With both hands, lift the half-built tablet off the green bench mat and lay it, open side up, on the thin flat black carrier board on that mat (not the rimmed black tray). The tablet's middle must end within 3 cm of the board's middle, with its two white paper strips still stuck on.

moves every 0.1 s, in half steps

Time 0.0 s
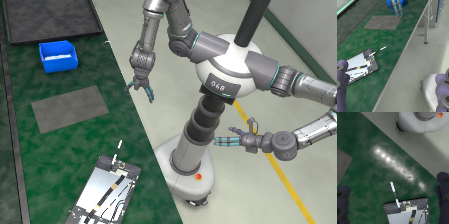C554 R507697406500600500592500461083t500450596i508549597m492549597e517606433 L572673356427553544565533568083t500550596i508451597m492451597e649628360

hold
Rt500498499i500502499m500502499
Rt500491495i500509495m500509495
Rt500483489i500517489m500517489
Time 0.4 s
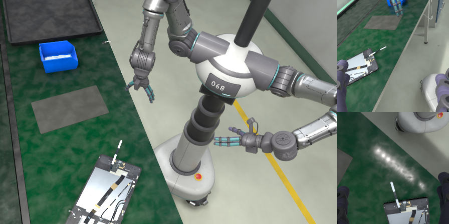C554 R507697406500600500592500461083t500447595i508551596m492551596e517606433 L572673356427553544565533568083t500550596i508451597m492451597e649628360

Rt500481485i500521485m500521485
Rt500485487i500516487m500516487
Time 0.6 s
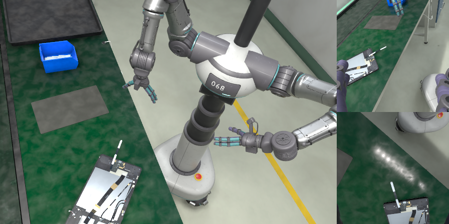C554 R507697406500600500592500461083t500438589i508560591m492560591e517606433 L572673356427553544565533568083t500550596i508451597m492451597e649628360

hold
hold
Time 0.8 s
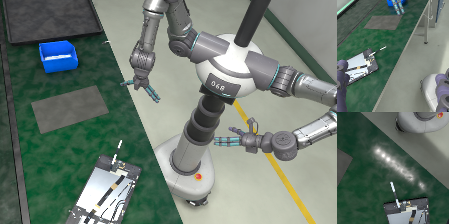C554 R507697406500600500592500461083t500428579i508571582m492571582e517606433 L572673356427553544565533568083t500550596i508451597m492451597e649628360

hold
R499500498
R492500491t500503504i500499501m500499501
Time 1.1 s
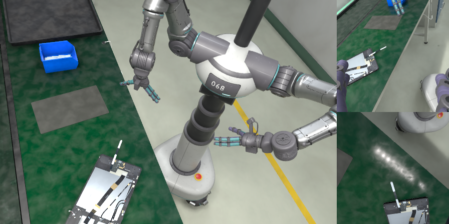C554 R507697406500600500592500461083t500427579i508570583m492570583e517606433 L572673355427553544565533568083t500550596i508451597m492451597e649628360

R484500484499502498500t500507506i500495503m500495503
R486498487497506499500t500510509i500492506m500492506 L498500501501498502500
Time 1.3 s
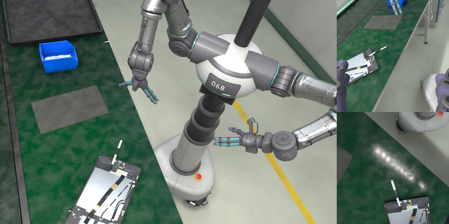C554 R506697404500600500592500461083t500430582i508568585m492568585e516607432 L572673355427552544565533568083t500550596i508451597m492451597e649628360

R494498495497508499500t500509508i500493505m500493505 L497500499501496502500
R498500497494508499500t500508506i500496502m500496502 L499502498501496502500
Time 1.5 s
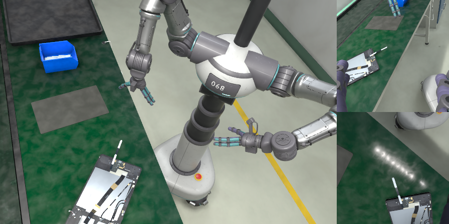C554 R505697404500600499591499458083t500436587i508562590m492562590e515607433 L572673355426552543564533570083t500550596i508451597m492451597e649628360

R498500497493510497500t500505503i500500499m500500499 L497504499501494502500
R497500495492514496500t500503502i500513488m500513488 L497504499502492503500
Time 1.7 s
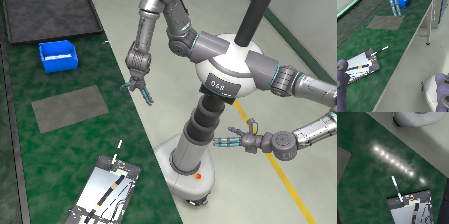C554 R505697403501600496589497455083t500440590i508559592m492559592e515607433 L571673355425551542562533571083t500550596i508451597m492451597e649628360

R495500493491518497500t500505503 L497502499502492503500
R495500493489520498500t500505503 L496504498504492502500
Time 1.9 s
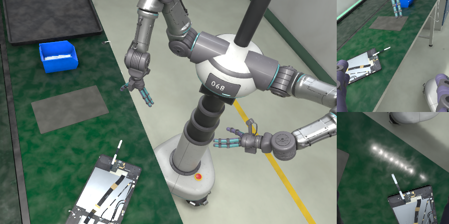C554 R504697402502600493586494449083t500442591i508566587m492566587e514608434 L571673355423550540559533573083t500550596i508451597m492451597e650629360

R495500493488520496500t500506503 L496504498505490504500
R493500490485522493500t500505502 L495504496503488505500
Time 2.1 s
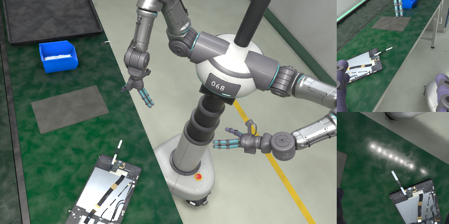C554 R504697402502599489583492444083t500445593i508569584m492569584e513608435 L571674355422549539557532575083t500550596i508451597m492451597e650630360

R491500487485526493500i500501499m500501499 L493506497503488505500
R487500485484528491500t500515505i500494505m500494505e489506505 L493506497506488505500
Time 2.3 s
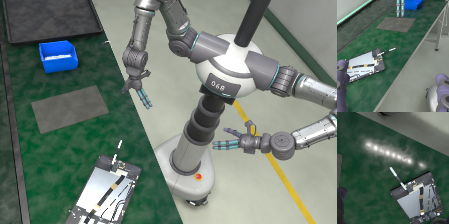C554 R502697400504598482575485436083t500448594i508570583m492570583e512609437 L570675354418546535552532579083t500550596i508451597m492451597e651631359

R485500481482528491500t500499500i500501499m500501499 L493506497506486505500
R482500478482530491500t500497500i500499501m500499501 L493508497506486505500
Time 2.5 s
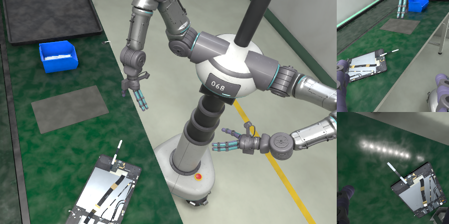C554 R501697398505597477570480431083t500454597i508566587m492566587e510609438 L569675354416544533549532581083t500550596i508451597m492451597e652633359

R482500478482532491500i500497501m500497501 L492508496506486505500
R482500478480532489500i500494503m500494503e482512510 L492508496508484504500
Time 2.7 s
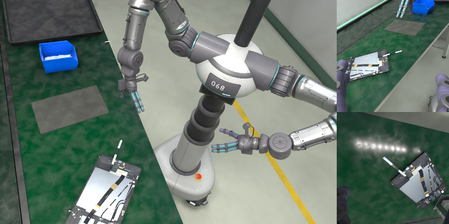C554 R499697395505594467558471424083t500449595i508566587m492566587e508611439 L568676353413541528542530585083t500550596i508451597m492451597e653635358

R482500478480532489500e481514508 L493508497508484504500
R482500478480532489500i500497501m500497501e479516512 L492506498508486504500
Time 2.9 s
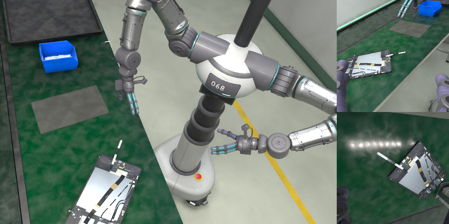C554 R497697393505591460547462420083t500448595i508561590m492561590e506612440 L567677353411539524536528589083t500550596i508451597m492451597e654637357

R484502480481530486500i500496502m500496502e476518514 L491506497508486504500
R484502480481530486500i500494504m500494504e476520514 L492508496507484503500
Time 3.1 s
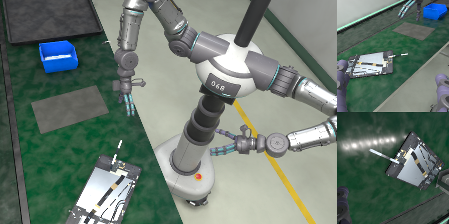C554 R496697391504589454538456418083t500448595i508561590m492561590e503614442 L566678353410537521532527591083t500550596i508451597m492451597e654639357

R485500479482530488500i500495503m500495503e476522514 L492508496507486503500
R489500484488522489500i500495503m500495503e482518513 L493506497506490501500
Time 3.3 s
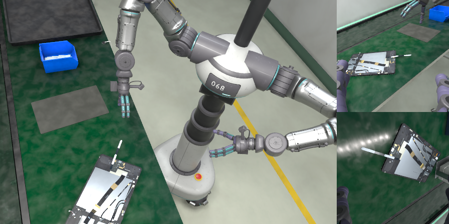C554 R493697388502584446523448418083t500448595i508556593m492556593e500616443 L565679352408535516526524594083t500550596i508451597m492451597e655641356

R492500488492514491500i500495503m500495503e488512508 L496502498504492499500
R493500490491512494500e489510505 L497500499503494501500
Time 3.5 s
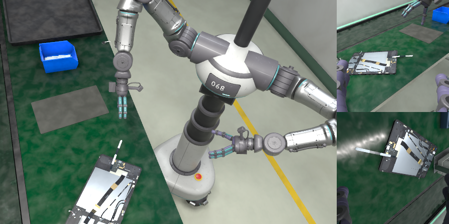C554 R492697386502583444517444419083t500448595i508554594m492554594e499618444 L565679352407535514523522595083t500550596i508451597m492451597e655642356

R494498492492512496500t500512504i500493503m500493503e492508506 L497502499503494501500
R493498493494512495500t500527505i500481505m500481505e492508506 L497504499503494501500
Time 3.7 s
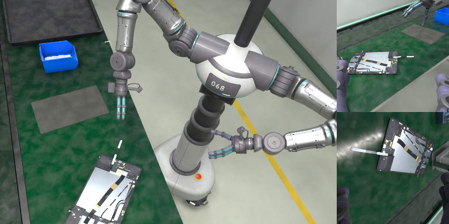C554 R492697385501581441512442420083t500451596i508551596m492551596e498619445 L564679351407535512521521596083t500550596i508451597m492451597e655643356

R493500490490516490500t500502501i500498501m500498501e514486461 L496504498504492499500
R487502482486524487500t500489496i500505499m500505499e528474427 L493504497507490500500
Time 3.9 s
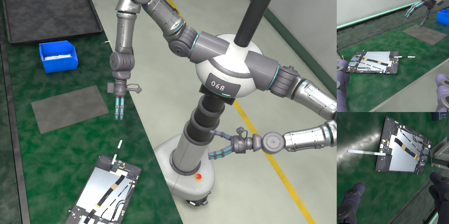C554 R491697385501579439505439421066t500464600i508542599m492542599e499618441 L564680351407535510518520596083t500550596i508451597m492451597e655644355

R480500475484530487500e521486432 L494508495507486500500
R481500476484530484500e512498448 L492508496507484500500
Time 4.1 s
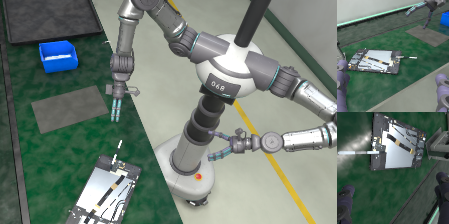C554 R489697382498575434494434425083t500452597i508549597m492549597e502616434 L563681350406534506513517598083t500550596i508451597m492451597e655646355

R481500479484530484500e509502453 L492506498509486499500
R484500480483530483500e508504455 L492506496508486497500
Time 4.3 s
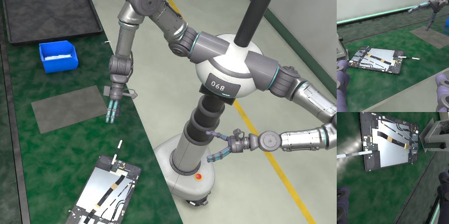C554 R487697379494572430481431430083t500449595i508551596m492551596e503616429 L562681350406535502507514599083t500550596i508451597m492451597e655648354

R484500477485530481500e509506457 L492508496508486497500
R484500477486530483500e512508458 L492508498508486497500
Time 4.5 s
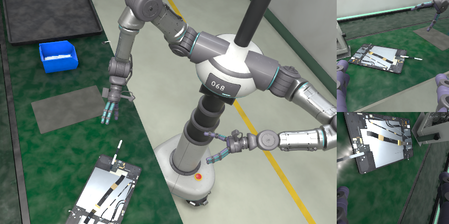C554 R485697377492569428472429436083t500449595i508551596m492551596e504617424 L562682350407536499503512599083t500550596i508451597m492451597e654650353

R484500477486530483500e506510467 L493506497508484494500
R482500478486530480500 L492506496508484494500
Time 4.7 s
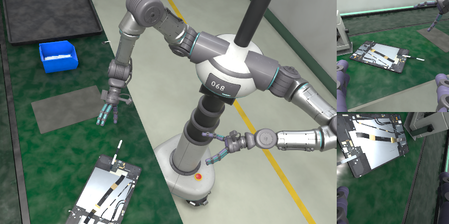C554 R483697374487564425458428446083t500448595i508551596m492551596e504618420 L561683349408538494496508600083t500550596i508451597m492451597e653651353

R482502478488530479500 L491506497507486495500
R482500478489532481500 L491506497505486494500
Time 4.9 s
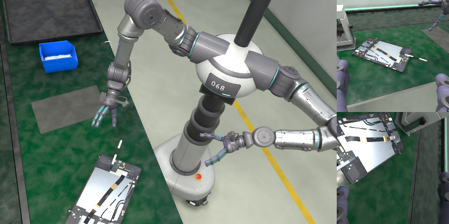C554 R481698372483562423446429455083t500448595i508551596m492551596e503619419 L560684349409540490491505599083t500550596i508451597m492451597e652652352

R485500479490532482500 L492506496507484493500
R484500477490530482500 L492508496507484493500
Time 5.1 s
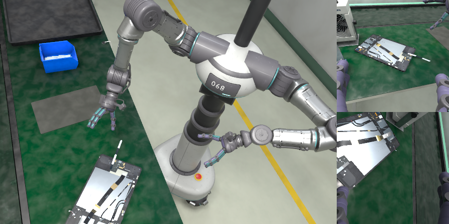C554 R479698369478561424436432464083t500448595i508551596m492551596e503620418 L559685348411542485485503599083t500550596i508451597m492451597e651652351

R484500477489530481500 L491506497507486493500
R484500477489532481500 L491506497506486491500
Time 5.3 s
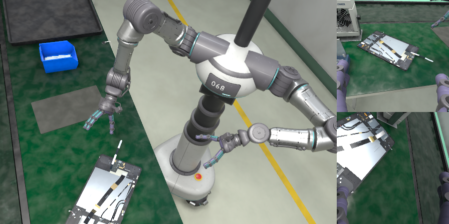C554 R478698367475560424430434472083t500448595i508551596m492551596e503621416 L558685348412545482481501598083t500550596i508451597m492451597e649652350

R485500479490532482500 L491506497506486491500
R485500479493530483500 L493506497506486491500
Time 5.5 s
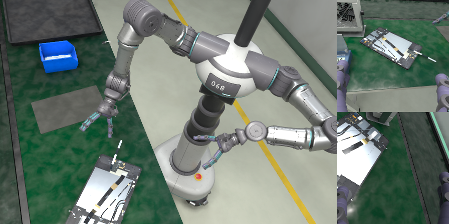C554 R475698364468558425421440487083t500448595i508551596m492551596e504622414 L557686347415549478475499597083t500550596i508451597m492451597e646651349

R486500480493528483500 L493504497504486492500
R486500480494526485500e518504473 L493504497504486492500
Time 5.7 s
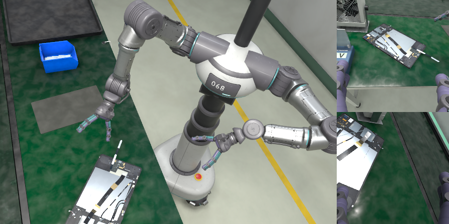C554 R474698362465559427417444494083t500448595i508551596m492551596e504623412 L556687347418551476471498596083t500550596i508451597m492451597e644650349

R487500482495524486500e526504467 L493504497504488492500
R489498484495522489500e526504470 L493504497503490493500
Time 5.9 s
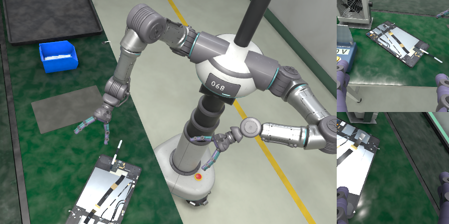C554 R472698360461560430414450506083t500448595i508551596m492551596e507623409 L555688346421555472465498594083t500550596i508451597m492451597e642649348

R490498485495520489500e522504472 L493504497504490495500
R491500487498520490500e522504475 L496504498504490495500
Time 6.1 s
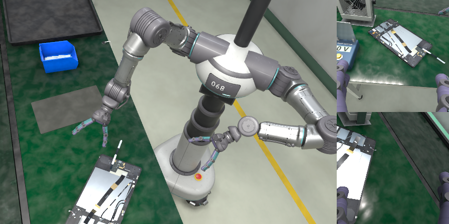C554 R471698358458560432412454513083t500448595i508551596m492551596e510624406 L554688346423557470461497592083t500550596i508451597m492451597e640649348

R492500488499518491500e518506480 L496504498501492494500
R493500490497514492500e514506485 L496502498501494494500
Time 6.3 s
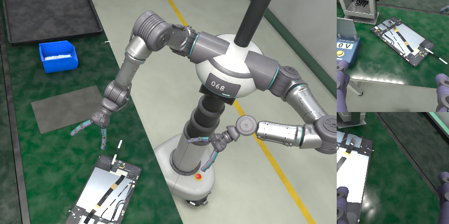C554 R470698357456561434412456518083t500448595i508551596m492551596e512624404 L554689346425558468459497591083t500550596i508451597m492451597e638649348

R494498492495512493500e513504486 L497502499502494496500
R495500493498512494500e511504488 L497502499502494496500
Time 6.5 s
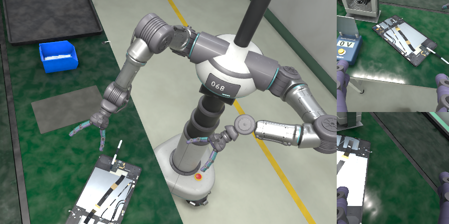C554 R469698356454561436412460525083t500448595i508551596m492551596e513625402 L554689346427560466456497590083t500550596i508451597m492451597e637648348

R495500493499510496500e509504489 L497502499501496497500
R497500495499508496500e509504492 L497500499502496499500e496506498
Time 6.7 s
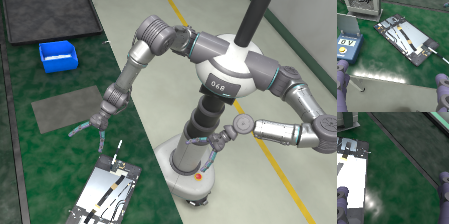C554 R469698355453562438412461528083t500448595i508551596m492551596e514625401 L553689345429561465455497589083t500550596i508451597m492451597e636648347

R498498497
R499498498500502500500 L500500500
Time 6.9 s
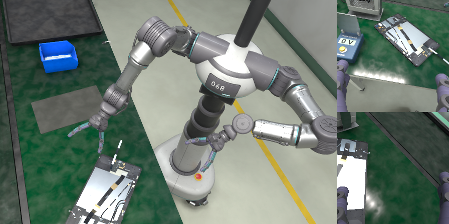C554 R469698355452563438412462530083t500448595i508551596m492551596e515626400 L553689345429561465454497589083t500550596i508451597m492451597e636649347

R497498499500502500500e507502493 L500500500499500498500
hold
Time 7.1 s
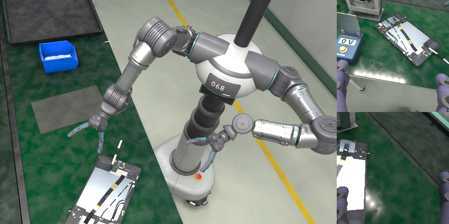C554 R468698354452563439413462531083t500448595i508551596m492551596e515626400 L553689345430562465453497588083t500550596i508451597m492451597e636648347

hold
hold
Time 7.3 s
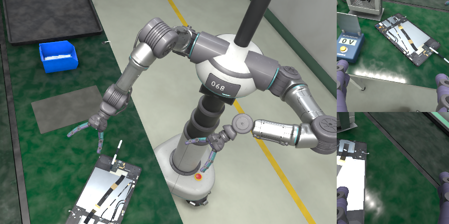C554 R468698354452563439413462531083t500448595i508551596m492551596e516626399 L553689345430562465453498588083t500550596i508451597m492451597e636648347

R501502502
R501508502e500508500 L500508500e500510500
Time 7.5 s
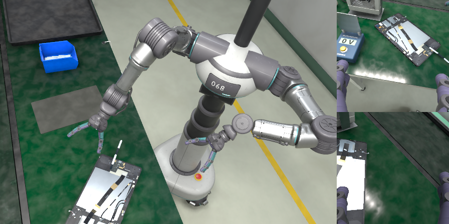C554 R468698354452563439413462531083t500448595i508551596m492551596e516626399 L553689345430562465453498588083t500550596i508451597m492451597e636648347

R500522500e500522500 L500522500e500524500
R500534500e500536500 L500534500e500536500
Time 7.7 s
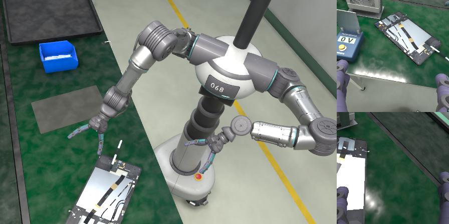C554 R468700354452563439413462531083t500448595i508551596m492551596e516628399 L553692345430562465454498589083t500550596i508451597m492451597e636651347

R500544500e501544497 L501546502e500544500
R500550500e499548496 L501552502e499548498
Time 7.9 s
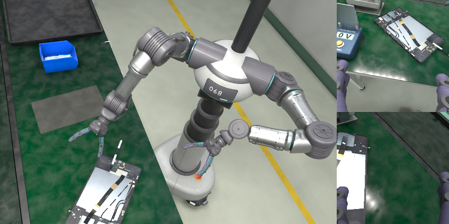C554 R468707354452563439413462531083t500448595i508551596m492551596e516633399 L553698345430562465453498588083t500550596i508451597m492451597e636656347

R500546500e501546497 L500546500e499546498
R501544502e500544500 L500542500e500544500
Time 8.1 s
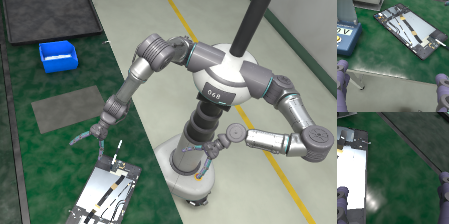C554 R468711354452563439413462531083t500448595i508551596m492551596e516638398 L553702345430562465453498588083t500550596i508451597m492451597e635661347

R501544502e500544500 L500544500e500544500
R500544500e500544500 L500544500e500544500
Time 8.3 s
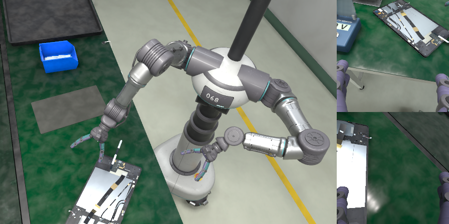C554 R468717354452563439413462531083t500448595i508551596m492551596e516643398 L553708345430562465453498588083t500550596i508451597m492451597e635666347

R500542500e500542500 L498542501e500542500
R500538500e500540500 L501538502e500540500
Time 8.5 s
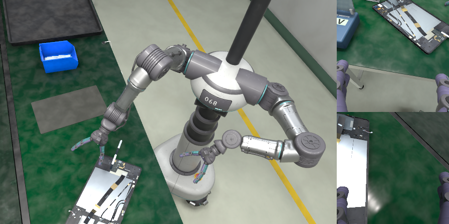C554 R468721354452563439413462531083t500448595i508551596m492551596e516648398 L553712345430562465454498589083t500550596i508451597m492451597e635671347

R500536500e500538500 L501536502e500538500
R500536500e501538502 L500536500e500538500
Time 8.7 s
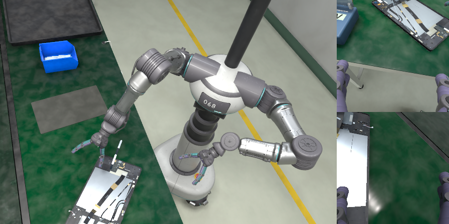C554 R468726354452563439413462531083t500448595i508551596m492551596e516652398 L553717345430562465453498588083t500550596i508451597m492451597e635675347

R501530502e502534506 L500530500e501534502
R501516502e500520507 L500516500
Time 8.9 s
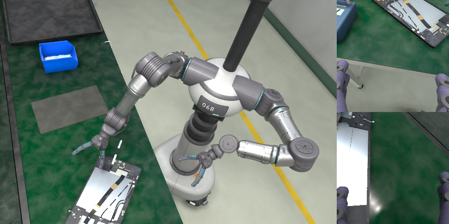C554 R468729355452563439413462531083t500448595i508551596m492551596e516656399 L553720345430562465453498588083t500550596i508451597m492451597e635679347

hold
R500500500
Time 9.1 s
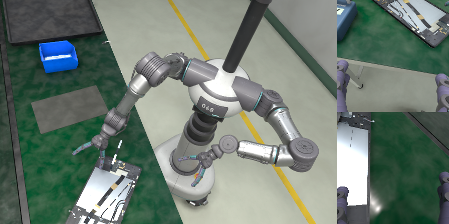C554 R468729355452563439413462531083t500448595i508551596m492551596e516657400 L553720345430562465454498588083t500550596i508451597m492451597e636679347

hold
hold
hold
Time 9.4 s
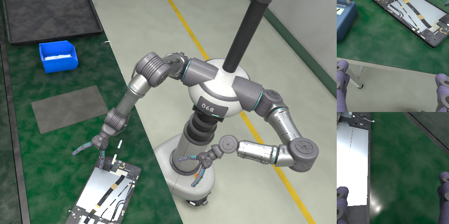C554 R468729354452563439413462531083t500448595i508551596m492551596e516657399 L553720345430562465453498588083t500550596i508451597m492451597e636679347

R502520503
R505538507e508530473
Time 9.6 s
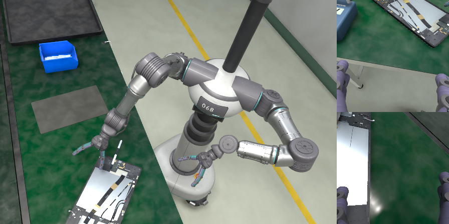C554 R469731355452563439413462531083t500448595i508551596m492551596e516658399 L553720345430562465453498588083t500550596i508451597m492451597e636679347

R503538505e514534468
R502530503e513530474
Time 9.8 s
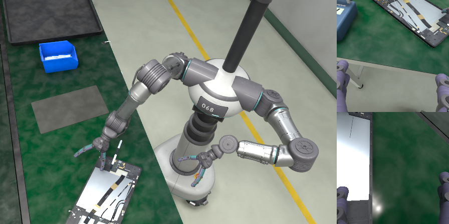C554 R469735355452563439413462531083t500448595i508551596m492551596e517661395 L553720345430562465453498588083t500550596i508451597m492451597e636679347

R504520512502502499500e515518483
R510510525503504498500e521506488
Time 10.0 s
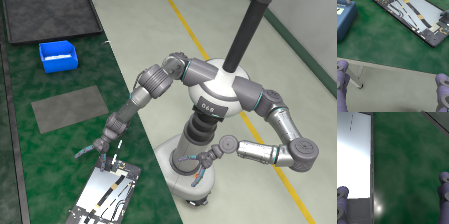C554 R469737356452562439413463531083t500449595i508551596m492551596e519663393 L553720345430562465453498588083t500550596i508451597m492451597e636679347

R518508536506504498500e530500487
R525506543509502499500e537498487
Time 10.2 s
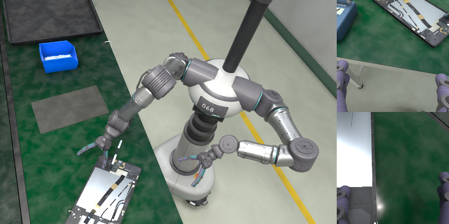C554 R471737359452564440413464533083t500452597i508551596m492551596e521663392 L553720345430562465453498588083t500550596i508451597m492451597e636679347

R535506551512502499500e538492491
R543506555512500499500t500494498e532488497
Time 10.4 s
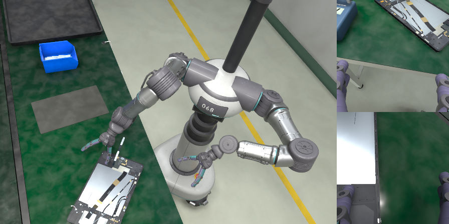C554 R474737363452565442413464533083t500454597i508551596m492551596e525662392 L553720345430562465453498588083t500550596i508451597m492451597e636680347

R545506551512488499500t500491496
R544506545514478500500t500489495
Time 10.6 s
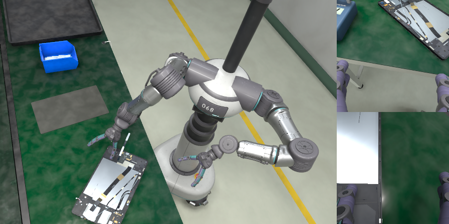C554 R479737369454568443411464529082t500457599i508551596m492551596e527660392 L553720345430562465454498589083t500550596i508451597m492451597e636680347

R537506535513474501500t500486494
R529506524510474500500t500484493
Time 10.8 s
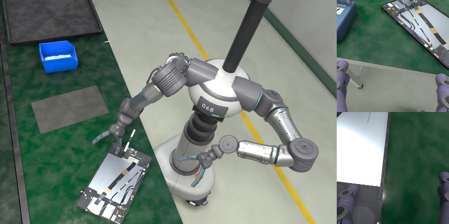C554 R483737373459570442409463520081t500458599i508551596m492551596e528658393 L553720345430562465454498589083t500550596i508451597m492451597e636680347

R517506515507482500500t500482492
Rt500480490
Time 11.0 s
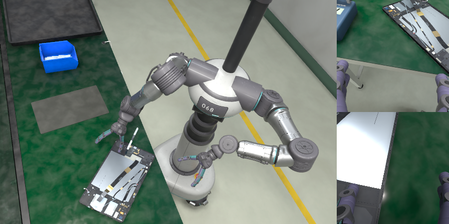C554 R485737374463571440408464514081t500458599i508551596m492551596e527658394 L553720345430562465454498589083t500550596i508451597m492451597e636680347

Rt500479489
Rt500478488
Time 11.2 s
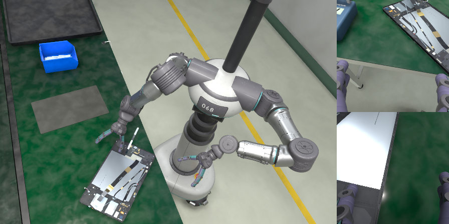C554 R485737374463571440408464514082t500457598i508551596m492551596e527658394 L553720345430562465454498588083t500550596i508451597m492451597e636680347

Rt500477487
Rt500477487
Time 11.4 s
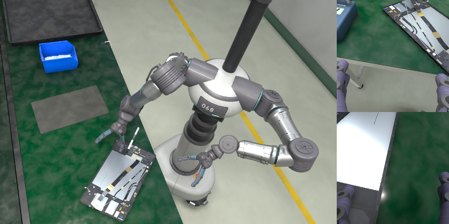C554 R485737374463571440408464514083t500454597i508551596m492551596e527658394 L553720345430562465453498588083t500550596i508451597m492451597e636680347

Rt500478487
Rt500479487
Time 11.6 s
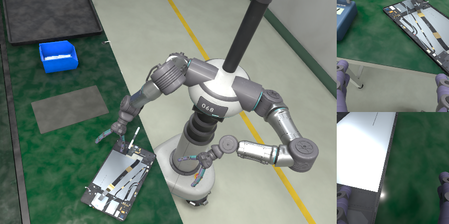C554 R485737374463571440408464514083t500451596i508551596m492551596e527658394 L553720345430562465453498588083t500550596i508451597m492451597e636680347

Rt500481487
hold
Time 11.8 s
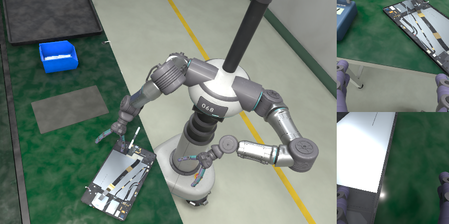C554 R485737374463571440408464514083t500449595i508551596m492551596e527658394 L553720345430562465453498588083t500550596i508451597m492451597e636680347

R502502503i500501499m500501499
R491488497t500483486i500504497m500504497
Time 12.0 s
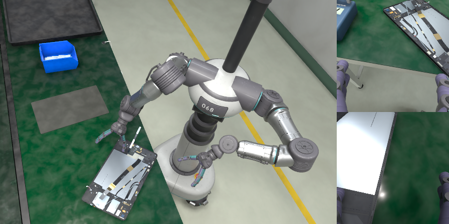C554 R485737374463572441408464513083t500442591i508551596m492551596e527657394 L553720345430562465453498588083t500550596i508451597m492451597e636680347

R482474491t500485486i500507495m500507495
R487480492498496501500t500497497i500510493m500510493 L499496503
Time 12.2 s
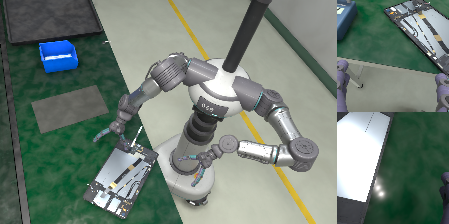C554 R483735373463572441408463513083t500433584i508552595m492552595e527655396 L553720345430562465453498588083t500550596i508451597m492451597e636680347

R495492496497494499500t500500501i500512492m500512492 L498492504
R499496498496490498500t500499500i500512492m500512492 L495488506
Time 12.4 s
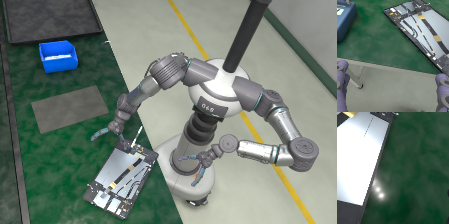C554 R482733373465571439407464511083t500431582i508560590m492560590e526655396 L553719346430562465454498589083t500550596i508451597m492451597e635679347

R499496498495484496500t500496497i500512491m500512491 L488486511500498500500
R496498498493478493500t500495495i500509492m500509492 L483486517
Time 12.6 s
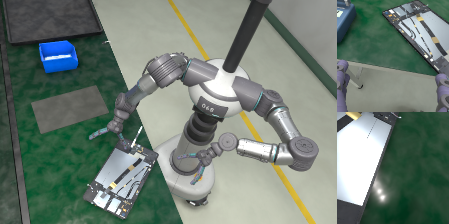C554 R482733372469571436406465506083t500430582i508568585m492568585e523654398 L552718347430562464453497588083t500550596i508451597m492451597e634678347

R495498496492474491500 L476486522500498500500
R495498493490468492500 L471490528
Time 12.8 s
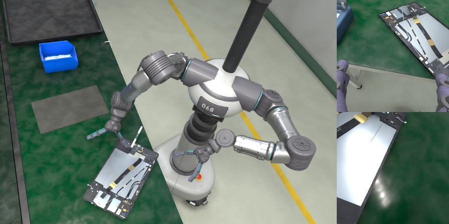C554 R482733372478569431405468498083t500427579i508572580m492572580e518654400 L549717349430562464452498588083t500550596i508451597m492451597e631677347

R494498492491466494500 L466494531500498500500
R494500492492466496500 L464498532
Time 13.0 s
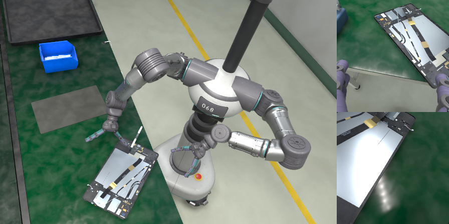C554 R482733371487568427405470490083t500427578i508572580m492572580e513655402 L547716351430562464452498588083t500550596i508451597m492451597e625676347

R494500492494464495500 L466500531500498500500
R494500492497464495500 L466502531500498500500
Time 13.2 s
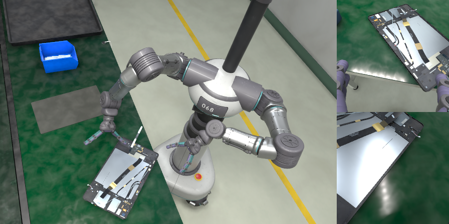C554 R481733370501565424407472475083t500427578i508572580m492572580e509657404 L542716356431562463451497587083t500550596i508451597m492451597e620675348

R495502493499464496500 L466504531500496500500
R495502493502464499500 L467508533
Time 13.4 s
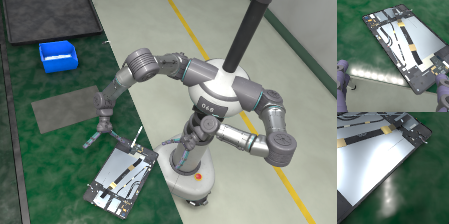C554 R481733369509565425410473466083t500427578i508572580m492572580e507659405 L539716358431562462450497587083t500550596i508451597m492451597e614675349

R494502492504466499500 L466510531
R496504491509466499500 L467514530501498502500
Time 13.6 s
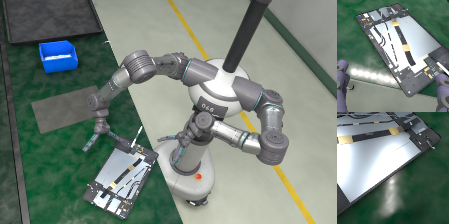C554 R480733368519566427416473453083t500427578i508572580m492572580e505661404 L535717362431562462450497586083t500550596i508451597m492451597e609676350

R497506492512464499500 L469518529
R495506493513464498500 L471522528500498500500
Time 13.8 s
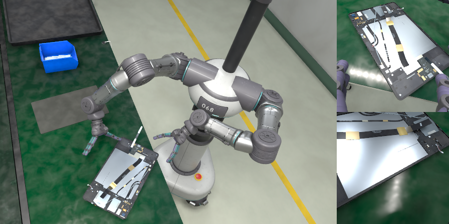C554 R480734367529568433422476442083t500427578i508572580m492572580e504664403 L531719365431562461449497586083t500550596i508451597m492451597e604677352

R495504493516466499500 L472526527e457524515
R497506492516468499500 L476530522500498500500e463528513
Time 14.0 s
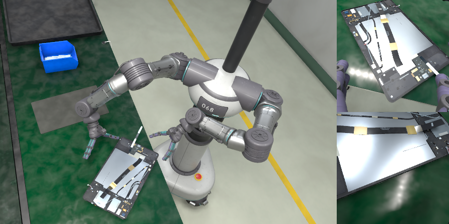C554 R479734367540573444433481428083t500427578i508572580m492572580e503667401 L527722369432562461448497585083t500550596i508451597m492451597e599680353

R498506494516470499500 L483532517e472528509
R498506497516474499500 L487530514500498500500
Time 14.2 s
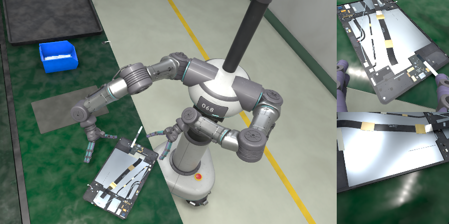C554 R479735366545575451440485421083t500427578i508572580m492572580e503671400 L526725370432562460448497585083t500550596i508451597m492451597e596683354

R499504498515478497500 L491528508
R499504498512482496500 L495524503
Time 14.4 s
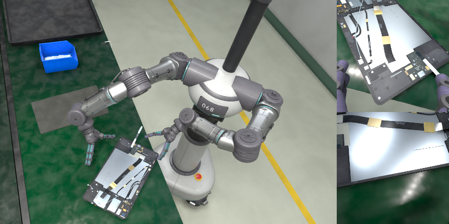C554 R479736366551577462449492414083t500427578i508572580m492572580e502674399 L524729371432562460447497585083t500550596i508451597m492451597e594685355

R502504499509486499500 L498518501
R502502499504492499500 L500510500
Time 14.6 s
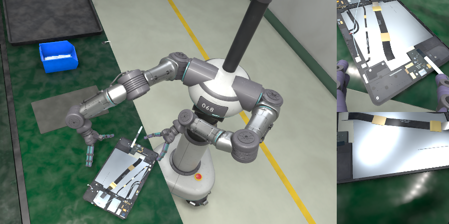C554 R479736366553578468454495411083t500427578i508572580m492572580e502676398 L524731372432562460447497585083t500550596i508451597m492451597e593686355

R500500500502496499500 L501506502500498500500
R500500500
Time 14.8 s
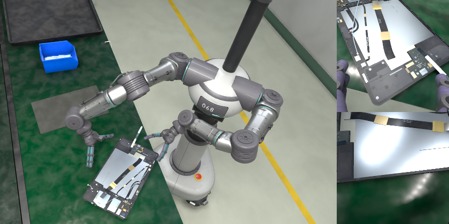C554 R479736366554578469455496411083t500427578i508572580m492572580e501677398 L524732372432562460447497585083t500550596i508451597m492451597e593687355

hold
hold
hold
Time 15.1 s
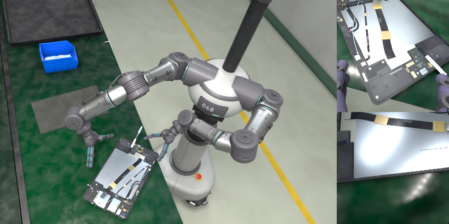C554 R479737366554578470456496410083t500427578i508572580m492572580e501677398 L524732372433562459446497584083t500550596i508451597m492451597e593687355

R508514504501502502500 L506514501500506500500
R515528507501504502500 L509530503500512500500
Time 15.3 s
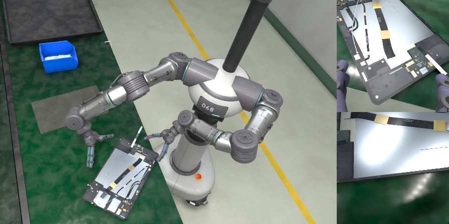C554 R480738366554579470455496411083t500427578i508572580m492572580e502677398 L524733372432562461448497585083t500550596i508451597m492451597e594688355

R514532503500504500500 L505532504
R509530499 L498530504
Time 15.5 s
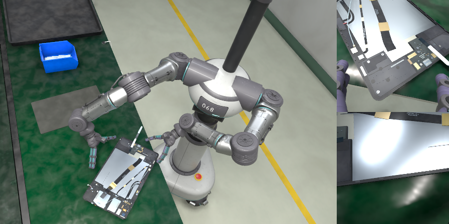C554 R482741367553579469454496411083t500427578i508572580m492572580e502678397 L525737372431562463451497587083t500550596i508451597m492451597e594690355

R504526499 L497526502
R503520501 L500520500
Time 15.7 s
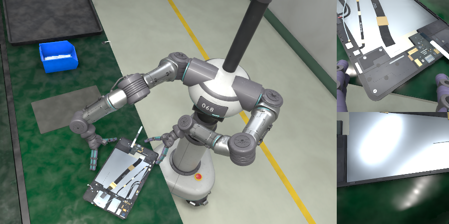C554 R482744366553579469454496412083t500427578i508572580m492572580e502680397 L525740372431562463451497587083t500550596i508451597m492451597e593692355

R500512500 L501514502
R498508501 L501512502500500500500
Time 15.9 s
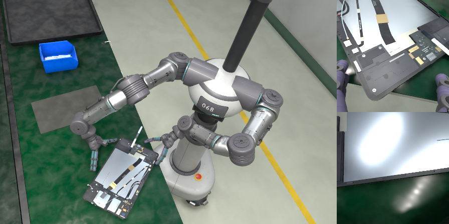C554 R482746366553579469454496411083t500426578i508572580m492573580e502681397 L525741373430561462451498587083t500550596i508451597m492450596e593693355

R500508500t500501501
Lm500502501
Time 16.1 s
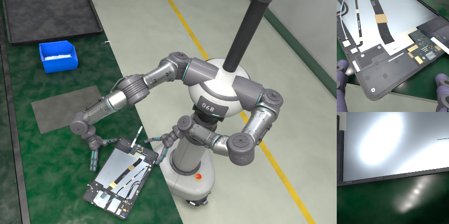C554 R482746366553579469454496411083t500426577i508572580m492574579e502681397 L524741373430561462452499587083t500550596i508451597m492449596e593693356

hold
Rm500499501
Rt500502502 L501508497m500503501
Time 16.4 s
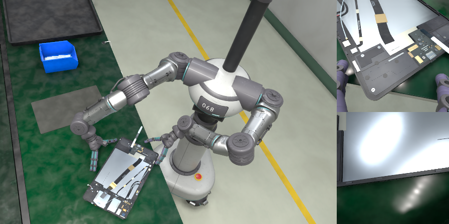C554 R482746366553579469454496411083t500426577i508572580m492574579e502681397 L524741373430561462452500588083t500550596i508451597m492449596e593693356

R503500498498504501500 L496504501
R508496497498506501500t500502502e514488493 L488500504
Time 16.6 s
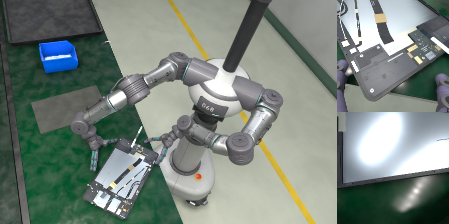C554 R482746366553579468453496412083t500426578i508572580m492573579e502680397 L524741373431561462451499587083t500550596i508451597m492448596e592693356

R509498496497506499500t500502502m500499501 L483500507m500504502
R509498496497506499500 L483502507m500506503
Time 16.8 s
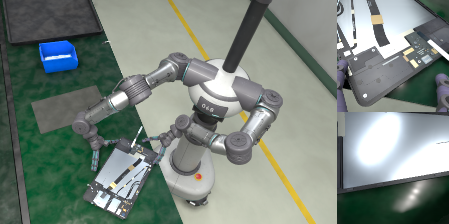C554 R483745366552579467451496413083t500427579i508572580m492572580e503679396 L523741374431561462451498587083t500550596i508451597m492447595e591693357

R507500495498506501500 L484502509m500508504
R507502495m500501499 L487502506m500511505
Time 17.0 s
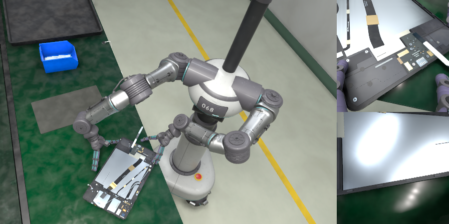C554 R484745366551579466450495414083t500427579i508572580m492571581e504679396 L521741374431562462450498587083t500550596i508451597m492442593e590693358

L491502504m500514506
Rm500502498 Lm500518508
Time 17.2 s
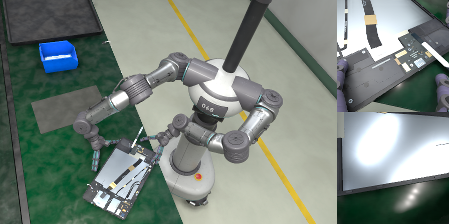C554 R484745366551579466450495414083t500427578i508572580m492573580e504678396 L520742375431562462450498587083t500550596i508451597m492440591e589694358

Lm500521509
Rt500501501 Lm500524509
Lm500526510
Rt500501501 Lm500528510
R503500498t500501501 Lm500530510
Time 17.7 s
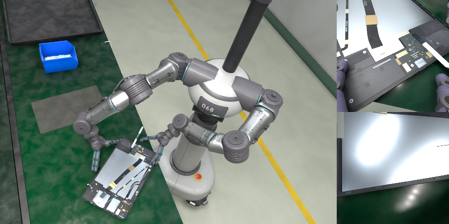C554 R484745366551579466450495413083t500426578i508572580m492573579e504679396 L520742374431562462450498587083t500550596i508451597m492441591e589694358

R503498498502504499500 L497498502505504507500m500532510
R503498498503504498500 L498496501507504514500m500534510
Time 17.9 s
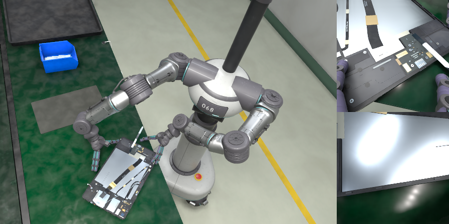C554 R484745366551579466450496414083t500426578i508572580m492573579e504679396 L520741374430561462450497587083t500550596i508451597m492441592e590694358

R503494498507504495500 L500494500510502522500m500536509
R503492498510504493500t500501501 L503492501513502525500m500538509
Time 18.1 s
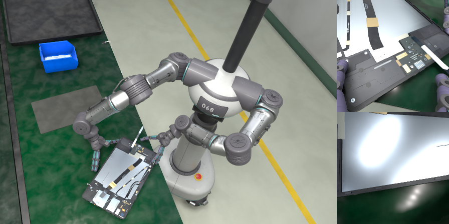C554 R484745366553579468450498413083t500426578i508572580m492573579e504679396 L521740374426557464451491586083t500550596i508451597m492442592e592695356

R503490498513504494500 L503490501515502529500m500539509
R504490499514506493500 L503490501516502530500m500540508
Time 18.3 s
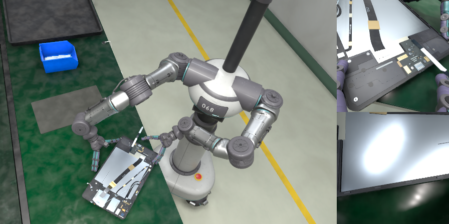C554 R484744366554579470450502414083t500426578i508572580m492573579e504679396 L521739374422553465451485586083t500550596i508451597m492443593e595697354

R504490499513506494500 L503490501515504529500m500540507
R505492497511504495500t500501501 L501492502514504527500m500540507
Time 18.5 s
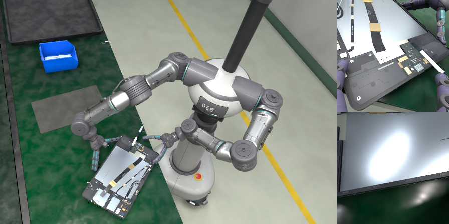C554 R484743366556579475449508414083t500426577i508572580m492573579e504680396 L522738373416544468454475585083t500550596i508451597m492446595e598700353

R508494494507498495500 L499494503510502518500m500539506
R510498493502492499500 L498498504
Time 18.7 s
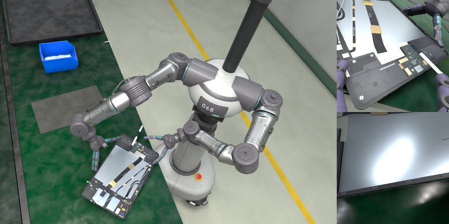C554 R485742366558579478451512414083t500426577i508572580m492573579e504681396 L523737373414540469456469584083t500550596i508451597m492448595e600702352

R512500492500490500500 Lm500538505
R513498491500490500500 L497498502
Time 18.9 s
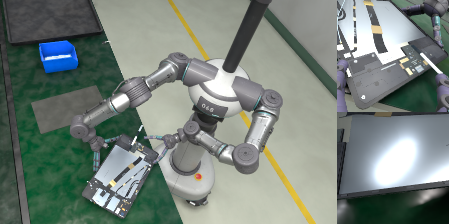C554 R485742366559579480455512412083t500426577i508572580m492573579e504682395 L523737373414540469456469584083t500550596i508451597m492449596e600702352

R510494493 L497496502
R508490497 L495490503
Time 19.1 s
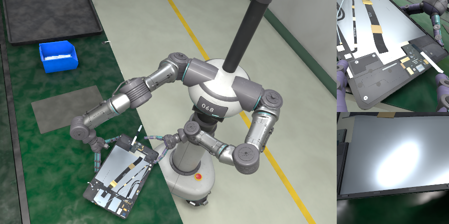C554 R486742365560578483459512410083t500426577i508574579m492573579e504682395 L523737373414540469456469584083t500550596i508451597m492450596e601702352

R508482497 L495478503
R507474495i500499501 L497468502
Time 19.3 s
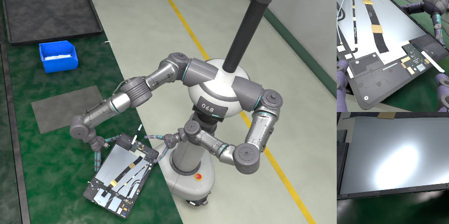C554 R486740366560578483459512410083t500426577i508574579m492573579e504680395 L523736373414540469455468584083t500550596i508451597m492450596e601701352

R507472495 L495466503
R505472497 L493468505
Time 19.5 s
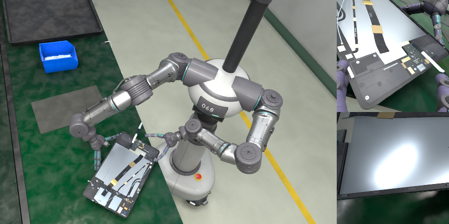C554 R486737365560578483458512410083t500426577i508573580m492573579e505678395 L524732373414540469455468584083t500550596i508451597m492451597e601699351

R505484497 L493480505
Lm500534504
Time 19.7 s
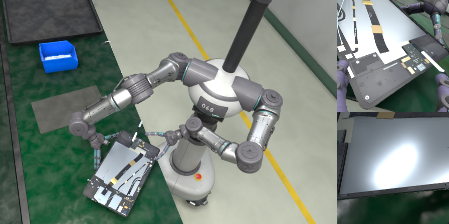C554 R486735365560578483458512410083t500426577i508573580m492573579e505677396 L524730373414540469455468584083t500550596i508451597m492451597e601697351

hold
hold
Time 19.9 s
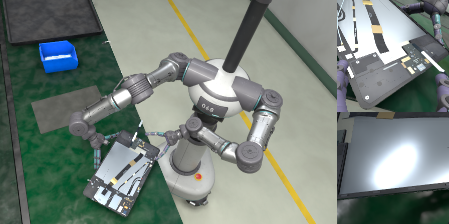C554 R486735365560578483458512410083t500426577i508573580m492573579e505677396 L524730373414540469455468584083t500550596i508451597m492451597e601697351

R506494501 L493490505499506503500
R503490508498506501500 L491486508499508503500
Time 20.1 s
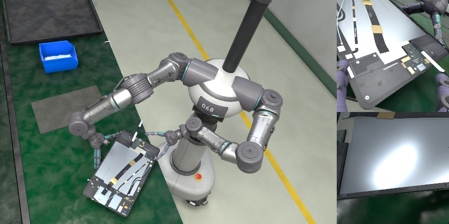C554 R486734366560578483458512410083t500426577i508573580m492573579e505677396 L524730373413540470456468584083t500550596i508451597m492451597e601697351

R500488517498510501500 L489484515499512503500
R495488528498512501500 L486484522498516504500
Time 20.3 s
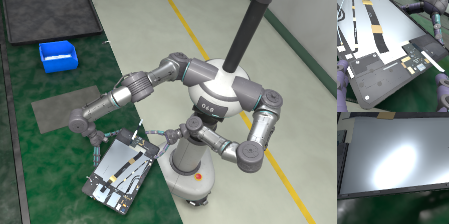C554 R485733367560578482457513411083t500426577i508573580m492573579e505675397 L523729374413540471457468584083t500550596i508451597m492451597e601696351

R490488538498516501500e507472507 L483484529498522504500
R488488550498520504500e502468510 L482484534498526504500
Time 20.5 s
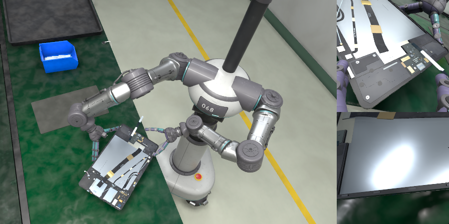C554 R483732372559578479452513413083t500426577i508573580m492573579e505672398 L522727377411539478464468588083t500550596i508451597m492451597e600695351

R485492559498522504500 L479488539498530504500
R483498567498526501500 L475492544498534504500
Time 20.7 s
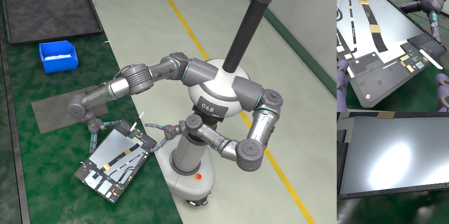C554 R481731379556579474446512417083t500426577i508573580m492573579e504669400 L520726381409539486472468591083t500550596i508451597m492451597e600694352

R481500571498528501500t500502502 L473496545498534504500
R480498572498528501500 L470496545496536505500m500534504
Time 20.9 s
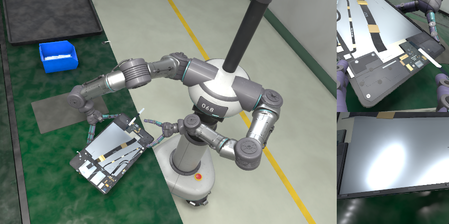C554 R479731387554578469438512422083t500426577i508573580m492573579e502666404 L518726385408538496483469593083t500550596i508451597m492451597e598693352

R480500572499528503500 L469496546497534507500
R480500572499528503500i500500499e484486530 L469496546498532508500m500533504
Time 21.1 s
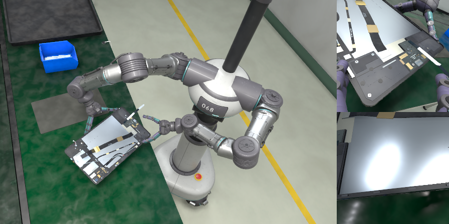C554 R476731393552578466433512427083t500426577i508573580m492573579e499665408 L516726388407537504492470595083t500550596i508451597m492451597e596693353

R481500571498530501500e483490531 L466496546500530510500
R482500569498530501500e481492535 L465496544501530512500
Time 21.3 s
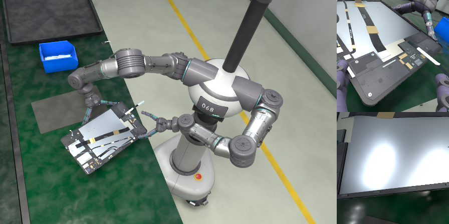C554 R473731403547578459425512436083t500426577i508573580m492573579e497664411 L512726394407534515504470595083t500550596i508451597m492451597e594695355

R482500569499528503500e482494537 L463498545502530510500
R481504567499528503500 L462500543501530509500
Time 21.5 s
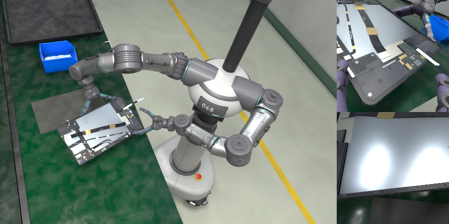C554 R471731411543578455419512443083t500426577i508573580m492573579e495664416 L509726398408531524514470594083t500550596i508451597m492451597e591697357

R482510561499526503500 L464506542501528509500
R484516555501524502500 L466512538501526509500
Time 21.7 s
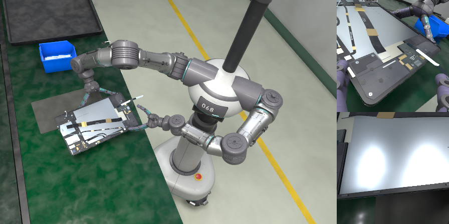C554 R468732418539578452414512450083t500426577i508573580m492573579e492664420 L505727402410529532523470593083t500550596i508451597m492451597e589699359

R486518546498522501500 L468516534503522508500m500532504
R487518538498520501500i500500499 L473516531503520508500
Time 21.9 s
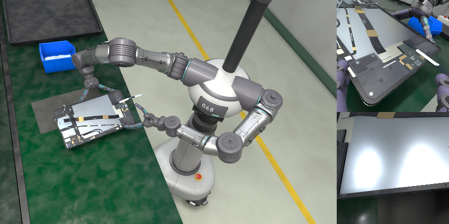C554 R466733424536578449411512457083t500426577i508573580m492573579e490666424 L502729404412527538530470590083t500550596i508451597m492452597e586702362

R492520530499516503500i500500499 L478514528502518506500
R495520521499512503500i500500498 L482514523502514506500m500531504
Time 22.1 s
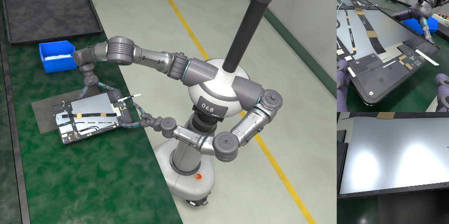C554 R465736427533578447409512462083t500426577i508573580m492573579e488668427 L500731407413526543535470589083t500550596i508451597m492452597e585706364

R496518512499510503500i500500498 L486514519501512504500
R499518506i500500498 L491514516m500530504
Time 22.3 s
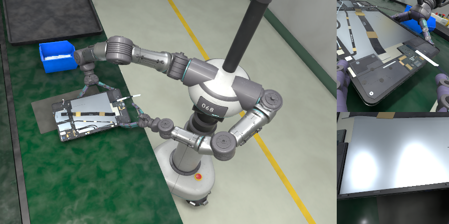C554 R464738430531578446407512464083t500426577i508573580m492573579e487669429 L498733408414525545538471588083t500550596i508451597m492452597e584708366

R502518499i500501498 L495514513
R501518494i500501497 L498514511
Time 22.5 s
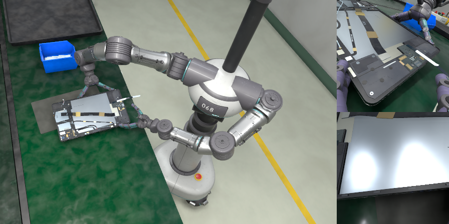C554 R464739430531578446407512465083t500426577i508573580m492573579e486670430 L498735408415525546539471588083t500550596i508451597m492452597e584710367

R501514494i500501497 L498510511m500529504
R503510493499504503500i500502497 L497508509
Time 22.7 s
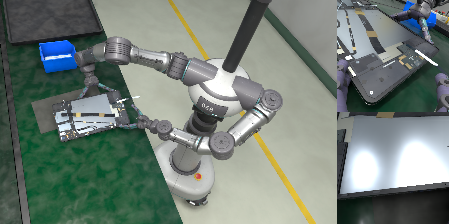C554 R464741430531578446407512465083t500426577i508573580m492573579e486671430 L498737408415525546539471587083t500550596i508451597m492452597e584711368

R502506499501510502500
R499502503500516500500i500502496e501500497 L498500508
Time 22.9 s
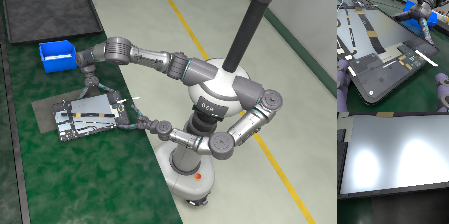C554 R464742431530579446407512466083t500426577i508573579m492573579e486671430 L498738408415525546539471588083t500550596i508451597m492452597e584712368

R498500504500520500500i500502497 Lm500528504
R498500504499520503500i500501499 Lm500527504
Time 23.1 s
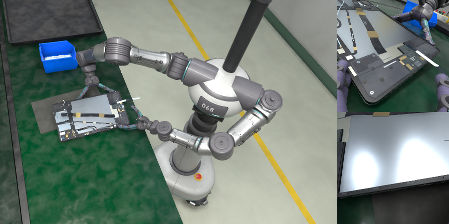C554 R463742431527579444405512471083t500426577i508573579m492573579e486672430 L498738408415525546539472588083t500550596i508451597m492453598e584712368

R498504501497514507500i500501500 L498498508
R499508498496506512500 L500498507m500526504
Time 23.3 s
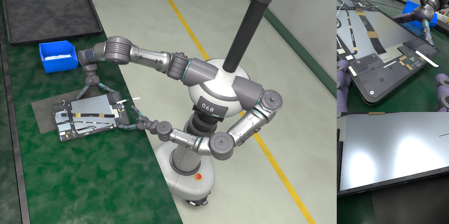C554 R463742432524579443404510475083t500426577i508573580m492573579e486671431 L498738408415525546539472588083t500550596i508451597m492453598e584712368

R499510498496504515500
R499508498496504515500t500502502 L500498507m500524504
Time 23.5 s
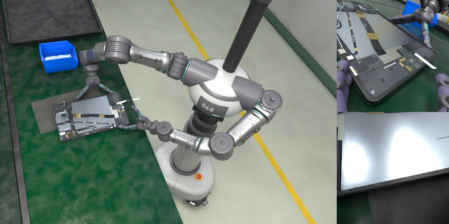C554 R463743432520579442403505474083t500426577i508573580m492573579e486671432 L498738408415524546539472588083t500550596i508451597m492454598e584712368

R501506497496504512500
R499504496497504509500i500501499 L500498507503504501500m500523504
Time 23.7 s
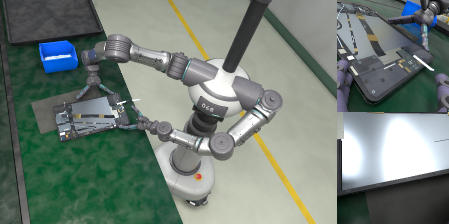C554 R463744433516579440403500474083t500427578i508572581m492573579e486671433 L498738408415524546539471587083t500550596i508451597m492454598e584712368

R499502496 Lm500522504
Lm500521504
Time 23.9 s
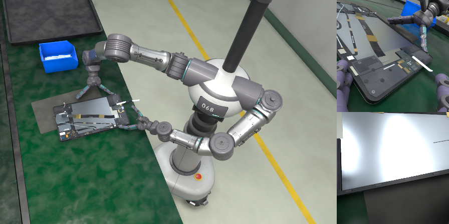C554 R462744433513579440403496474083t500427578i508572580m492573579e486670433 L498738408415524547540471587083t500550596i508451597m492454598e584712368

R502500496t500501501
Lm500520504
L499498506
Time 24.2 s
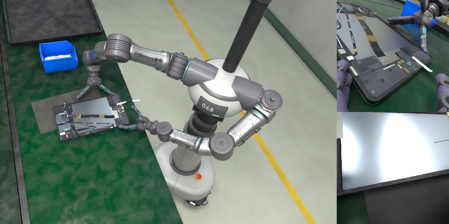C554 R462744433513579440403496474083t500427578i508573580m492573579e486670433 L498738408415524547540471587083t500550596i508451597m492454598e584712368

R499498498500500500500t500501500 L502496499m500519504
R498498504500496500500 L504496492503502501500m500518504
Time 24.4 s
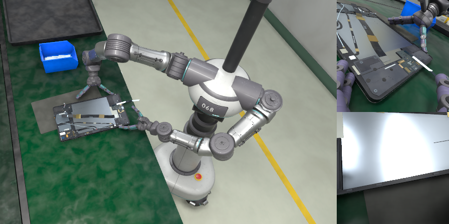C554 R462744433514579440404496473083t500428580i508573580m492573579e486671433 L498738407415524547540471587083t500550596i508451597m492457599e585712367

R496498508500494500500t500500499 L506494488m500515503
R495496511500494500500t500498497 L507490485m500510502
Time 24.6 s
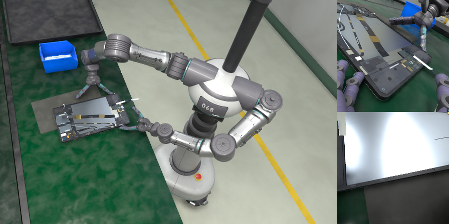C554 R462744434515579440404496471083t500430582i508573580m492573579e485671434 L499737406415524548540470587081t500550596i508451597m492464601e585712366

R498484508t500496494 L506478488m500503500
R503472505t500496495 L507470493m500490498
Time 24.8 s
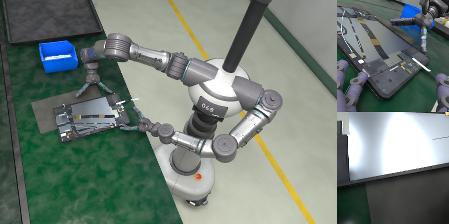C554 R462742435516579440405496469083t500431582i508573580m492573579e485671434 L500734404415524548541470586079t500550596i508451597m492468602e586710365

R502478503t500496496 L506478498m500484496
L503492501m500485496
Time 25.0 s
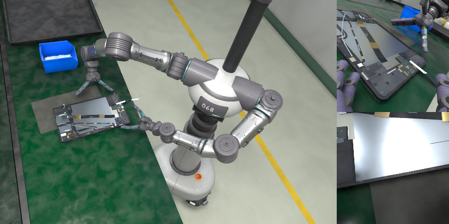C554 R462740435516579441405496469083t500428580i508573580m492573579e486669434 L500733404415523548541470586083t500550596i508451597m492457599e586708364

R500498500
hold
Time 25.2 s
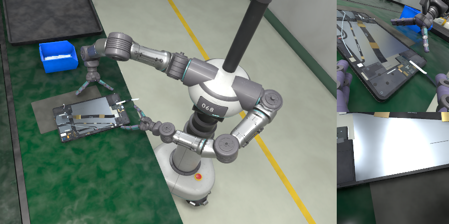C554 R462740435516579440405496470083t500427579i508573580m492573579e486669434 L500733404415523548541470586083t500550596i508451597m492452598e586708364

Rt500501502i500498502m500498502 L500498500m500498499
R500490500506510498500t500505505i500495505m500495505 L502488499
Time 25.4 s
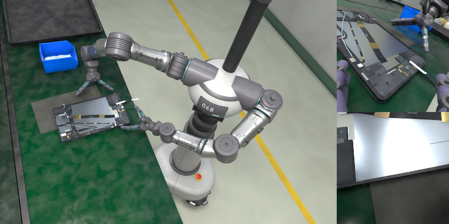C554 R462740435516579440405496470083t500427579i508573580m492573580e486669434 L500732404415523548541470586083t500550596i508451597m492451597e586708364

R499480498515520497500t500508507i500492507m500492507 L504480499
R498478497521526495500t500509508i500490508m500490508 L507476500
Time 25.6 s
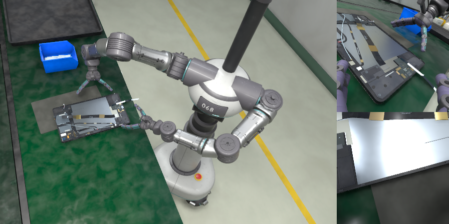C554 R462738435513582444403499476083t500431583i508569584m492569584e488667431 L501730404415523548541470586083t500550596i508451597m492451597e587706363

R493478497521528495500t500508507i500489508m500489508e518486459 L510474498
R491478497519526496500t500506505i500490507m500489507 L512476496
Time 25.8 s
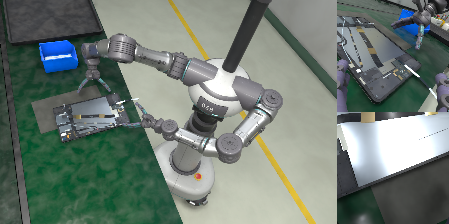C554 R461735435508587451401503489083t500438588i508561590m492561590e489665427 L502727404415523548541470586083t500550596i508451597m492451597e587704361

R489480495519526499500i500492505m500491505 L515478497
R488482496520526501500t500503502i500493504m500494504 L519480496
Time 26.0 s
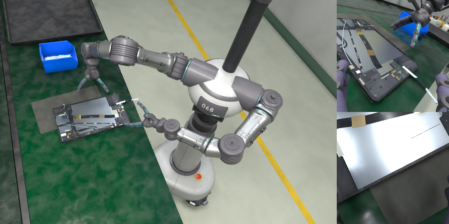C554 R459733434503590457400503500083t500440590i508556593m492555593e491664423 L504725404415523548541470586083t500550596i508451597m492451597e588701360

R487482495518526502500t500506504i500494504m500495503 L521482495
R484484494516524506500t500508504 L520482494
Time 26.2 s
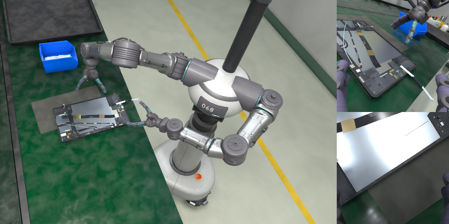C554 R458732434498593463400502509083t500443592i508553595m492553595e493663419 L506723403415523548541470586083t500550596i508451597m492451597e590700358

R484486494515524507500t500507504i500496502m500496502 L521484495
R484488494513524508500t500516506i500487504m500488504 L524486496
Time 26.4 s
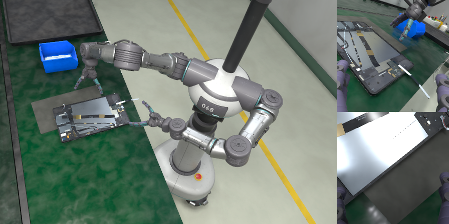C554 R456730433493595468402498519083t500448595i508550597m492551596e495662416 L508721402415523548541470586083t500550596i508451597m492451597e592698357

R481490494511522512500t500502501i500499500m500499501 L524486496
R481490494509524516500 L524488496
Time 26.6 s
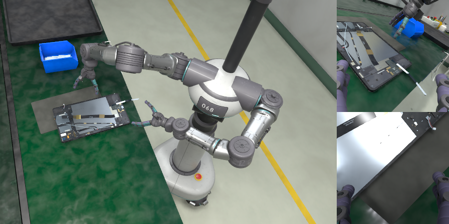C554 R453729433485595473404492527083t500453597i508547598m492547597e497662414 L511720402415523548541470586083t500550596i508451597m492451597e594696355

R481492494506524515500e513504474 L523490494
R481492494504524517500m500502499 L524488493
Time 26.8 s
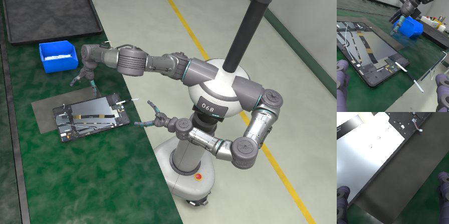C554 R452728432479595476406488533083t500450596i508549597m492550597e498662411 L513719401415523548541470586083t500550596i508451597m492451597e596695354

R481494494504524519500 L525490495
R481496494500524522500 L525490495
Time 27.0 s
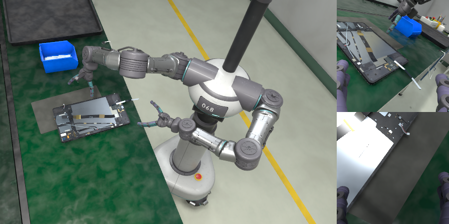C554 R449728431468593480412479543083t500449595i508550596m492550596e500662409 L516718400415523548541470586083t500550596i508451597m492451597e598694352

R481496494496524522500 L524490496
R479494495494524523500 L524492496
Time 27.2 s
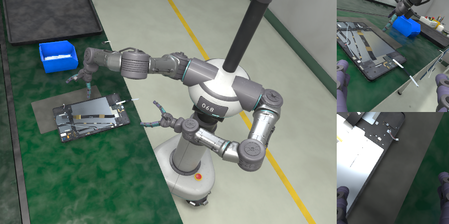C554 R446727431458589482419472552083t500449595i508550596m492551596e501662407 L519717400415523548541470586083t500550596i508451597m492451597e601693351

R479496495493524525500 L525492495
R481498494491524526500 L525492495
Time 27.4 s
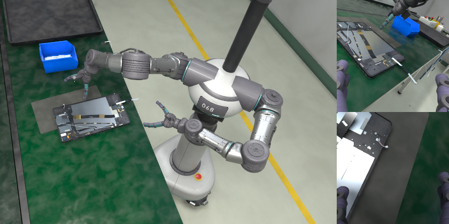C554 R444727430448584484427467560083t500449595i508550596m492551596e502662407 L522716399415523548541470586083t500550596i508451597m492451597e603693350

R481498494488524525500 L525494495
R482498495489524522500 L523494494
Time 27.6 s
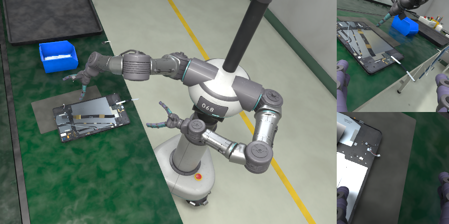C554 R442727429439578485436463568083t500449595i508550596m492551596e503662406 L524715398415523548541470586083t500550596i508451597m492451597e606692349

R485498496488522521500 L521494495
R487498495488518518500 L517496496
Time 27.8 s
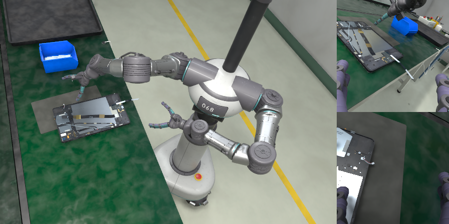C554 R440726429433573487445462574083t500449595i508550596m492551596e503663404 L527715398415523548541470586083t500550596i508451597m492451597e608691348

R488498496490516514500 L515496497
R491500497494514512500 L512496496
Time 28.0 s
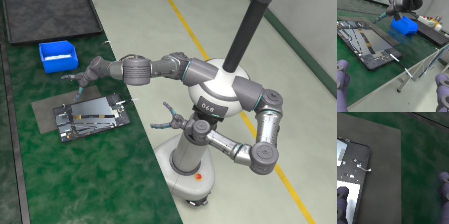C554 R439726429429569489451462578083t500449595i508550596m492551596e503664403 L528714398415523548541470586083t500550596i508451597m492451597e609691348

R493500497494510509500 L509498499
R494500499495506506500 L507498500
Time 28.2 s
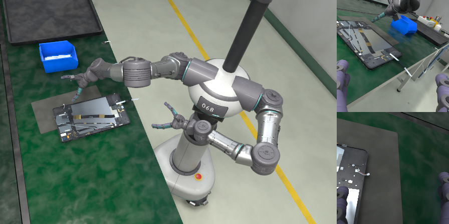C554 R438726428426567490455462581083t500449595i508550596m492551596e503666402 L529714397415523548541470586083t500550596i508451597m492451597e610691347

R497500499496504505500
hold
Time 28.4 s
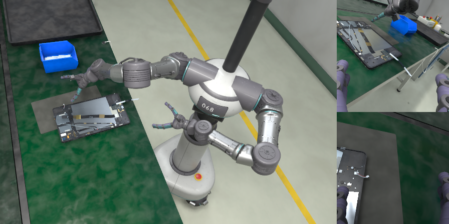C554 R438726428425565490456462582083t500449595i508550596m492551596e503666402 L529714397415523548541470586083t500550596i508451597m492451597e611691347

R500498500
L500500500
hold
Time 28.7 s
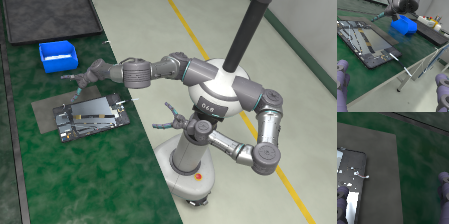C554 R438726428425565490456462582083t500449595i508550596m492551596e503666402 L529714397415523548541470586083t500550596i508451597m492451597e611691347

R500504500
R493526497
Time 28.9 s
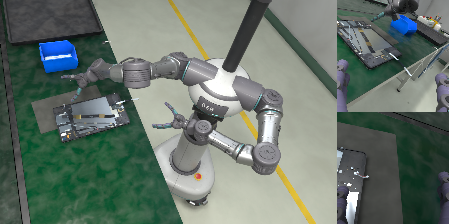C554 R438727428425565490456462582083t500449595i508550596m492551596e503667402 L529714397415523548541470586083t500550596i508451597m492451597e611691347

R489548495500498500500
R493548497
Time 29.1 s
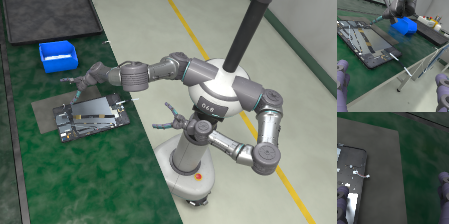C554 R437730428425565490456462582083t500449595i508550596m492551596e501671401 L529714397415523548541470586083t500550596i508451597m492451597e611691347

R497534499498500501500
R490518502
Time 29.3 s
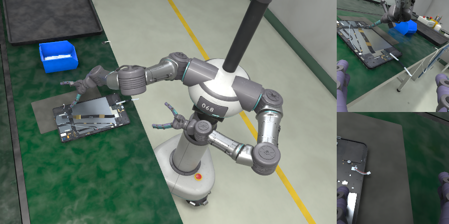C554 R436736427425565489456463581083t500449595i508550596m492551596e500675401 L529714397415523548541470586083t500550596i508451597m492451597e611691347

R478510508499502503500
R466508514499504506500
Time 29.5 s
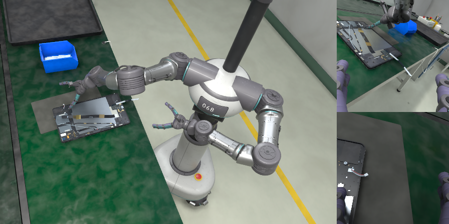C554 R434736428424564489456463582083t500445593i508550596m492551596e498676402 L529714397415523548541470586083t500550596i508451597m492451597e611691347

R455508516499506506500t500504502
R452506519501506504500t500508504
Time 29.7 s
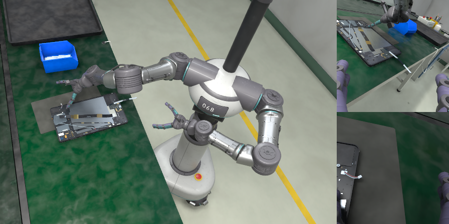C554 R430736430423563488458464583083t500441591i508550596m492551596e496677405 L529714397415523548541470586083t500550596i508451597m492451597e611691347

R453506520502504506500t500511506
R458506517502504506500t500513507
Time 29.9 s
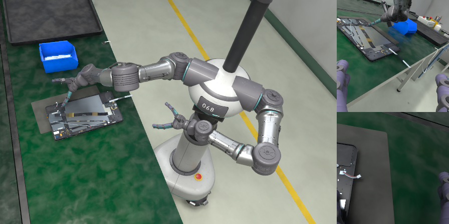C554 R425736431422562489460464584083t500441591i508550596m492551596e493678407 L529714397415523548541470586083t500550596i508451597m492451597e611691347

R469506514503504505500t500514507
R480506509t500515507
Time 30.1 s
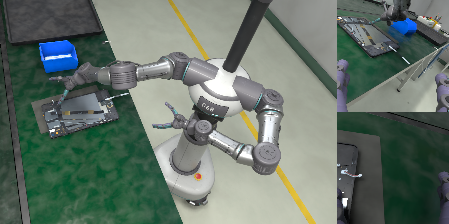C554 R422736433421561489461465585083t500443592i508550596m492551596e492679409 L529714397415523548541470586083t500550596i508451597m492451597e611691347

Rt500515506
Rt500515506
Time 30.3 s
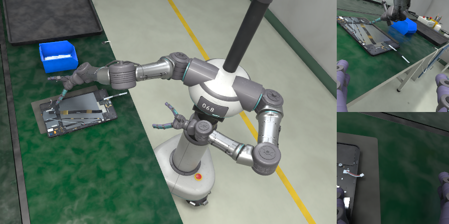C554 R421736433421560489461465585083t500445594i508550596m492551596e491679410 L529714397415523548541470586083t500550596i508451597m492451597e611691347

Rt500515506
hold
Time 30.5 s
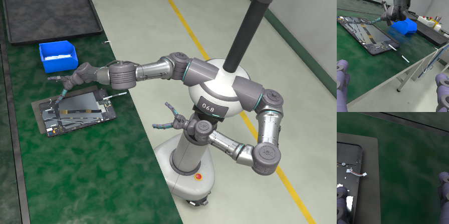C554 R421736433421560489461465585083t500448595i508550596m492551596e491679410 L529714397415523548541470586083t500550596i508451597m492451597e611691347

Rt500513504
hold
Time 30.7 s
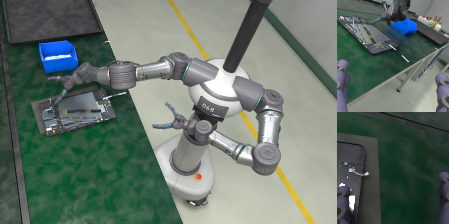C554 R421736433421560489461465585083t500450596i508550596m492551596e491679410 L529714397415523548541470586083t500550596i508451597m492451597e611691347

Rt500510503
hold
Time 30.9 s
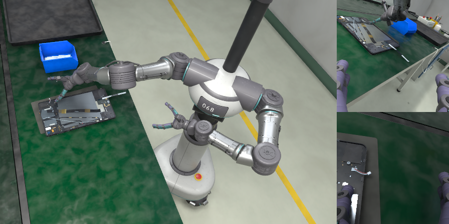C554 R421736433421560489461464585083t500453597i508550596m492551596e491679410 L529714397415523548541470586083t500550596i508451597m492451597e611691347

R495506503504502502500t500506502
R493506505t500505501
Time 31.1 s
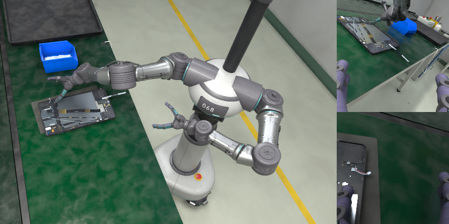C554 R421736433421560489462464585083t500453597i508550596m492551596e491679410 L529714397415523548541470586083t500550596i508451597m492451597e611691347

R487506506504502502500t500504501
R478506510t500504501
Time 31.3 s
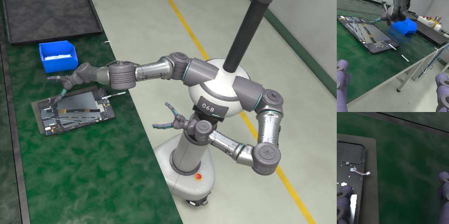C554 R421736433420559489462464585083t500452596i508550596m492551596e491680410 L529714397415523548541470586083t500550596i508451597m492451597e611691347

R472506512503504505500t500504501
R472506512t500504501
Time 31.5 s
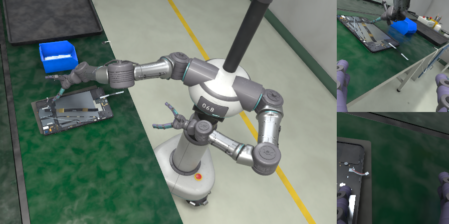C554 R419736434420559489462464586083t500451596i508550596m492551596e490681412 L529714397415523548541470586083t500550596i508451597m492451597e611691347

R475506513t500504501
R480502509504502502500t500504502
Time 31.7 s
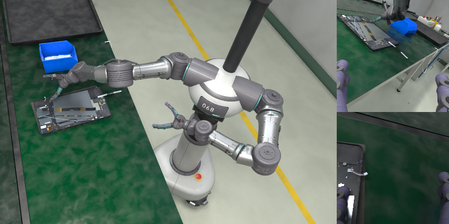C554 R416736435419558490464464586083t500449595i508550596m492551596e489681414 L529714397415523548541470586083t500550596i508451597m492451597e611691347

R485492506
R494468502t500504502
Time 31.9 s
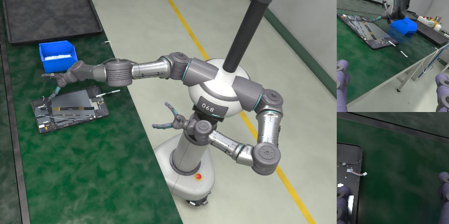C554 R414736436419558491464464586083t500451596i508550596m492551596e488681415 L529714397415523548541470586083t500550596i508451597m492451597e611691347

R510430500502500503500
R534408500t500497499
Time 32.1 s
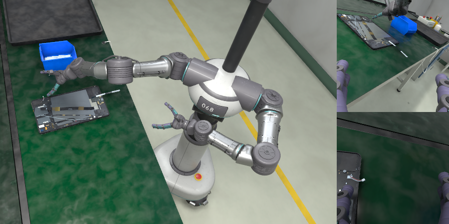C554 R415729436418557491464463586083t500453597i508550596m492551596e490676414 L529714397415523548541470586083t500550596i508451597m492451597e611691347

R558412503t500496499
R568430504
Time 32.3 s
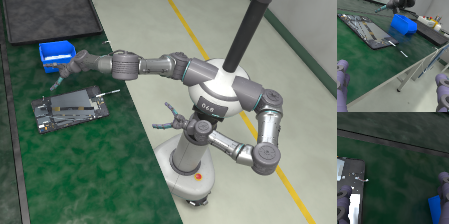C554 R421719436418557491465462586083t500451596i508550596m492551596e495668411 L529714397415523548541470586083t500550596i508451597m492451597e611691347

R563452503t500498499
R547474501
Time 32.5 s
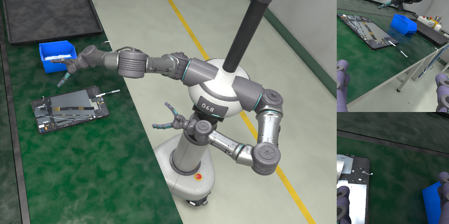C554 R428713437418557491465462586083t500449596i508550596m492551596e500662409 L529714397415523548541470586083t500550596i508451597m492451597e611691347

R523490501
hold
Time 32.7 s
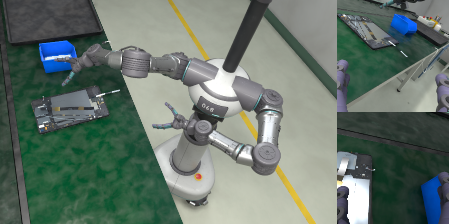C554 R431712437418557491465462586083t500449595i508550596m492551596e502661408 L529714397415523548541470586083t500550596i508451597m492451597e611691347

hold
hold
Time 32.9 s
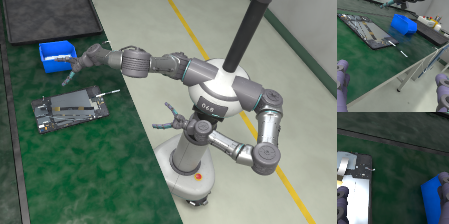C554 R431712437418557491465462586083t500449595i508550596m492551596e502661408 L529714397415523548541470586083t500550596i508451597m492451597e611691347

hold
hold
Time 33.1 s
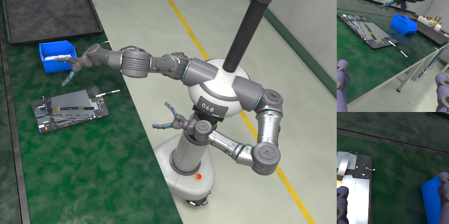C554 R431712437418557491465462586083t500449595i508550596m492551596e502661408 L529714397415523548541470586083t500550596i508451597m492451597e611691347

hold
hold
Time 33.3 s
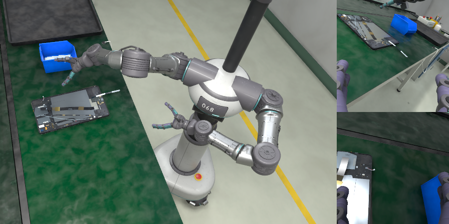C554 R431712437418557491465462586083t500449595i508550596m492551596e502661408 L529714397415523548541470586083t500550596i508451597m492451597e611691347

hold
hold
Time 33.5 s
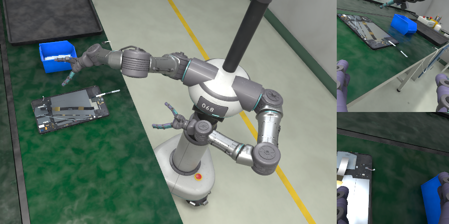C554 R431712437418557491465462586083t500449595i508550596m492551596e502661408 L529714397415523548541470586083t500550596i508451597m492451597e611691347

done
